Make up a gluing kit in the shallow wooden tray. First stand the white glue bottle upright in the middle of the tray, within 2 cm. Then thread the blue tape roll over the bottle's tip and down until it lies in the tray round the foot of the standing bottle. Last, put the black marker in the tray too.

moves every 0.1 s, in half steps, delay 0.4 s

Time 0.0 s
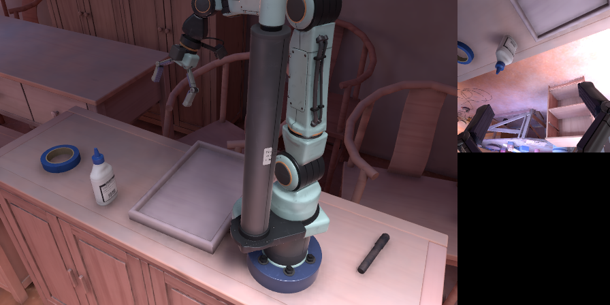C537 R473594433460591486571521433092e535535393

hold
R492506499503494498500
R479516498507486492494
R458534496514470485500
R435550496522454476494
R415564495529440472500
R402574492536432468495
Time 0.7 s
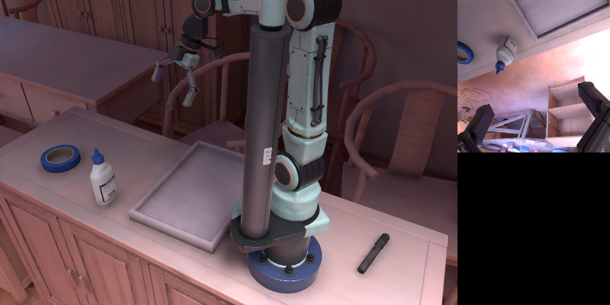C537 R473594433460591486572521434092e535535393

R394580491540426471500
R391582490546424474495
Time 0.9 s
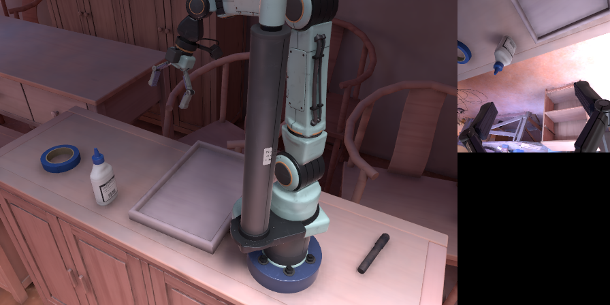C537 R470596433464592486576521438086e533535395

R390584491549422479500
R388584493553422484496
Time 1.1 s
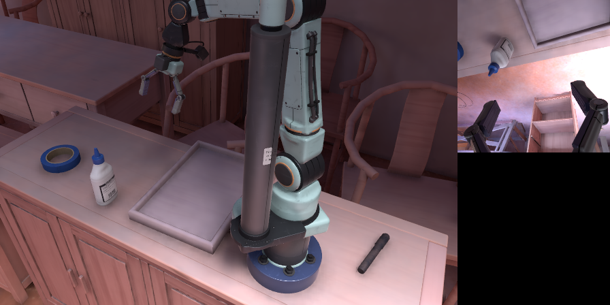C537 R463601433474596489587518455079e525537400

R391582493553424488500
R395576492552428494500
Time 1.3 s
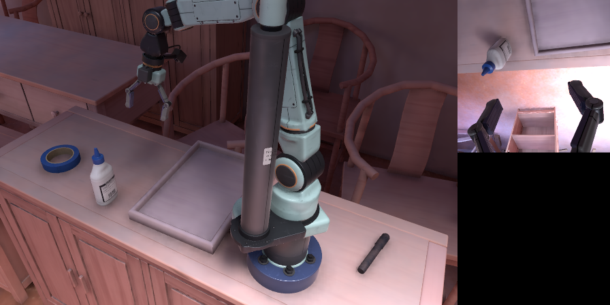C537 R455607432484599495596514474074e517539403

R409566494545438497500
R430552496536450498500
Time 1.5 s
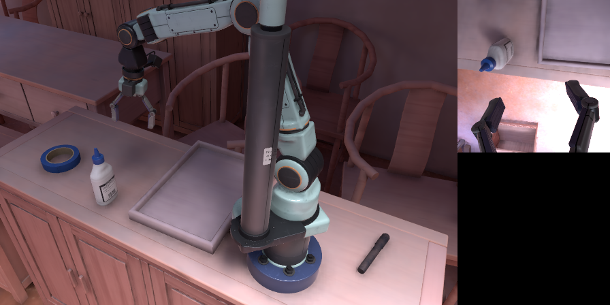C537 R447614432489599504599511496070e508542402

R452534498524466500500
hold
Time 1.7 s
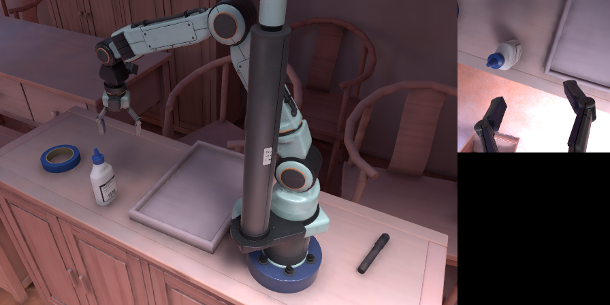C537 R438620431491598515598507517068e500546399

hold
hold
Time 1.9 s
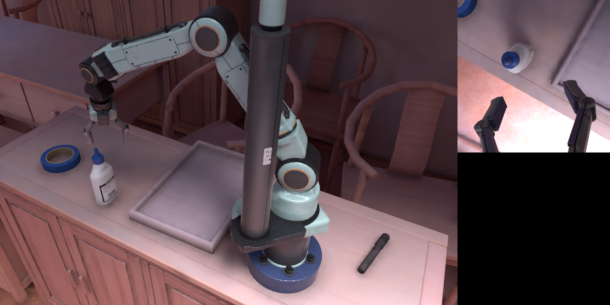C537 R431625431488596525594503533068e494550397

hold
hold
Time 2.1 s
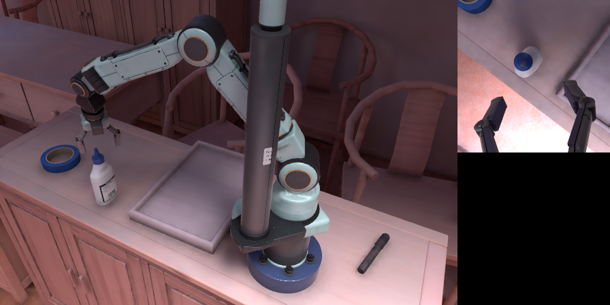C537 R428628431486594530591500542068e492551396

R496510508501500502493
R490522517501500502482
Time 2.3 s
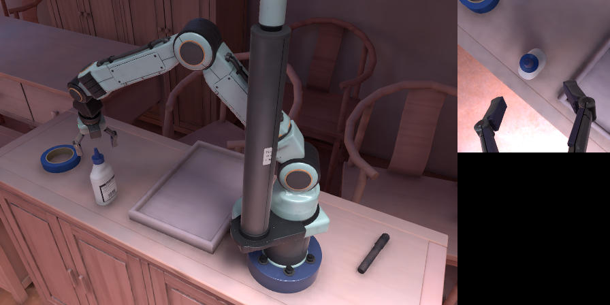C537 R427628431485594531590500544068e491551395

R482538530
R478552541500500500480
R479560540
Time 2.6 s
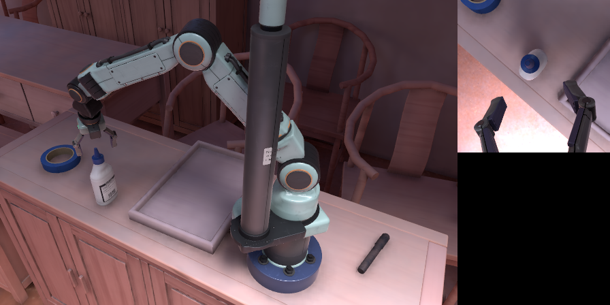C537 R427628431485594531590500544068e491551395

R482564533
R488558524
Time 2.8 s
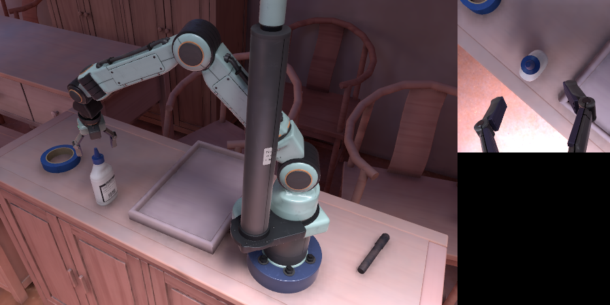C537 R426630432485594532590500544060e490553396

R492548516
R496530508
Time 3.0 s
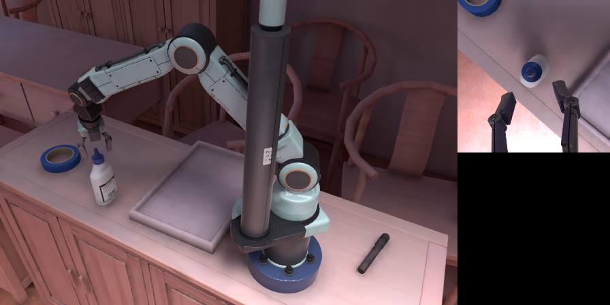C537 R424634435485594532590500544046e487556398

R498516504
hold
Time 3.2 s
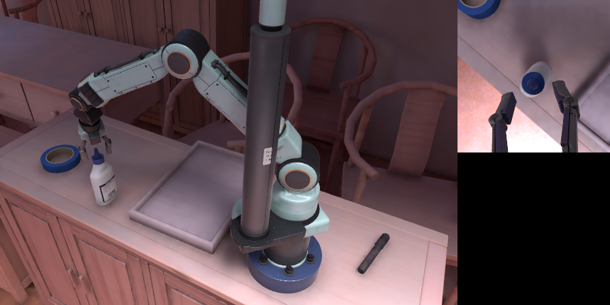C537 R423639437485594531590500544046e484559400

hold
hold
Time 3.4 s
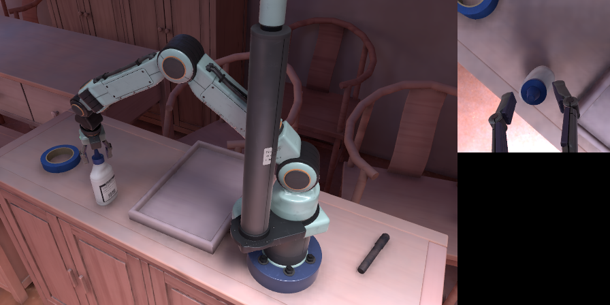C537 R422642439485594531590500544046e483561401

hold
R500500500500500500460
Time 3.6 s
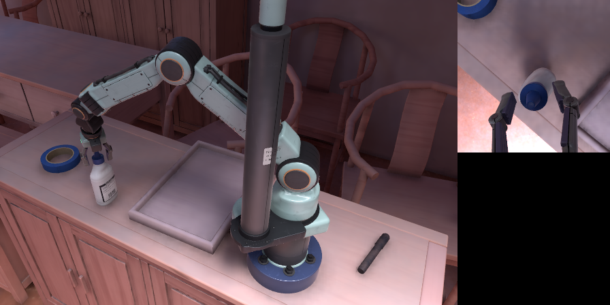C537 R422644439485594531590500544046e483561401

R500500500500500500460
R500500500500500500460
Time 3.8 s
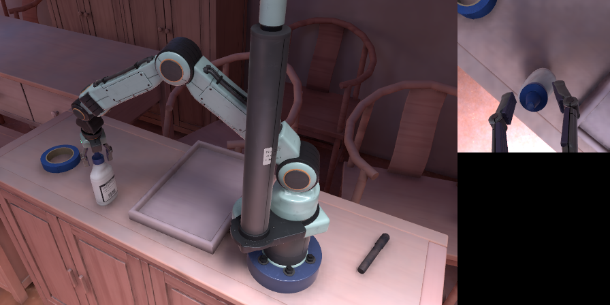C537 R422644439485594531590500544046e483561401

R500500500500500500467
hold
hold
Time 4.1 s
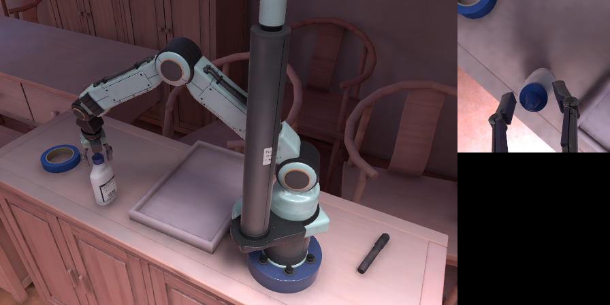C537 R422644439485594531590500544040e483561401

R500490500
R500476500
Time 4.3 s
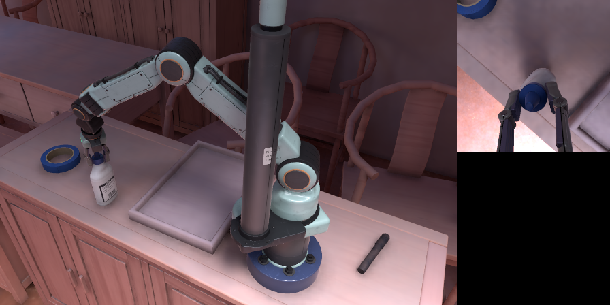C537 R422644439485594531590500544029e483561401

R507450500500498500500
R520426503500492500500
R545420504500482500500e557440486
R576436509500470500500
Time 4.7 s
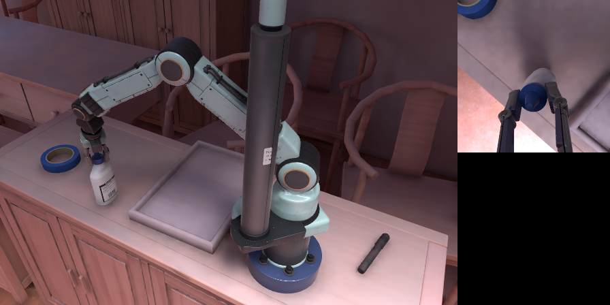C537 R422644439485594531590500544029e483561401

R601460510500460500500
R618480513500454500500
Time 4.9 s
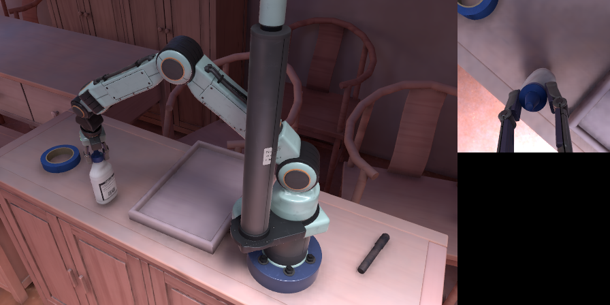C537 R423640439485594531590500544029e485558400

R625492512499450498500
R627496514499450498500
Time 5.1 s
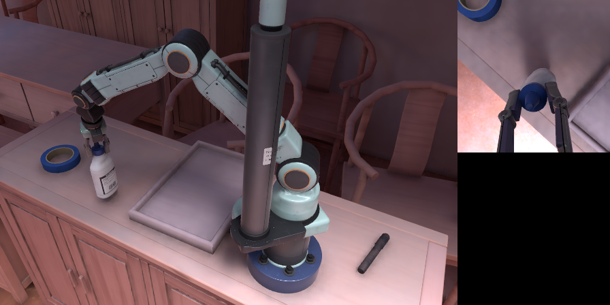C537 R426634439483594531588500548029e490553399

R627498511499450498500
R625498512500450500500
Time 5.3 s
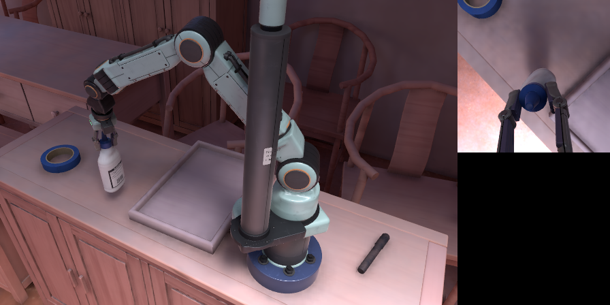C537 R433631440480594529582500557029e497548399

R625498512500450500500
R625498512500450500500
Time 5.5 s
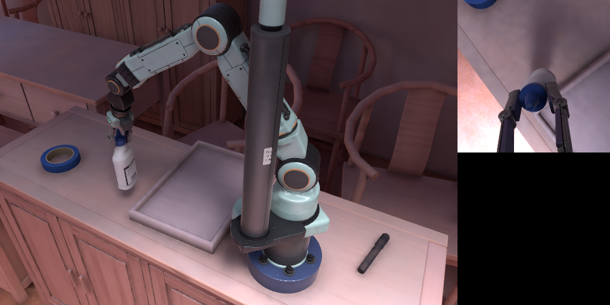C537 R443630441476594526574500568029e504544400

R625498512499450498500
R625498512499450498500
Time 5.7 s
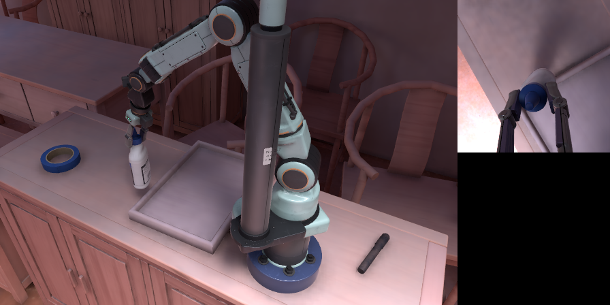C537 R453630442474594522564500577029e511541400

R620504512500452500500
R609518510500456500500
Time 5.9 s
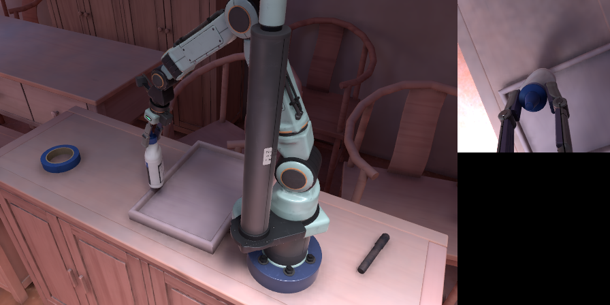C537 R462630443471594518553500585029e517538400

R585530507500466500500
R555540504
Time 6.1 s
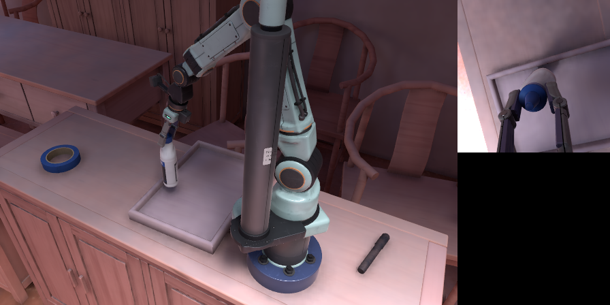C537 R472630444469594514542500591029e522537400

R530536503
hold
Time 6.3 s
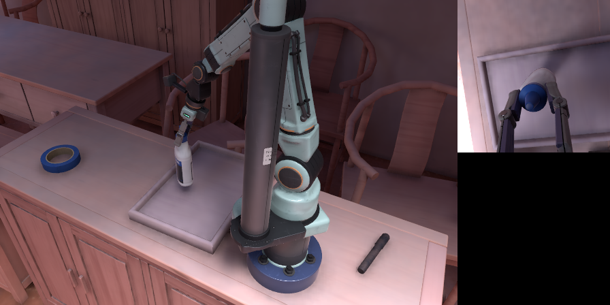C537 R479630445468594511533500594029e524537400

R504512502500498500500
hold
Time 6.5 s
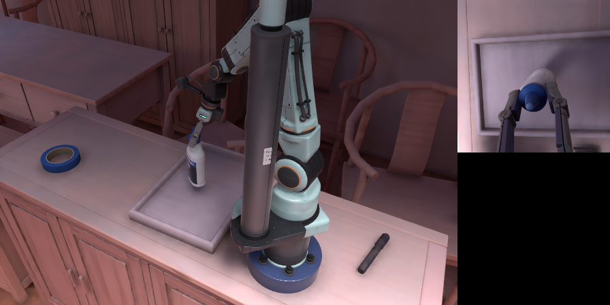C537 R487633446467594507521500598029e525537402

hold
hold
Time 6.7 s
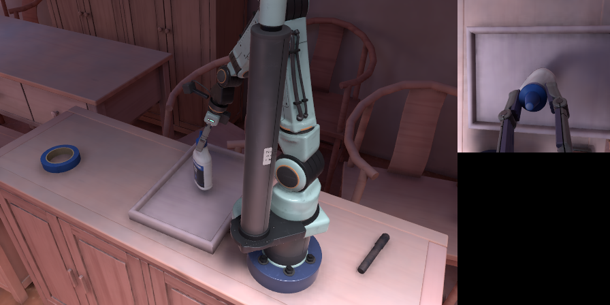C537 R489636446466594506519500598029e524537404

hold
R500504500
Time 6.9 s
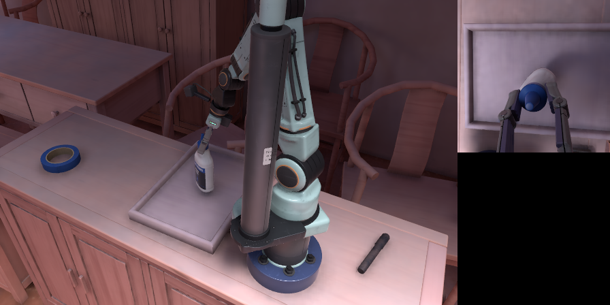C537 R490637446466594506518500598029e524538404

R502510499
R502516499
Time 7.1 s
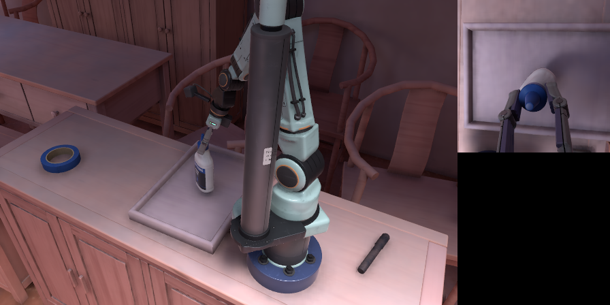C537 R490637446466594506518500598029e523538404

R500518500500500500521
hold
R500508500
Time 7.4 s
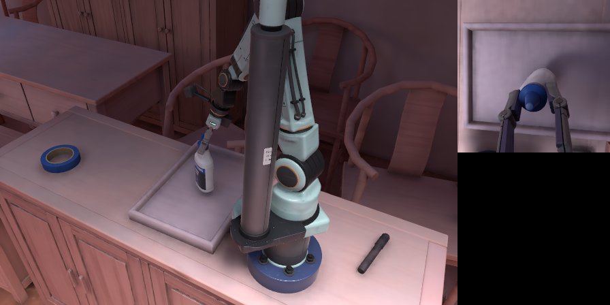C537 R490637446466594506518500598029e523538405

hold
hold
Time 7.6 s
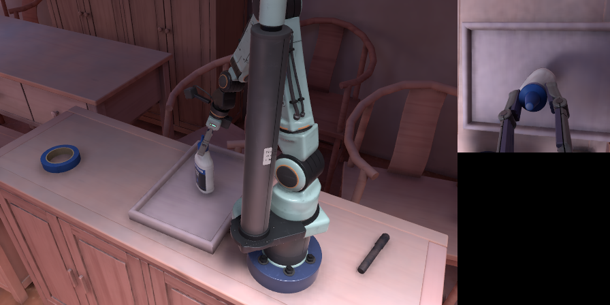C537 R490639446466594506518500598029e522538406

hold
R510486497
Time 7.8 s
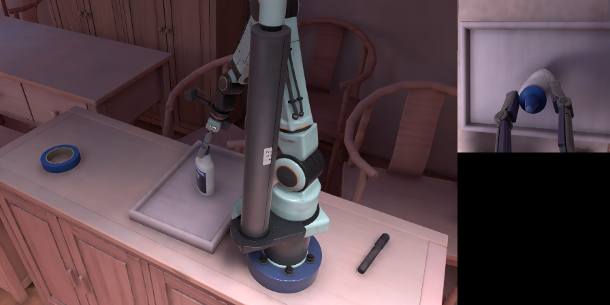C537 R490640446466594506518500598049e521539406

R518468497
R510444497501502502497
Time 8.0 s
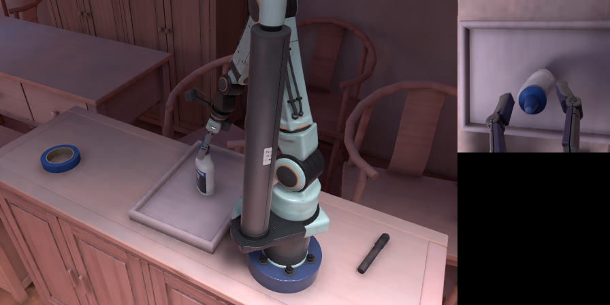C537 R490640446466594506518500598050e521539406

R488432504501504504494
R445442513503508508500
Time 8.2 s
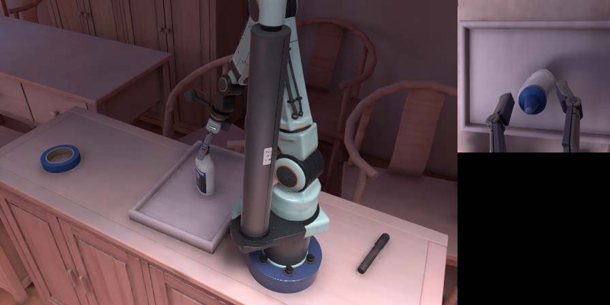C537 R490640446466594506518500598050e522539406

R405462522503512510496
R376488531503512510500
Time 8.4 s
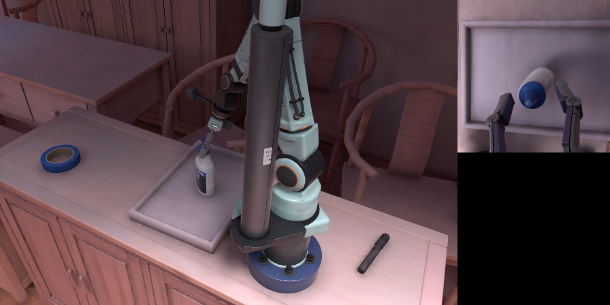C537 R491636446466594506518500598050e525537404

R363508536502514513496
R358522537502514513500e405536540
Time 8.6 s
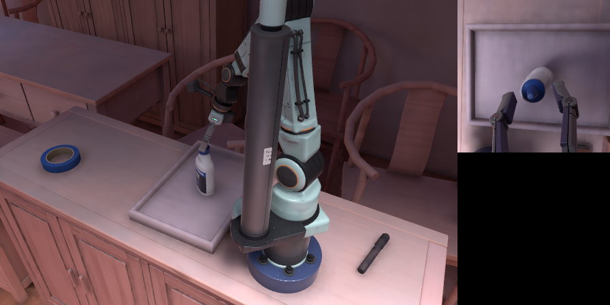C537 R489631446465593507520500598044e528536401

R358532537502514513496
R359538538504512512500
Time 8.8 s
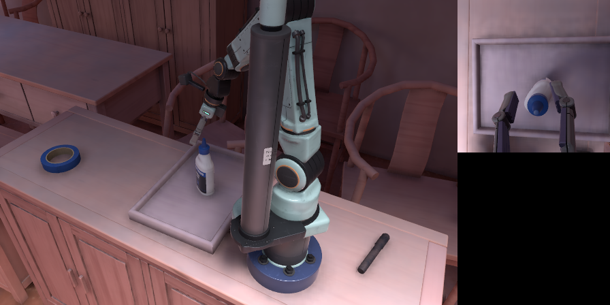C537 R481629449463592509523500597040e525537402

R359542538505512514496
R361546540505512514500
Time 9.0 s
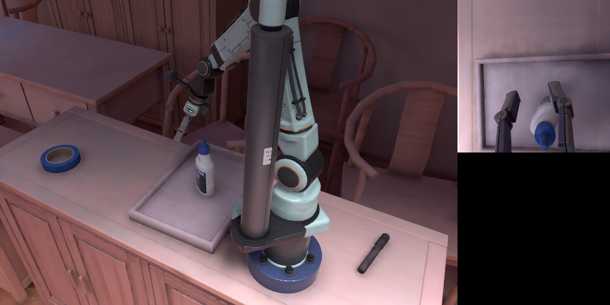C537 R470630452460591511527500596036e518539405

R359546538505514514497
R359548538505514514500
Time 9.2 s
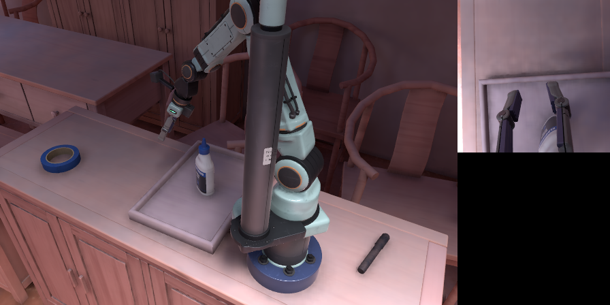C537 R460633454458590513530500595032e510543408

R361548537504514512496
R361546537505512514500
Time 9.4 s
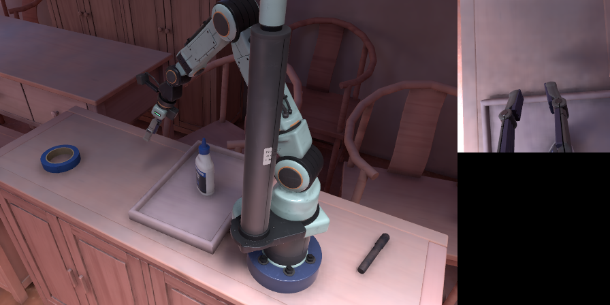C537 R449636457456588515533500594028e504547411

R361546537507514512496
R362544534507514512500
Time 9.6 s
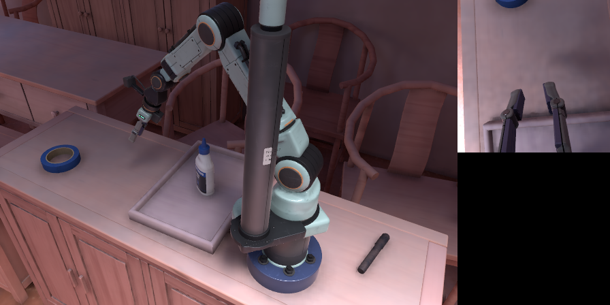C537 R439640460454587518536500593025e497553414

R360544533507514512497
R365542529505512511500
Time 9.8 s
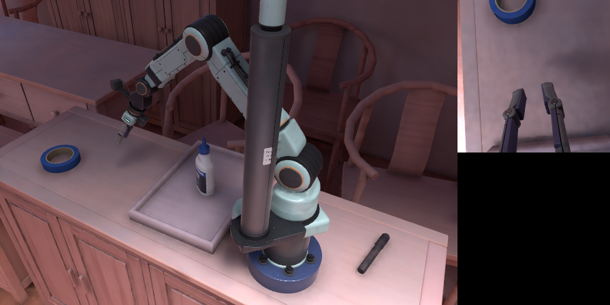C537 R428643463452585520539500592021e491559416

R372538529505512511500
R395530522504510509500
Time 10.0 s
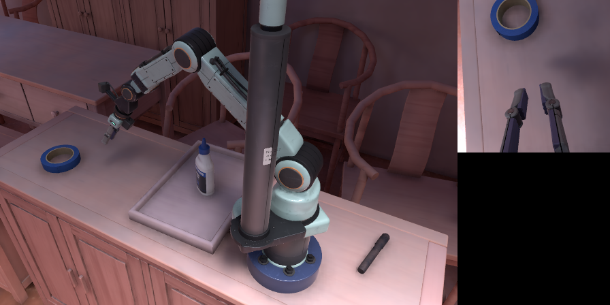C537 R418647466450583523542500591017e486566418

R420522516503508508500
R451514511
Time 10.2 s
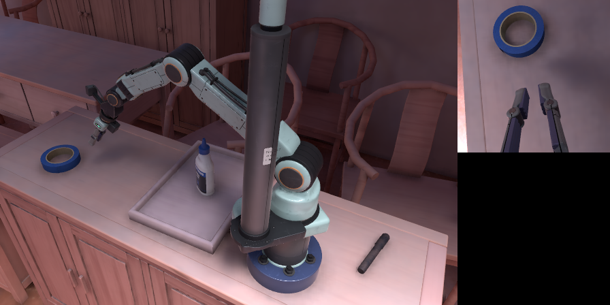C537 R407650468448582526545500589014e481575420

R475508506502502503500
hold
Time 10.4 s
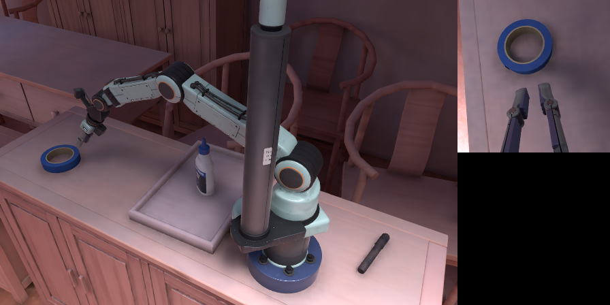C537 R398652470447580529548500588014e477586422

hold
hold
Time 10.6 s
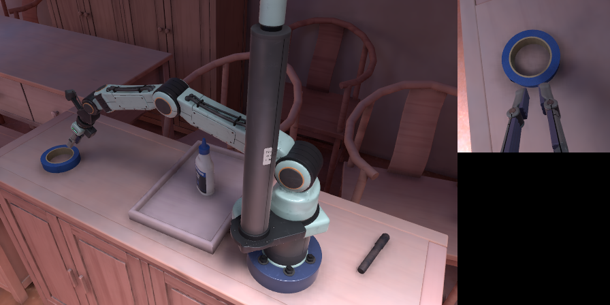C537 R393654471447579530549500587014e475593423

hold
R494516505502500503500
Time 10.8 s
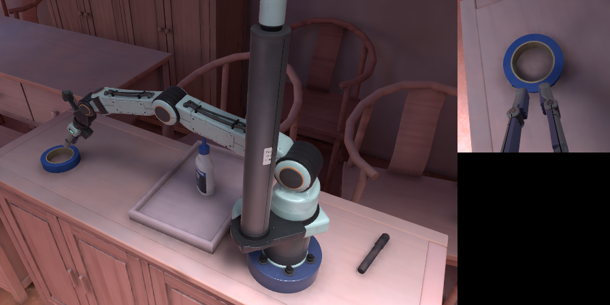C537 R392654472446579530550500587014e475595423

R488532507506500508500
R479552513508500514500
R475562513510500517500
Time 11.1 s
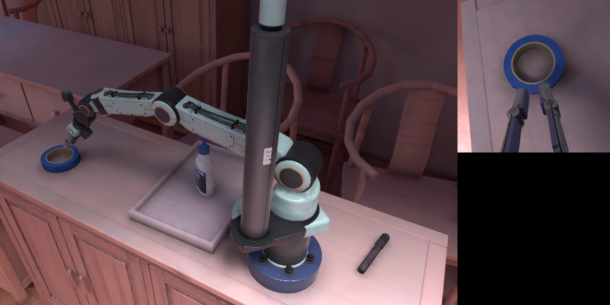C537 R392654472446578531550500587014e475595423

R478564511509500516500
R486558508
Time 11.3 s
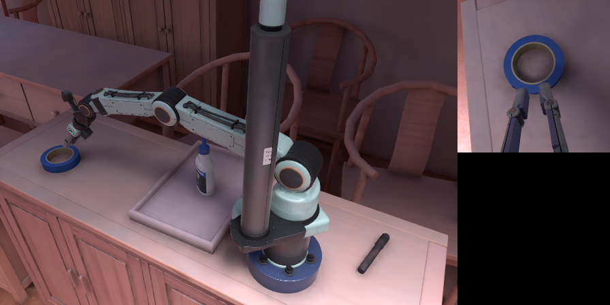C537 R392655472446578531550500587014e475597423

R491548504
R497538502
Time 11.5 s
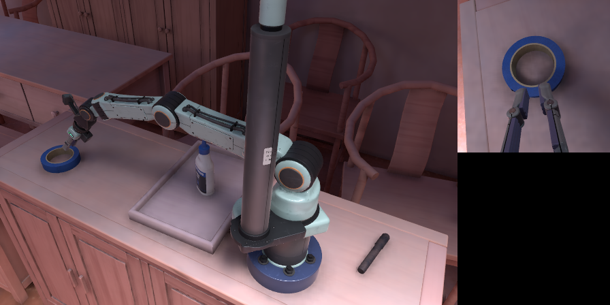C537 R390659473443575533550500587014e474602423

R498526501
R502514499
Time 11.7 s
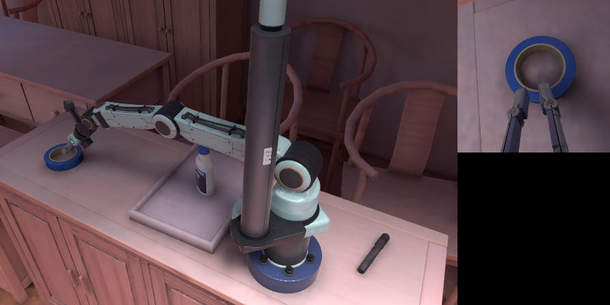C537 R388664474440572534550500587014e474608423

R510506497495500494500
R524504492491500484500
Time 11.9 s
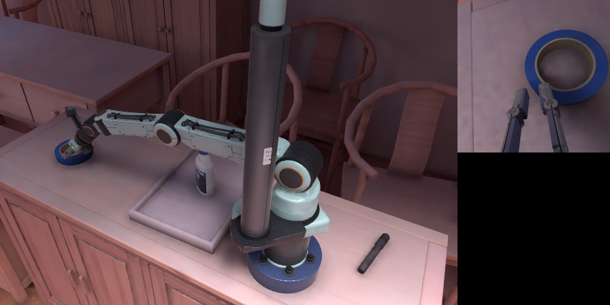C537 R388667474439571535550500587014e475613424

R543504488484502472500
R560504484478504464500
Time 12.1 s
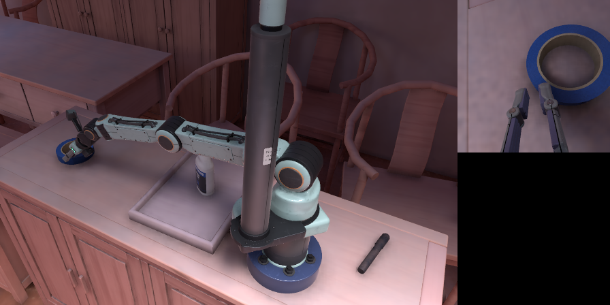C537 R387669474439571535550500587014e475615424

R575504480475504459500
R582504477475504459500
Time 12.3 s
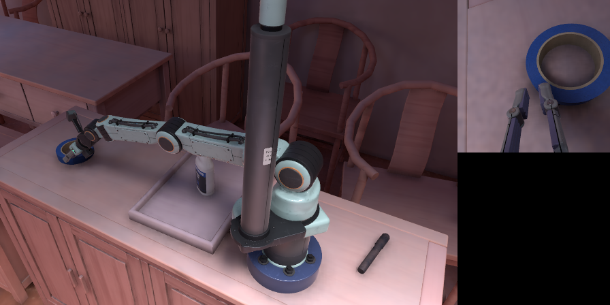C537 R388669474439571535550500587014e475614424

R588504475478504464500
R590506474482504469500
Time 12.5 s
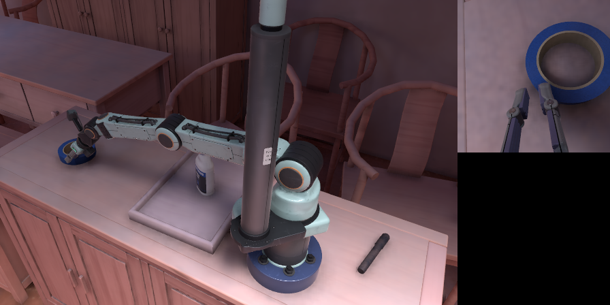C537 R391669473444577532550500587014e475609424

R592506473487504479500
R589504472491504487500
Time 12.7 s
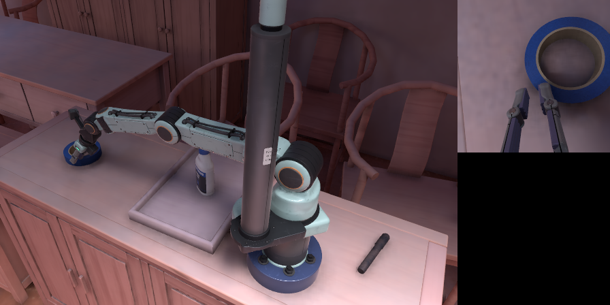C537 R396669472453584528551500586014e475604425

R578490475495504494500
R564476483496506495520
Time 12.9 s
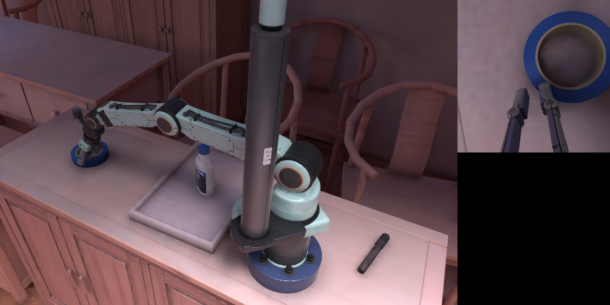C537 R402669470461589524552500586014e475598424

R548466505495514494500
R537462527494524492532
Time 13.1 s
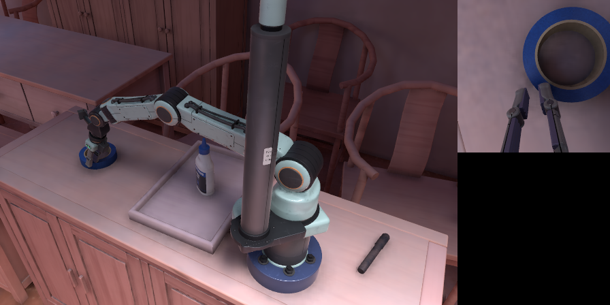C537 R409669468466592521553500585014e476591424

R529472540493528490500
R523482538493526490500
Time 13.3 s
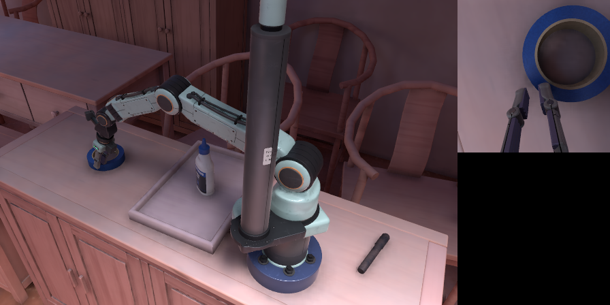C537 R415669466468592520554500584014e478585422

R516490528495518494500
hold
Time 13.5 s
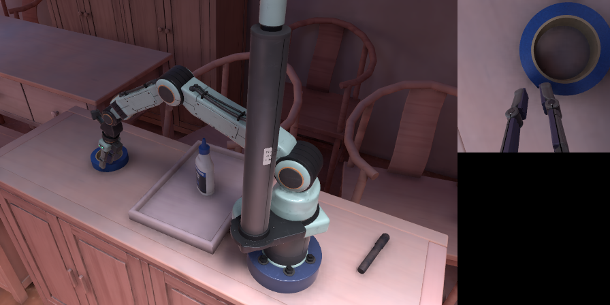C537 R418666467470593521556500583030e479581423

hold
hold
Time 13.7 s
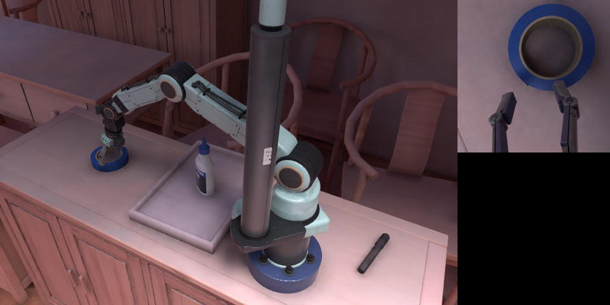C537 R420664470474594521562500578046e480582424

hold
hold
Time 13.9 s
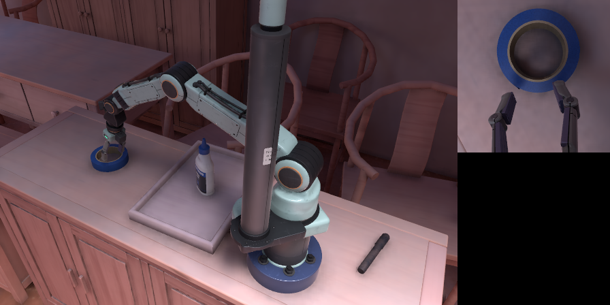C537 R421663472476595521566500575046e480582425

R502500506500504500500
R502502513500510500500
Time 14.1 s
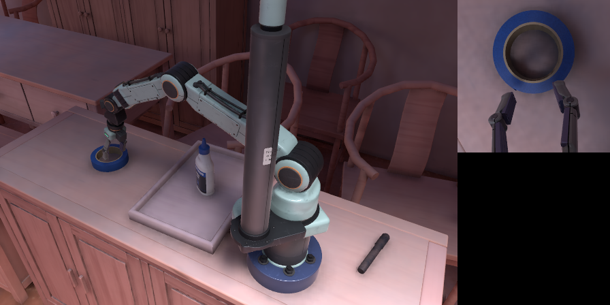C537 R422663472477595521567500574046e480582425

R508502524500520500500
R510500535500528500500
R515500544500536500500
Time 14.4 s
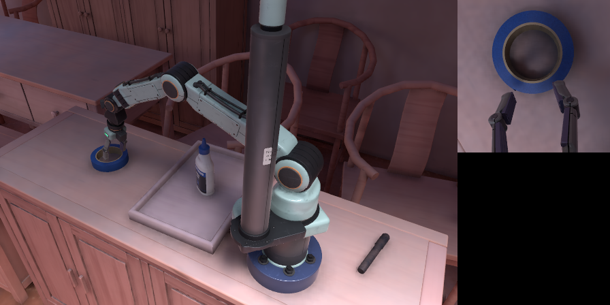C537 R422663473477595521567500574046e480582425

R514502549500540500495
R515510551500540500500
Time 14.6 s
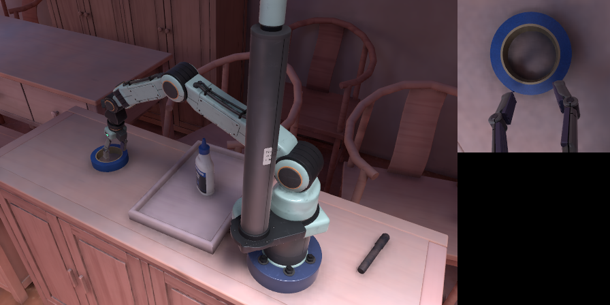C537 R422663474478595522570500572046e480583426

R511522549500538500490
R507540540
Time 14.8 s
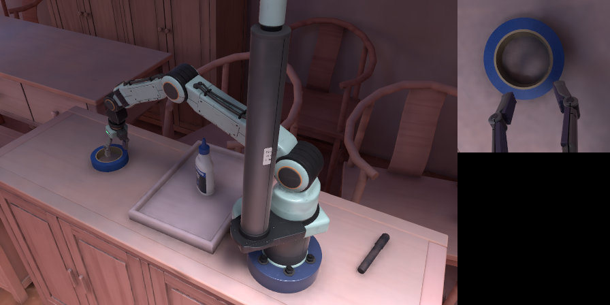C537 R423663477480595524576500565046e480585427

R500554530500516500500
R497556520
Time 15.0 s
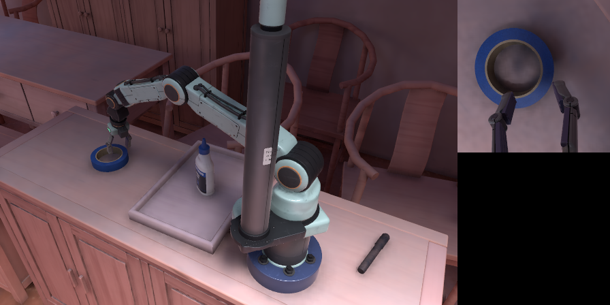C537 R424663481482595526582500557044e480587428

R497550512
R498534507
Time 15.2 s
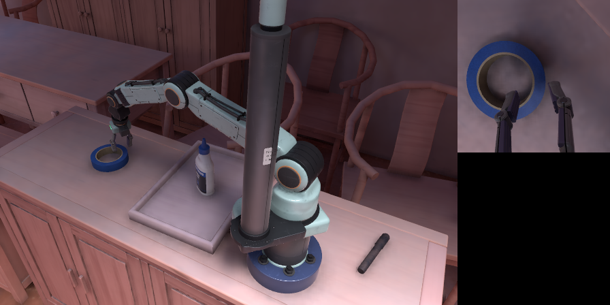C537 R425665484485595527587500549036e480592430

hold
hold
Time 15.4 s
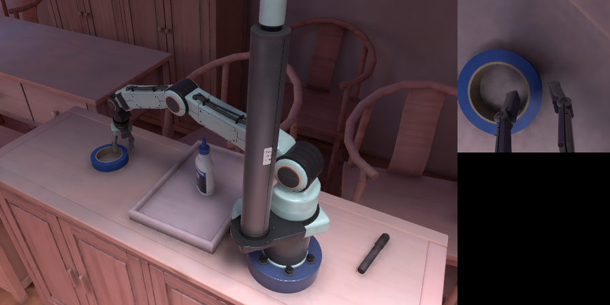C537 R425670486486595527588500547036e480597431

hold
hold
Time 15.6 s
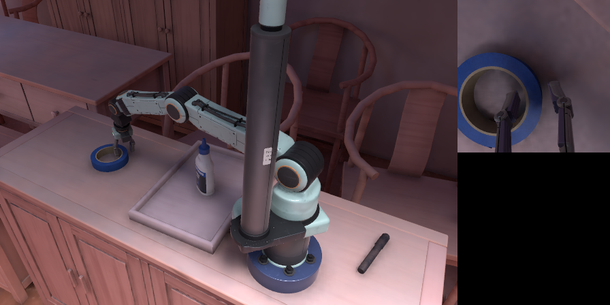C537 R425673487486595527588500547036e480601432

hold
R500500500500500500464
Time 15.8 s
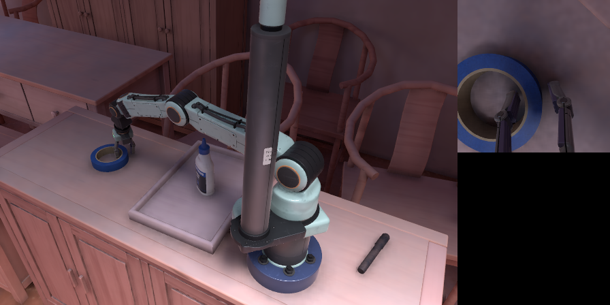C537 R425674487486595527588500547036e480602432

hold
hold
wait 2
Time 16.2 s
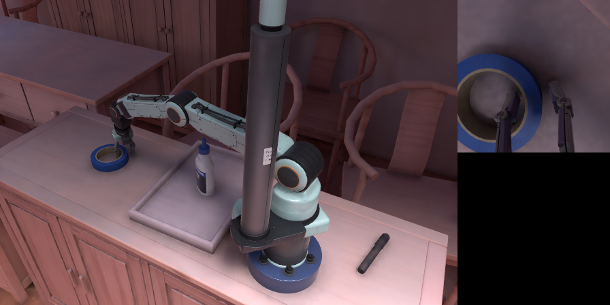C537 R425674487486595528588500547036e480602432

hold
R500490500
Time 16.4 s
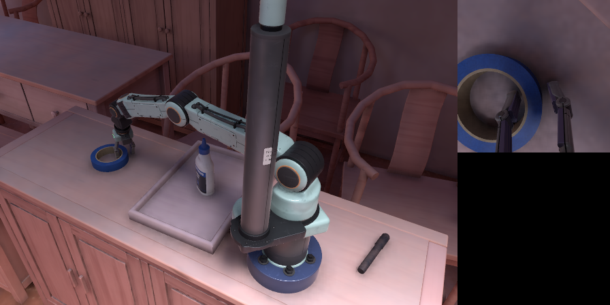C537 R425674487486595528588500547022e480602432

R500474500
R506448498
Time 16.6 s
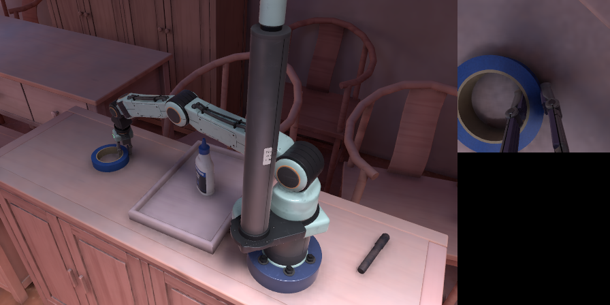C537 R425674487486595527588500547016e480602432

R519424491
R542408479
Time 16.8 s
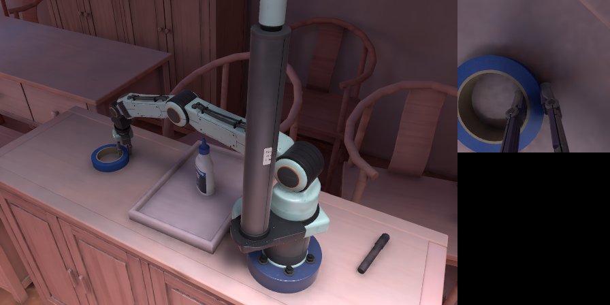C537 R425674487486595527589500547016e480602432

R570406466
R594410456500502500500e544340455
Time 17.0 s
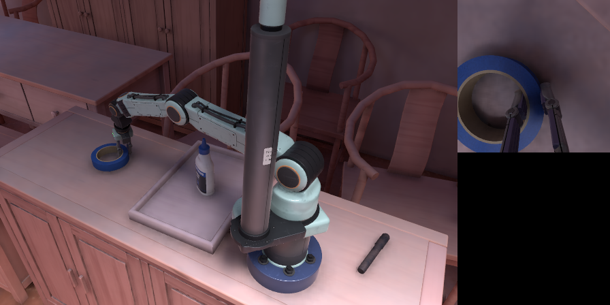C537 R425672487486595528588500547016e480601432

R608416448
R616420445
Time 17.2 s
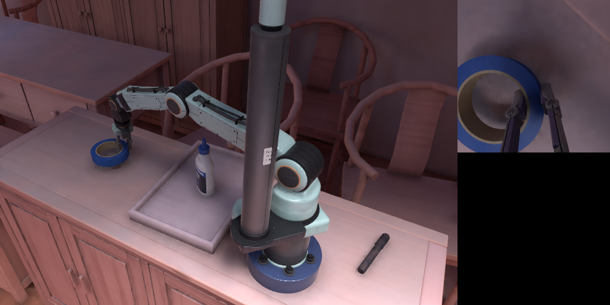C537 R427665486485595528588500547016e481591431

R619422446
R620424444
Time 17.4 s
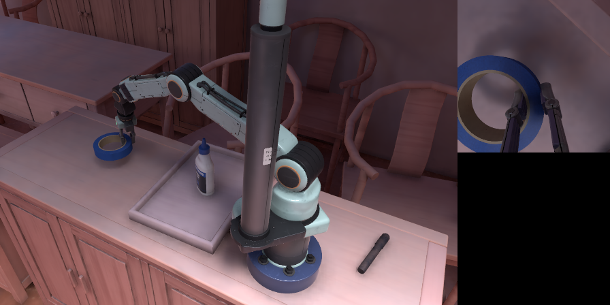C537 R433658483485595528588500547016e484579428

R620424444499502498500
R620424444
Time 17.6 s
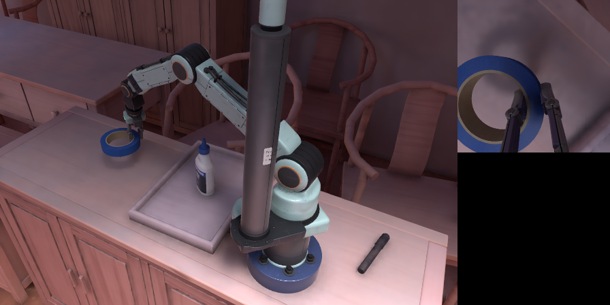C537 R441652479485595528589500546016e488568424

R619424446
R619424446500502500500
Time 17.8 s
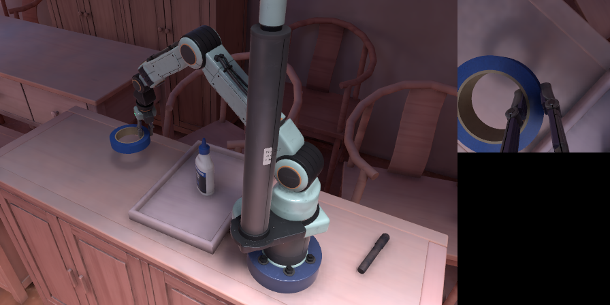C537 R450646475485595528589500546016e494558420

R618424444
R620430444498504501500
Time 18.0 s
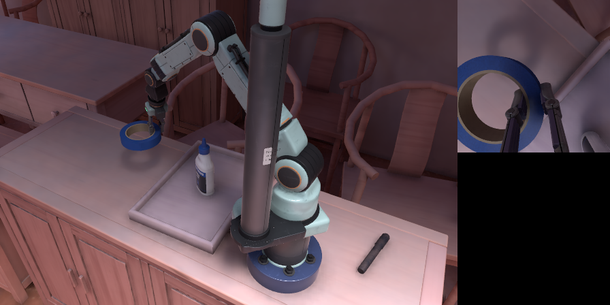C537 R459640471486595528589500546016e500551415

R624440442
R623458445
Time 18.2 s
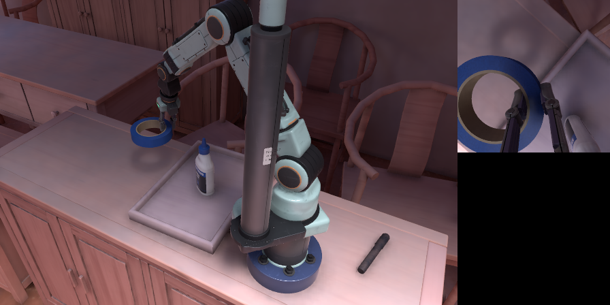C537 R468634467486595528589500546016e508545410

R619478446
R603496452499500498500
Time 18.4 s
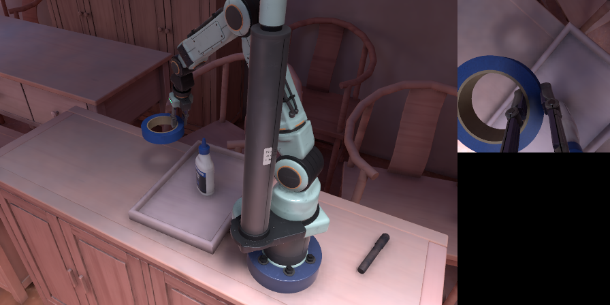C537 R477629463486595529589500545016e516540405

R583504461
R556506474
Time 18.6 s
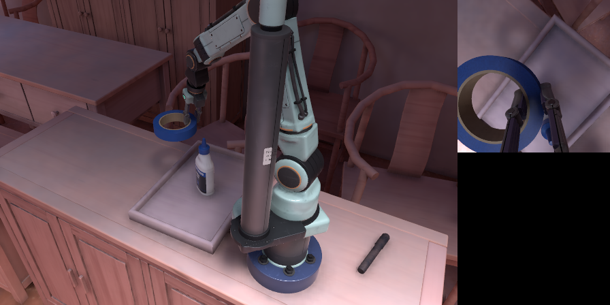C537 R486625458486595528590500544016e525536400

R532504486
hold
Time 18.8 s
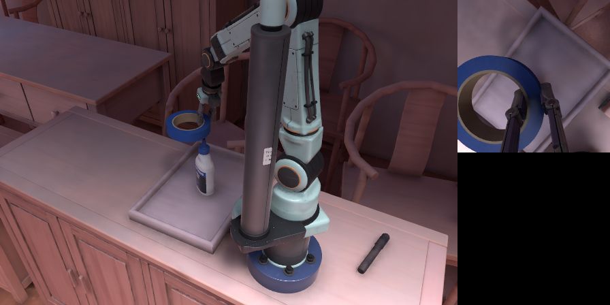C537 R494624454486595528590501544016e532535395

R506500498
hold
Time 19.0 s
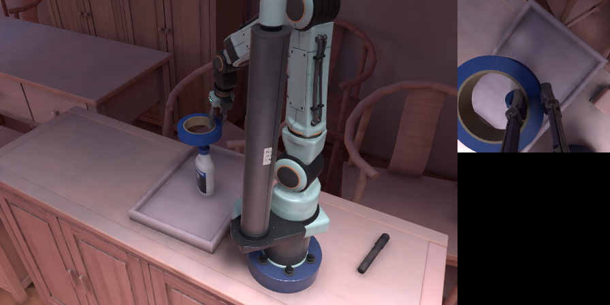C537 R500624452486595528590500544016e536534393

hold
hold
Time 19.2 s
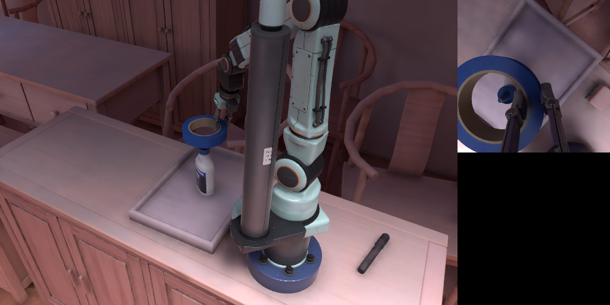C537 R501624451486595528590500544016e537534392

R500516500
R497534500
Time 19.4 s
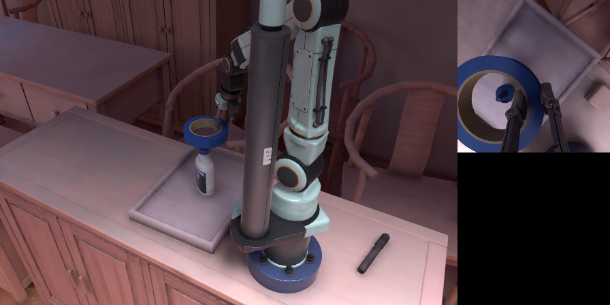C537 R502624451486595528590500544016e537534392

R497560500
R496578501
R498588501
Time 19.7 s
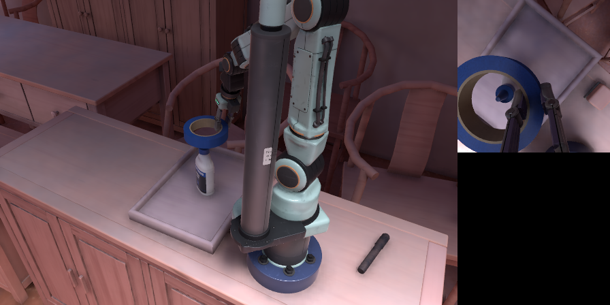C537 R502625451486595528590500544016e537534392

R500590500
R502590499
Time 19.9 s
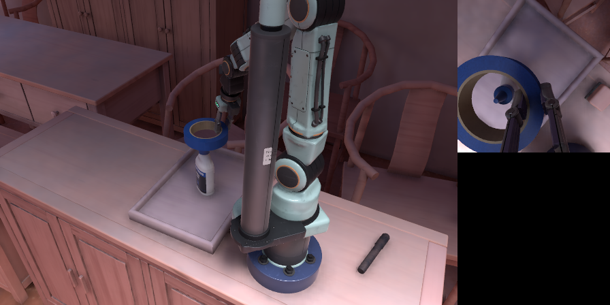C537 R501628451486595528590500544016e534535394

R500588497
R502588499
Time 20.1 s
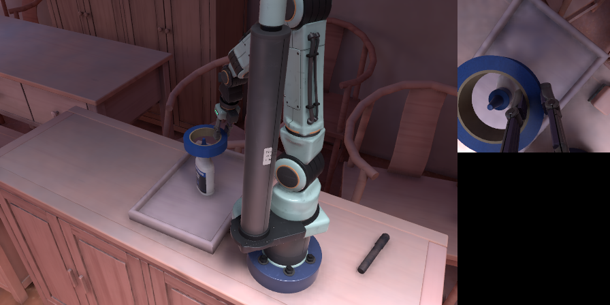C537 R501635451486595528590500544016e529536398

R502588499e424548568
R503588500
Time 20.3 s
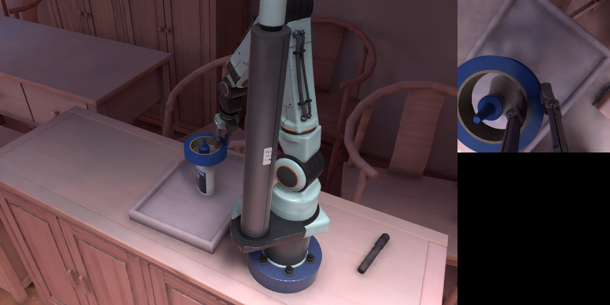C537 R501642451486595528590500544016e524537403

R503588500
R503582500
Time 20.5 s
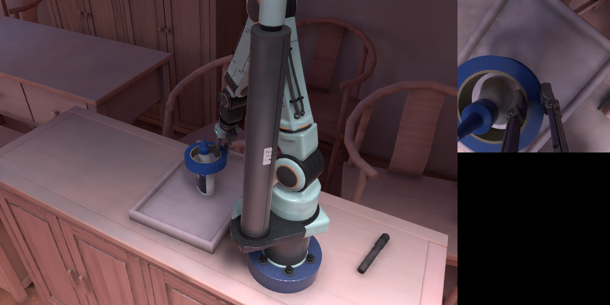C537 R501649451486595528590500544016e518540409

R503572500
R503556500
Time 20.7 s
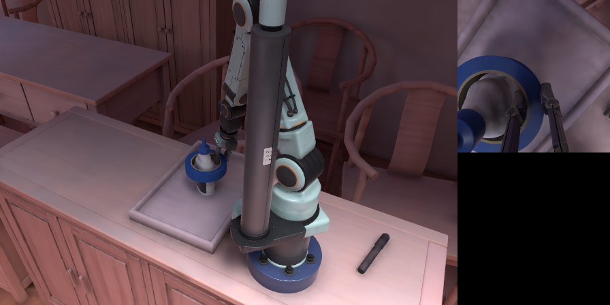C537 R501655451486595528590500544016e512544414

R503542500
R500526500
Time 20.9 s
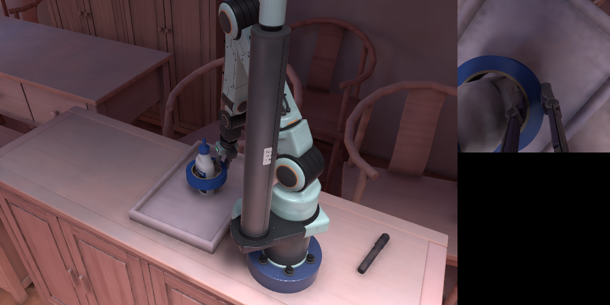C537 R501662451486595528590500544016e507549419

hold
hold
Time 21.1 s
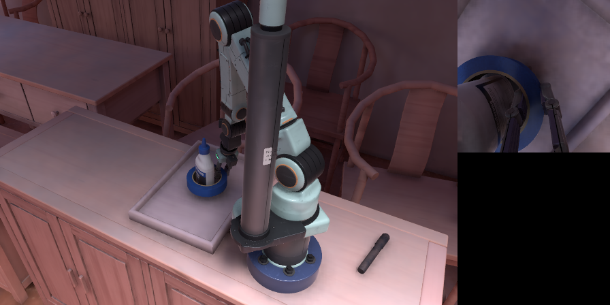C537 R502667451486595528590500544016e504553423

hold
hold
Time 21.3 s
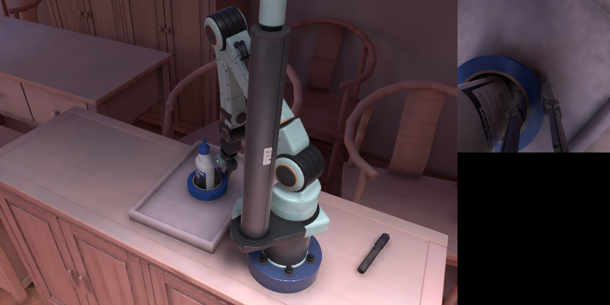C537 R502670452486595528590500544016e502556425

R500502500500500500514
R500502500500500500508
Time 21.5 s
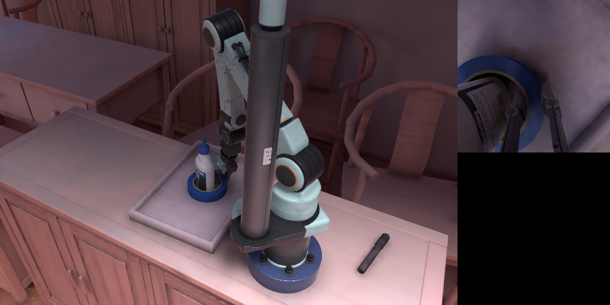C537 R502670451486595528590500544016e502556426

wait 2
R502490499
R502470496
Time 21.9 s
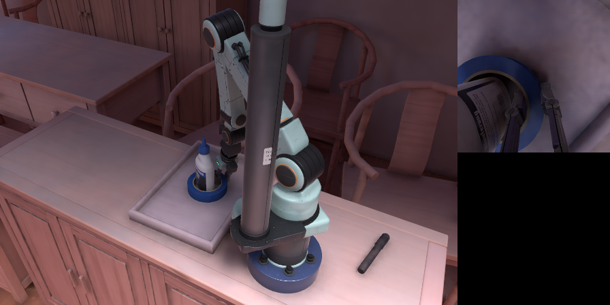C537 R502670451486595528590500544016e502556426

R506446498
R510422500
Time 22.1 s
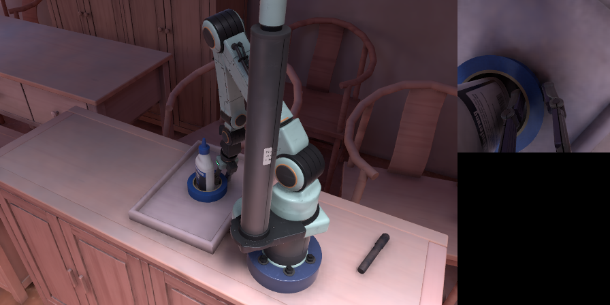C537 R502670451486595528590500544024e502556426

R526414518500504500500
R549416543496512498500
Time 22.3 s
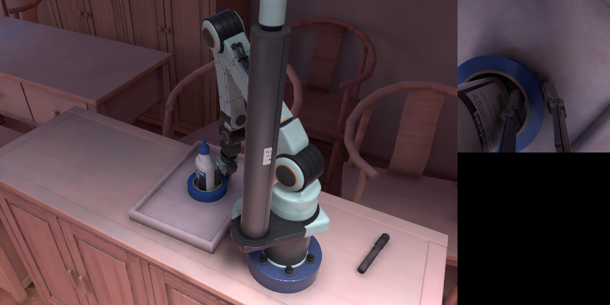C537 R502670451486595528590500544024e502555425

R575436569493520498503
R597458585490528497500
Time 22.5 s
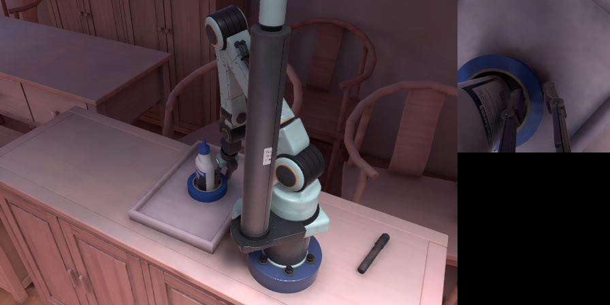C537 R502666451486595528590500544024e506551421

R616480584490532497505
R631494570490534497500
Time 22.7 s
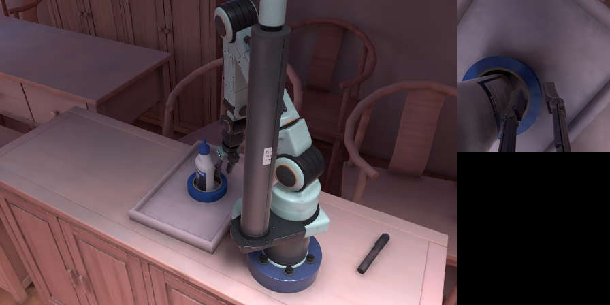C537 R504659452486595528590500544024e512546417

R641500548490534497500
R649504525490534497500
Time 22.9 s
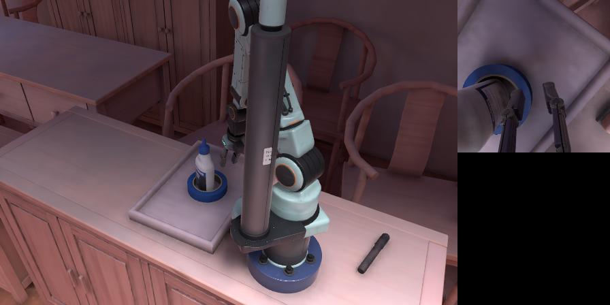C537 R509654458489596527592500539024e517544417

R652506501490536497503e544512537
R653508482489536498500e548512535
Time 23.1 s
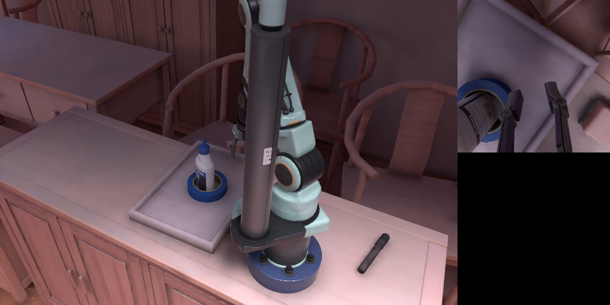C537 R518653464491596525595500531029e520545421

R652508464489536498500
R648508451489534498500
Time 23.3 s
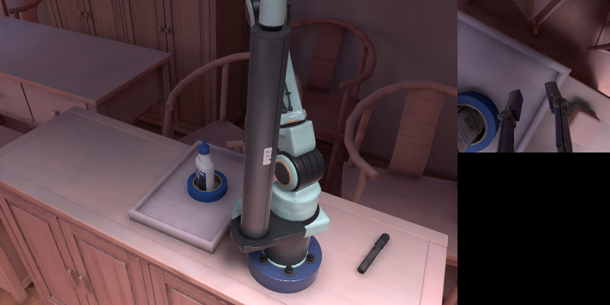C537 R529653468494597523598501522029e523546424

R643508438490534500503
R637510430490534500500
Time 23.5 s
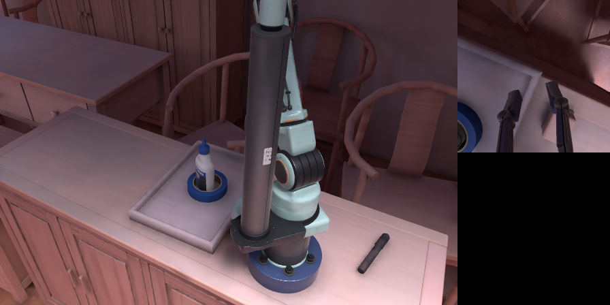C537 R540653468497598521599500513032e527547427

R631510419488536501500
R627512410488536501500
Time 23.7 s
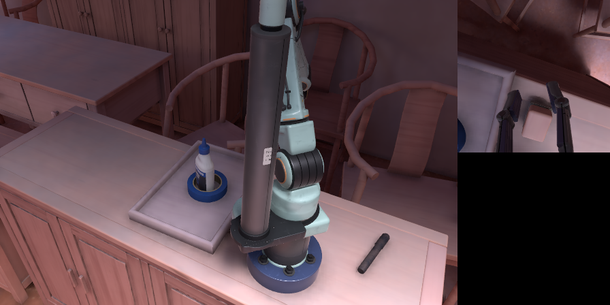C537 R552654466499598519600501504032e531547429

R621510402488534501504
R614510395490534503500
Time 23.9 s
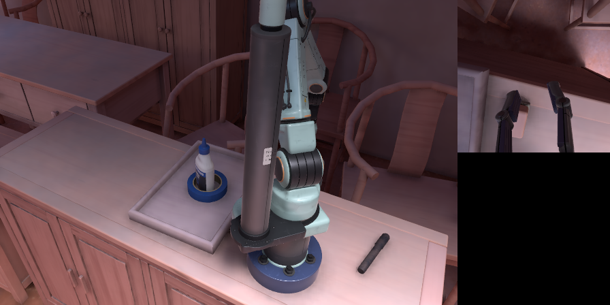C537 R562654461500599516600500495035e536548431

R606510388490534503500
R598510379490534503500
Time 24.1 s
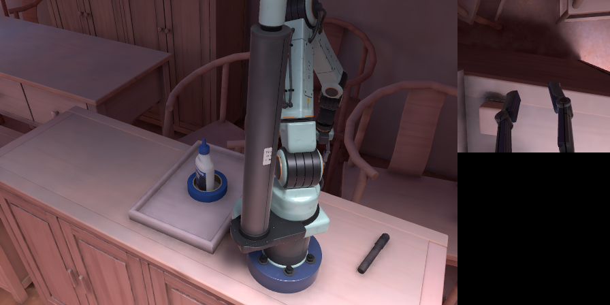C537 R572655455501599513599500486035e541549432

R584512371490534503503e578522498
R567510362490536503500e577522491
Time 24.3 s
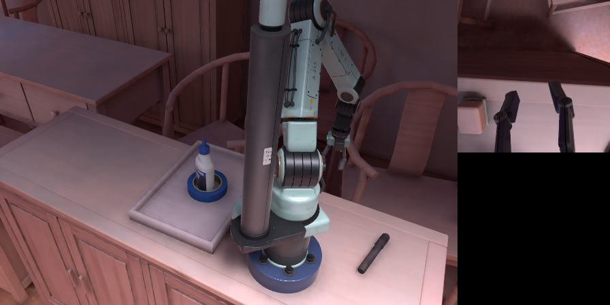C537 R582656448502599510597500477039e547550433

R545510355489536505500
R524508349489536505500
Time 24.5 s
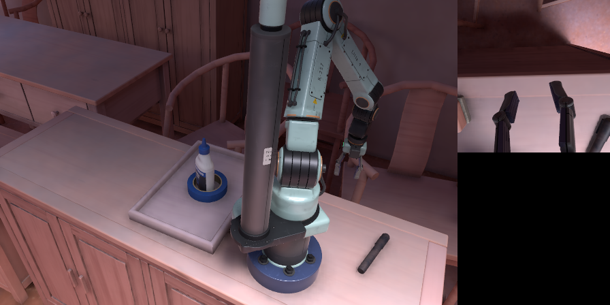C537 R590657439502600507595501468039e553552433

R498508351489536505504
R473506358491534504500
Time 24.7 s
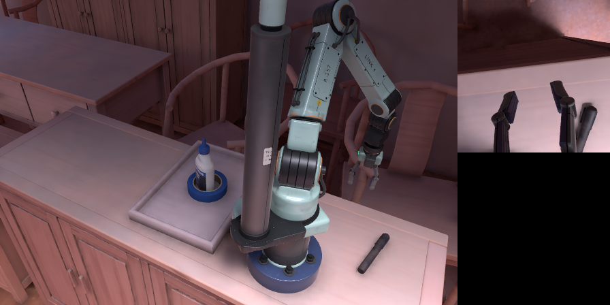C537 R596658430502600505592500460042e559554432

R459504379492530506500
R456502406494524505500
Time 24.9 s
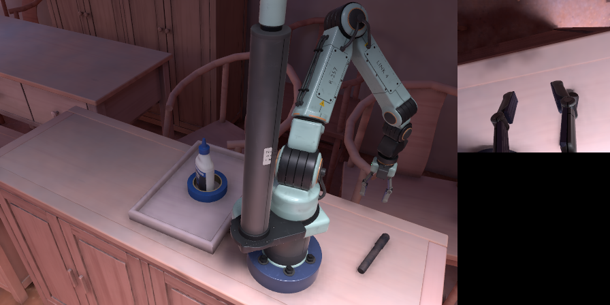C537 R600658419501600502587500451042e565555431

R465502439495516504500
R478500467497510502500
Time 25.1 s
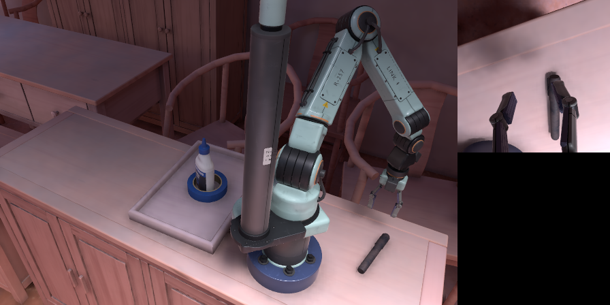C537 R600659407499600499582500443046e569555428

R490500483
hold
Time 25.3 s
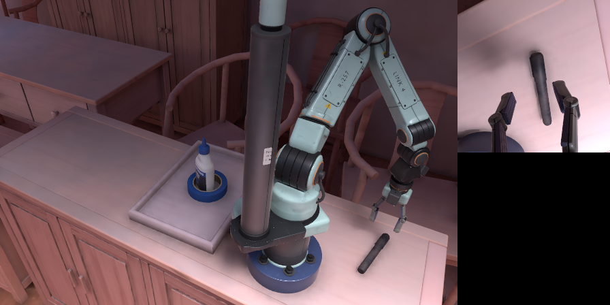C537 R597659398498600498578500437046e572555425

hold
hold
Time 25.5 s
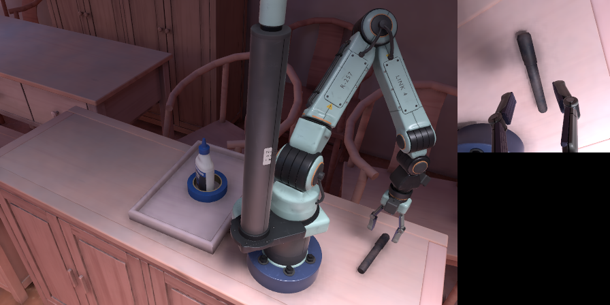C537 R594659394497600497575500434046e573555424

hold
R505516506505500496496
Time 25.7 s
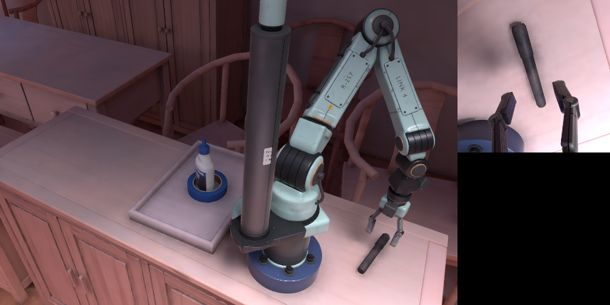C537 R593659392497600496574500433046e573555424

R508532511510500490489
R513558518517500485500
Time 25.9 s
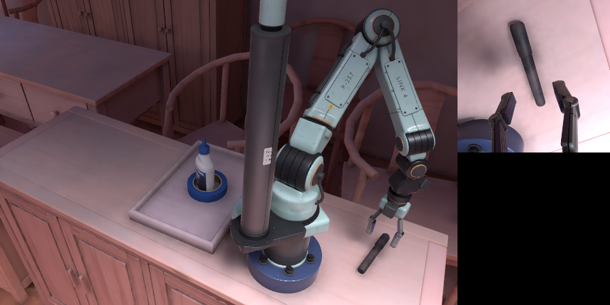C537 R593659392496600496574500432046e573555424

R514576519518500484486
R509578516515500487500
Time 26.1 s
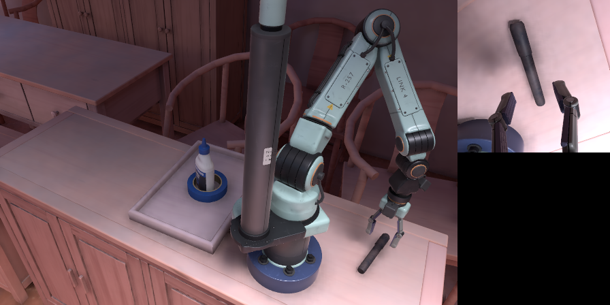C537 R593660392497600496574500432046e574555424

R503568510
R499544506
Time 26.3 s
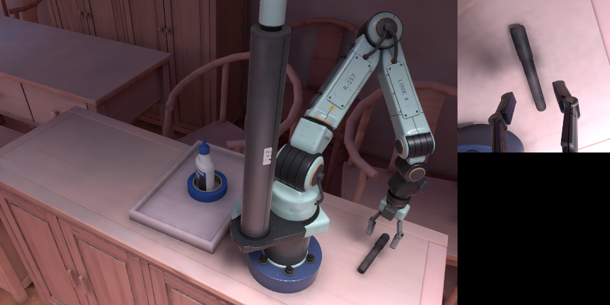C537 R594663393500600500574500432037e577557424

R498524501
hold
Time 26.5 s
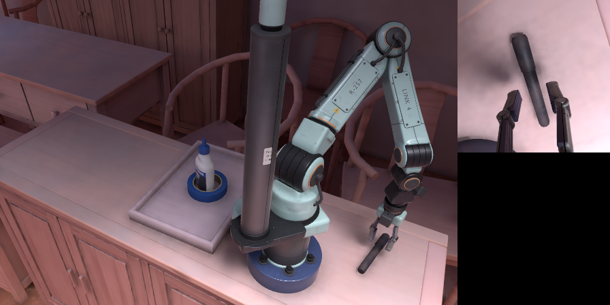C537 R595669394504600504574500433032e583563424

hold
hold
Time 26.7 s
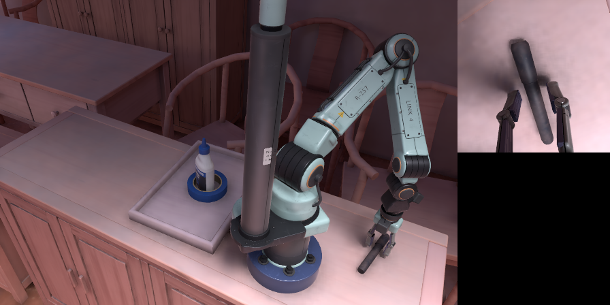C537 R595674395505600506574500433032e587568425

hold
R500500500500500500468
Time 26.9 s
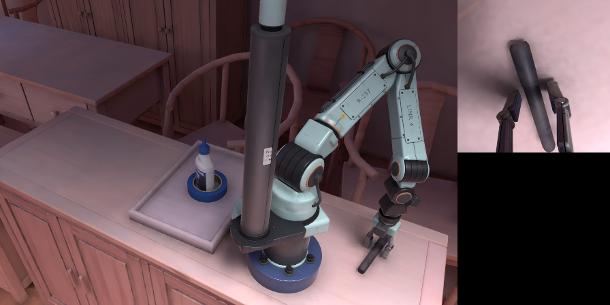C537 R595675395506600506574500432032e588569425

hold
hold
hold
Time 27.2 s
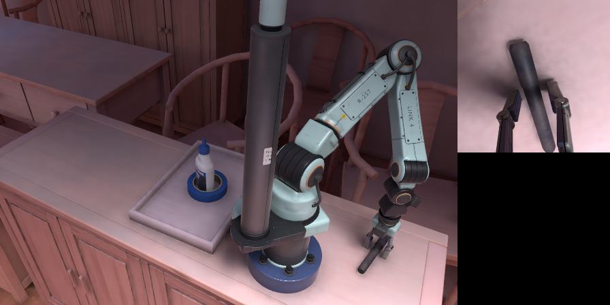C537 R595675395506600506574500432032e588569425

hold
hold
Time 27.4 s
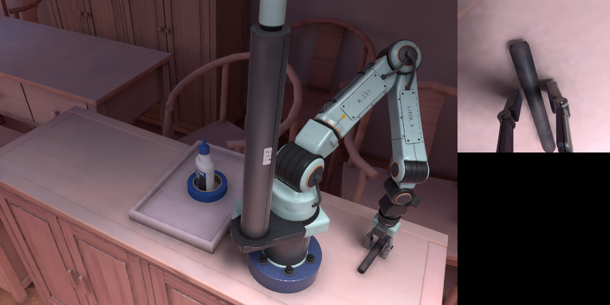C537 R595675395506600506574500432018e588569425

R501490502
R503470500e478474501
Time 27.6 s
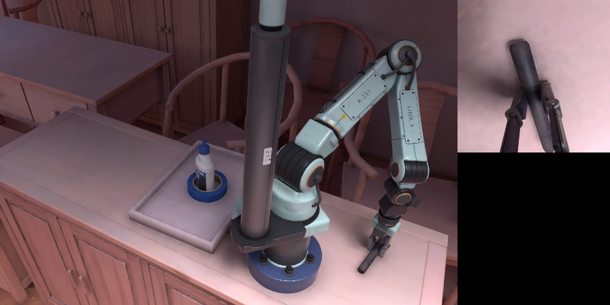C537 R595675395506600506574500432016e588569425

R511446512500496500500
R521422532500490500500
R532422564500480500500
R538442596500468500500
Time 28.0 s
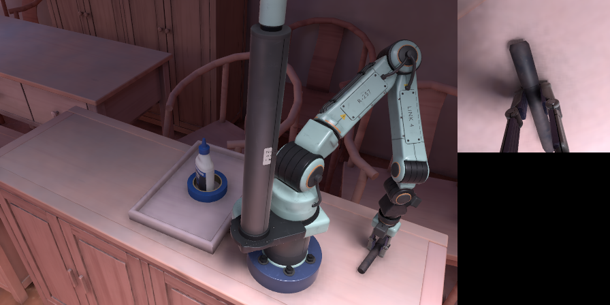C537 R595675395506600506574500433016e587568425

R534468624500460500500
R521486641500454500500
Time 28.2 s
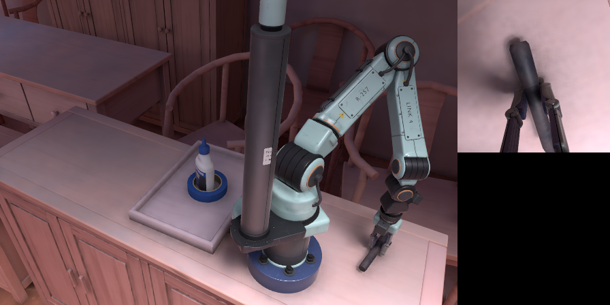C537 R596670395506600506574500433016e582563425

R497494648500450500500
R470496648502450499500
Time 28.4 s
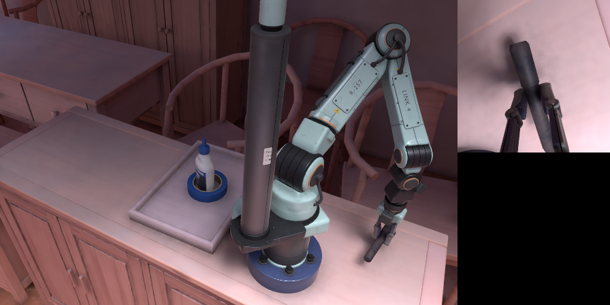C537 R598664400505600507578500437016e575557426

R442498641502450499500
R420498631502450499500
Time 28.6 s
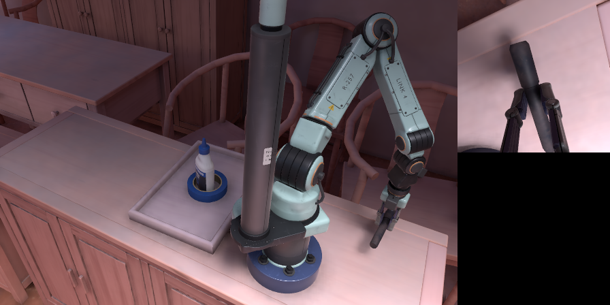C537 R601662409504600507584500446016e570557429

R402496616500450500500e410490523
R389496606501450502500
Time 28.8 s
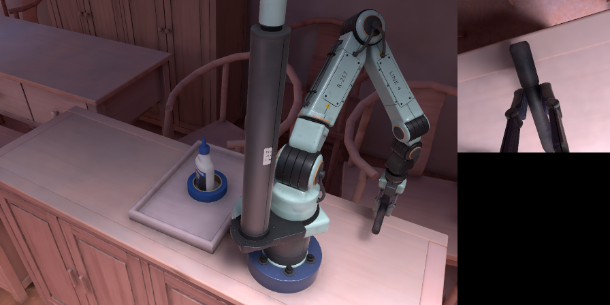C537 R601661421503600507590500457016e565556432

R378496594501450502500
R369496586501450502500
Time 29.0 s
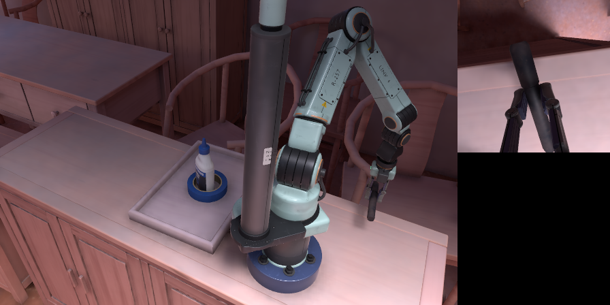C537 R597661431503600508595500469016e559555435

R365498576500452500500
R359498568500452500500
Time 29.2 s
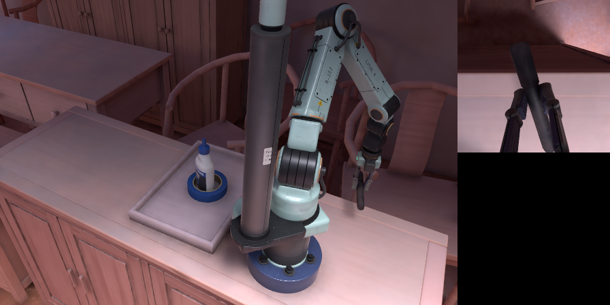C537 R590661440502600508598500482016e552555436

R356498561500452500500
R354498555500450500500
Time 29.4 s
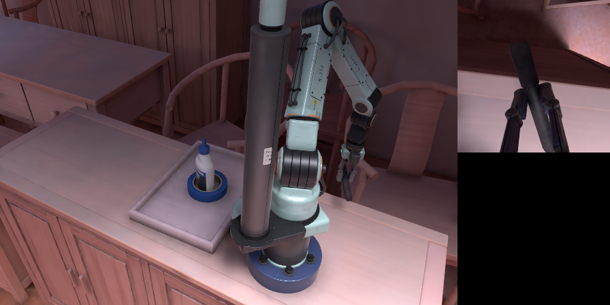C537 R581661448500600509600500495016e545553437

R353496550500450500500
R353498546500450500500
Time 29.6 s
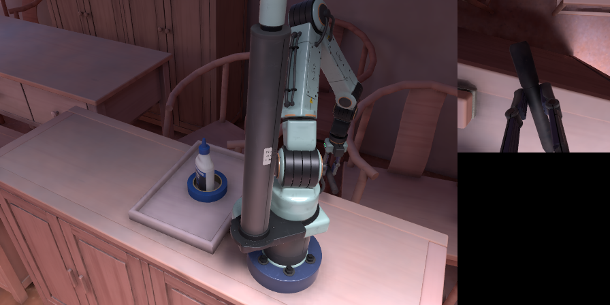C537 R571661454499600509600500508016e539552436

R349498541500452500500
R348498536501452502500
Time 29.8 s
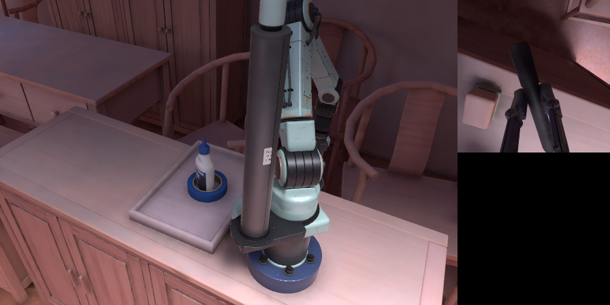C537 R560660458498600508598500520016e533552435

R348500532501452502500
R347500528501452502500
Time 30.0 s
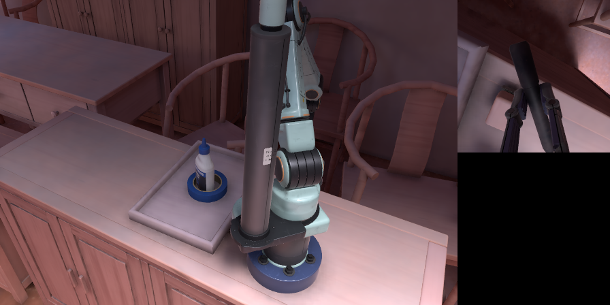C537 R549660462498600508594500533016e527551434

R352508524500454500500e432522492
R361520520500456500500
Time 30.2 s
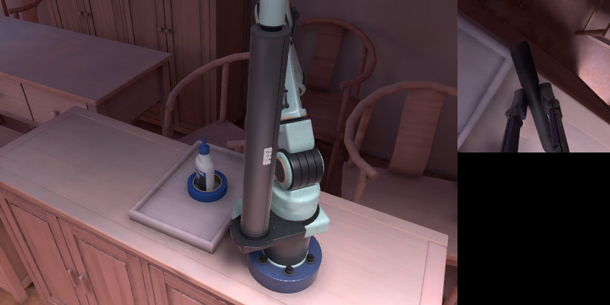C537 R538660465497600507590500545016e522551432

R392536515500466500500
R430548509500478500500
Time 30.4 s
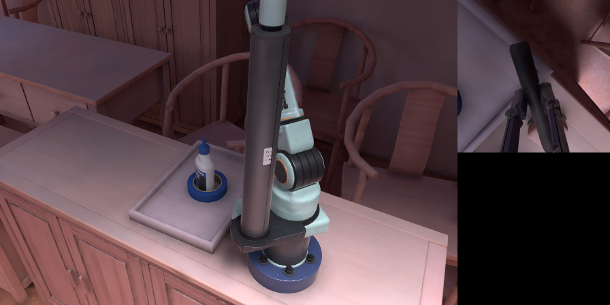C537 R526660468496600507583500555016e518552431

R465546503
hold
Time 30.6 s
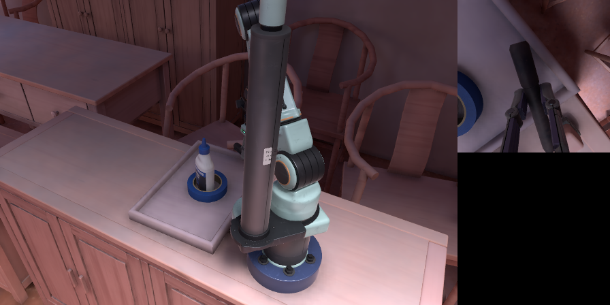C537 R515661470495600507576500565016e512554431

hold
hold
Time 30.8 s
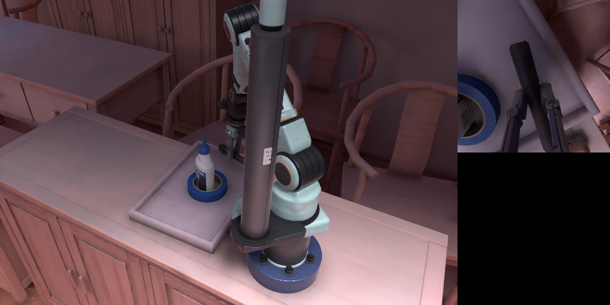C537 R508662471494600506571500571016e510556431

R500502500
hold
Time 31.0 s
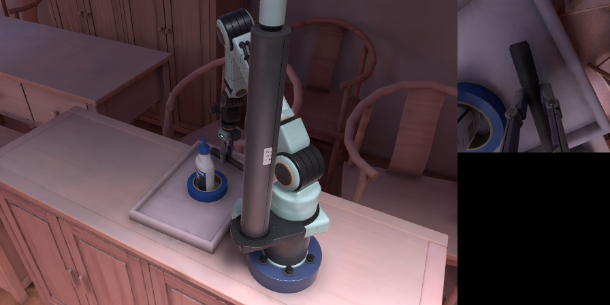C537 R504667471494600506567500574016e507560434

hold
R500506500
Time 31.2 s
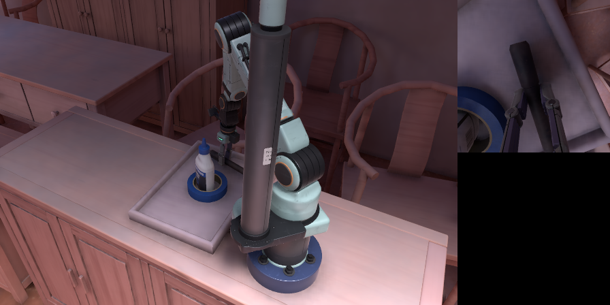C537 R503668471494600506567500574016e507560434

R500512500
R500518500
R500518500500500500516
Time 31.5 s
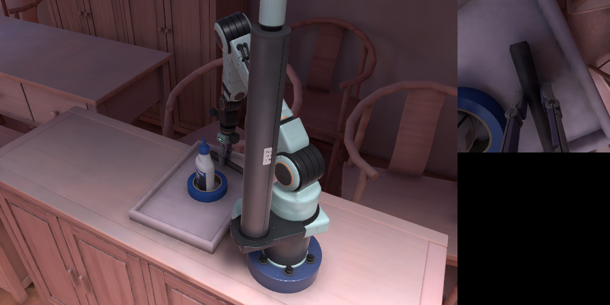C537 R503668471494600506567500574016e507560434

R500514500
hold
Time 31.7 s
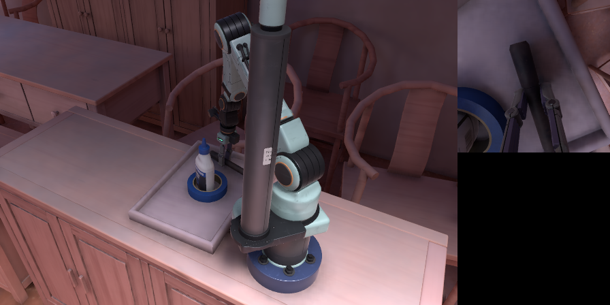C537 R503669471494600506567500574016e507560434

hold
hold
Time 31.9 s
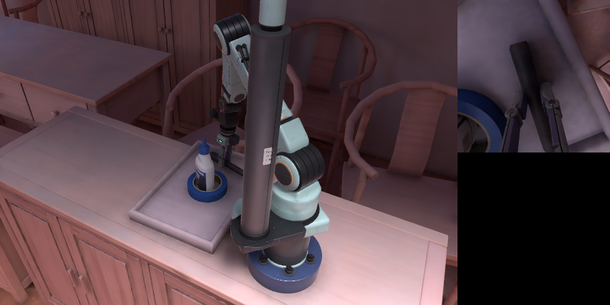C537 R503670471494600506567500574016e506561435

hold
R502484499
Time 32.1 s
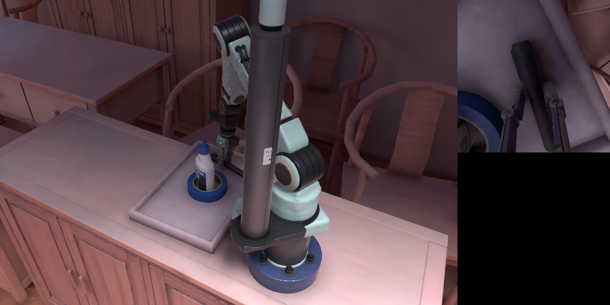C537 R503671471494600506567500574033e506562436

R503462498500500500504
R506430498
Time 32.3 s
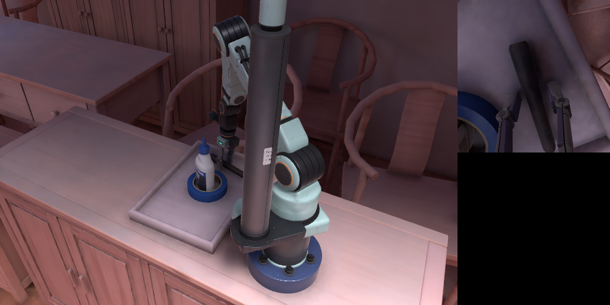C537 R503671471494600506567500574033e506562436

R509404499500500500519
R511384502
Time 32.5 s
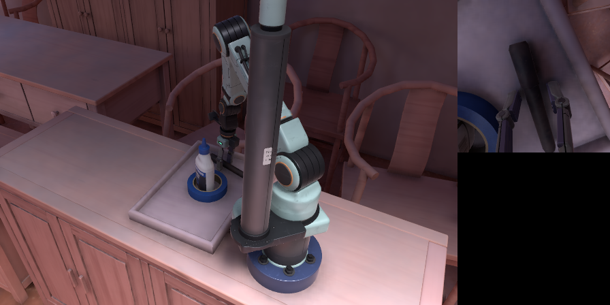C537 R503671471494600506567500574033e506562436

R515372504500500500532
R516370505
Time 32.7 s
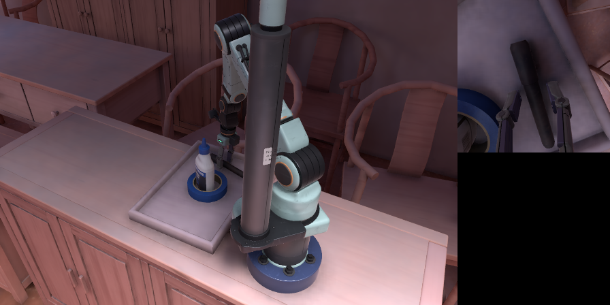C537 R504667471494600506567500574033e507559433

R515376507498500501536
R512398506
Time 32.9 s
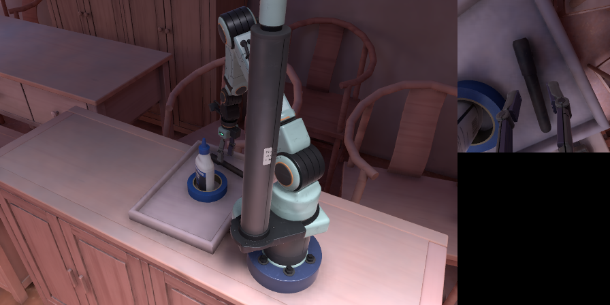C537 R504659471494600506567500574033e510554429

R511422505
R507452502
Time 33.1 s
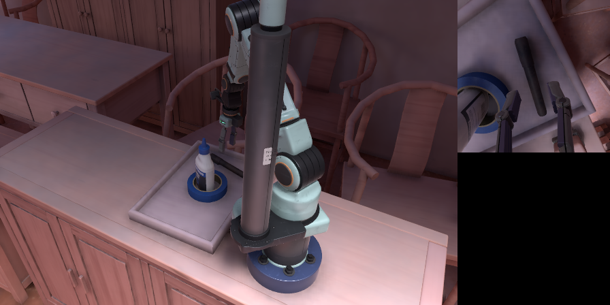C537 R506649472494600506567499574047e514548424

hold
hold
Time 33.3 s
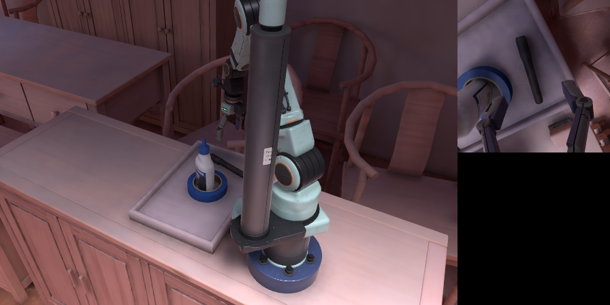C537 R507640472494600506567500574070e517545420

hold
hold
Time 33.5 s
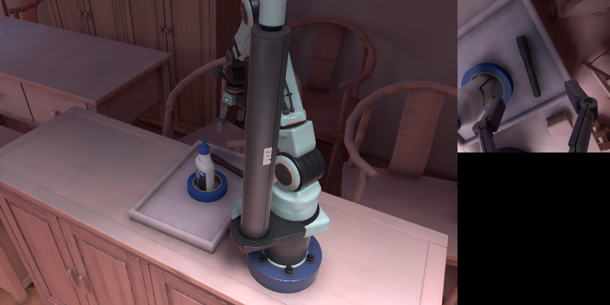C537 R507635472493600506567500574070e519543417

hold
hold
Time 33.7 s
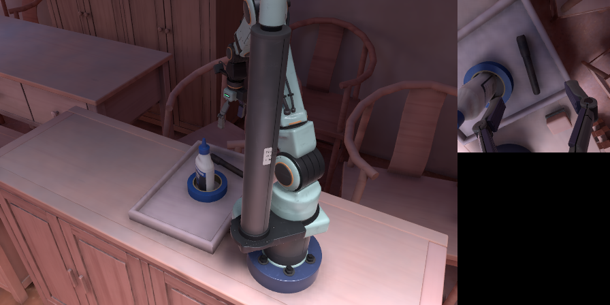C537 R508634472493600506567500574070e520543417

hold
hold
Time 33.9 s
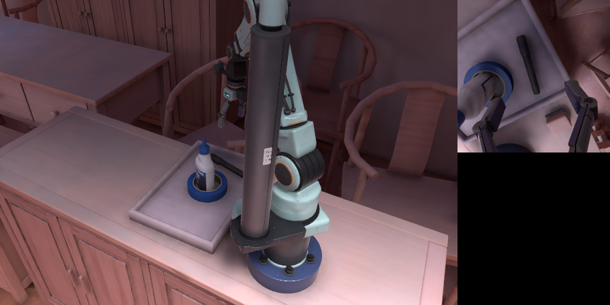C537 R508634472493600505567500574070e520543417

hold
hold
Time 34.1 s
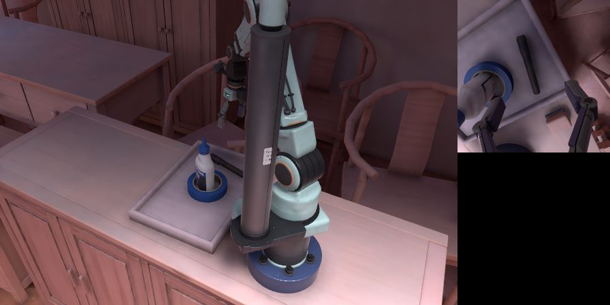C537 R508634472493600505567500574070e520543417

hold
hold
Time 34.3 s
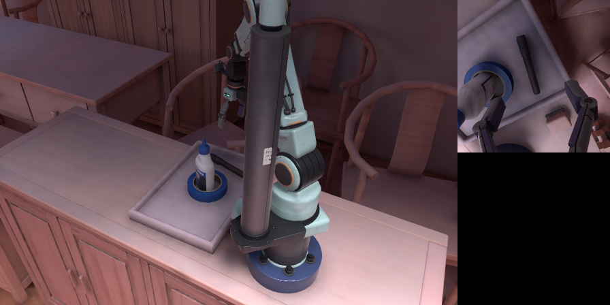C537 R508634472493600505567500574070e520543417

hold
hold
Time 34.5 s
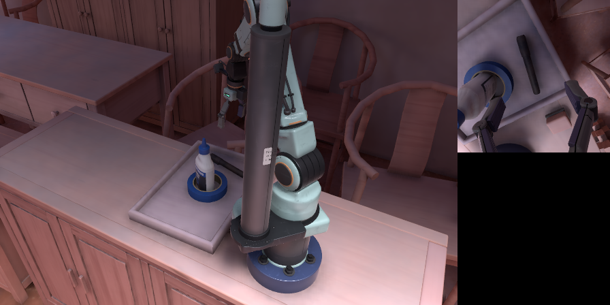C537 R508634472493600505567500574070e520543417

done
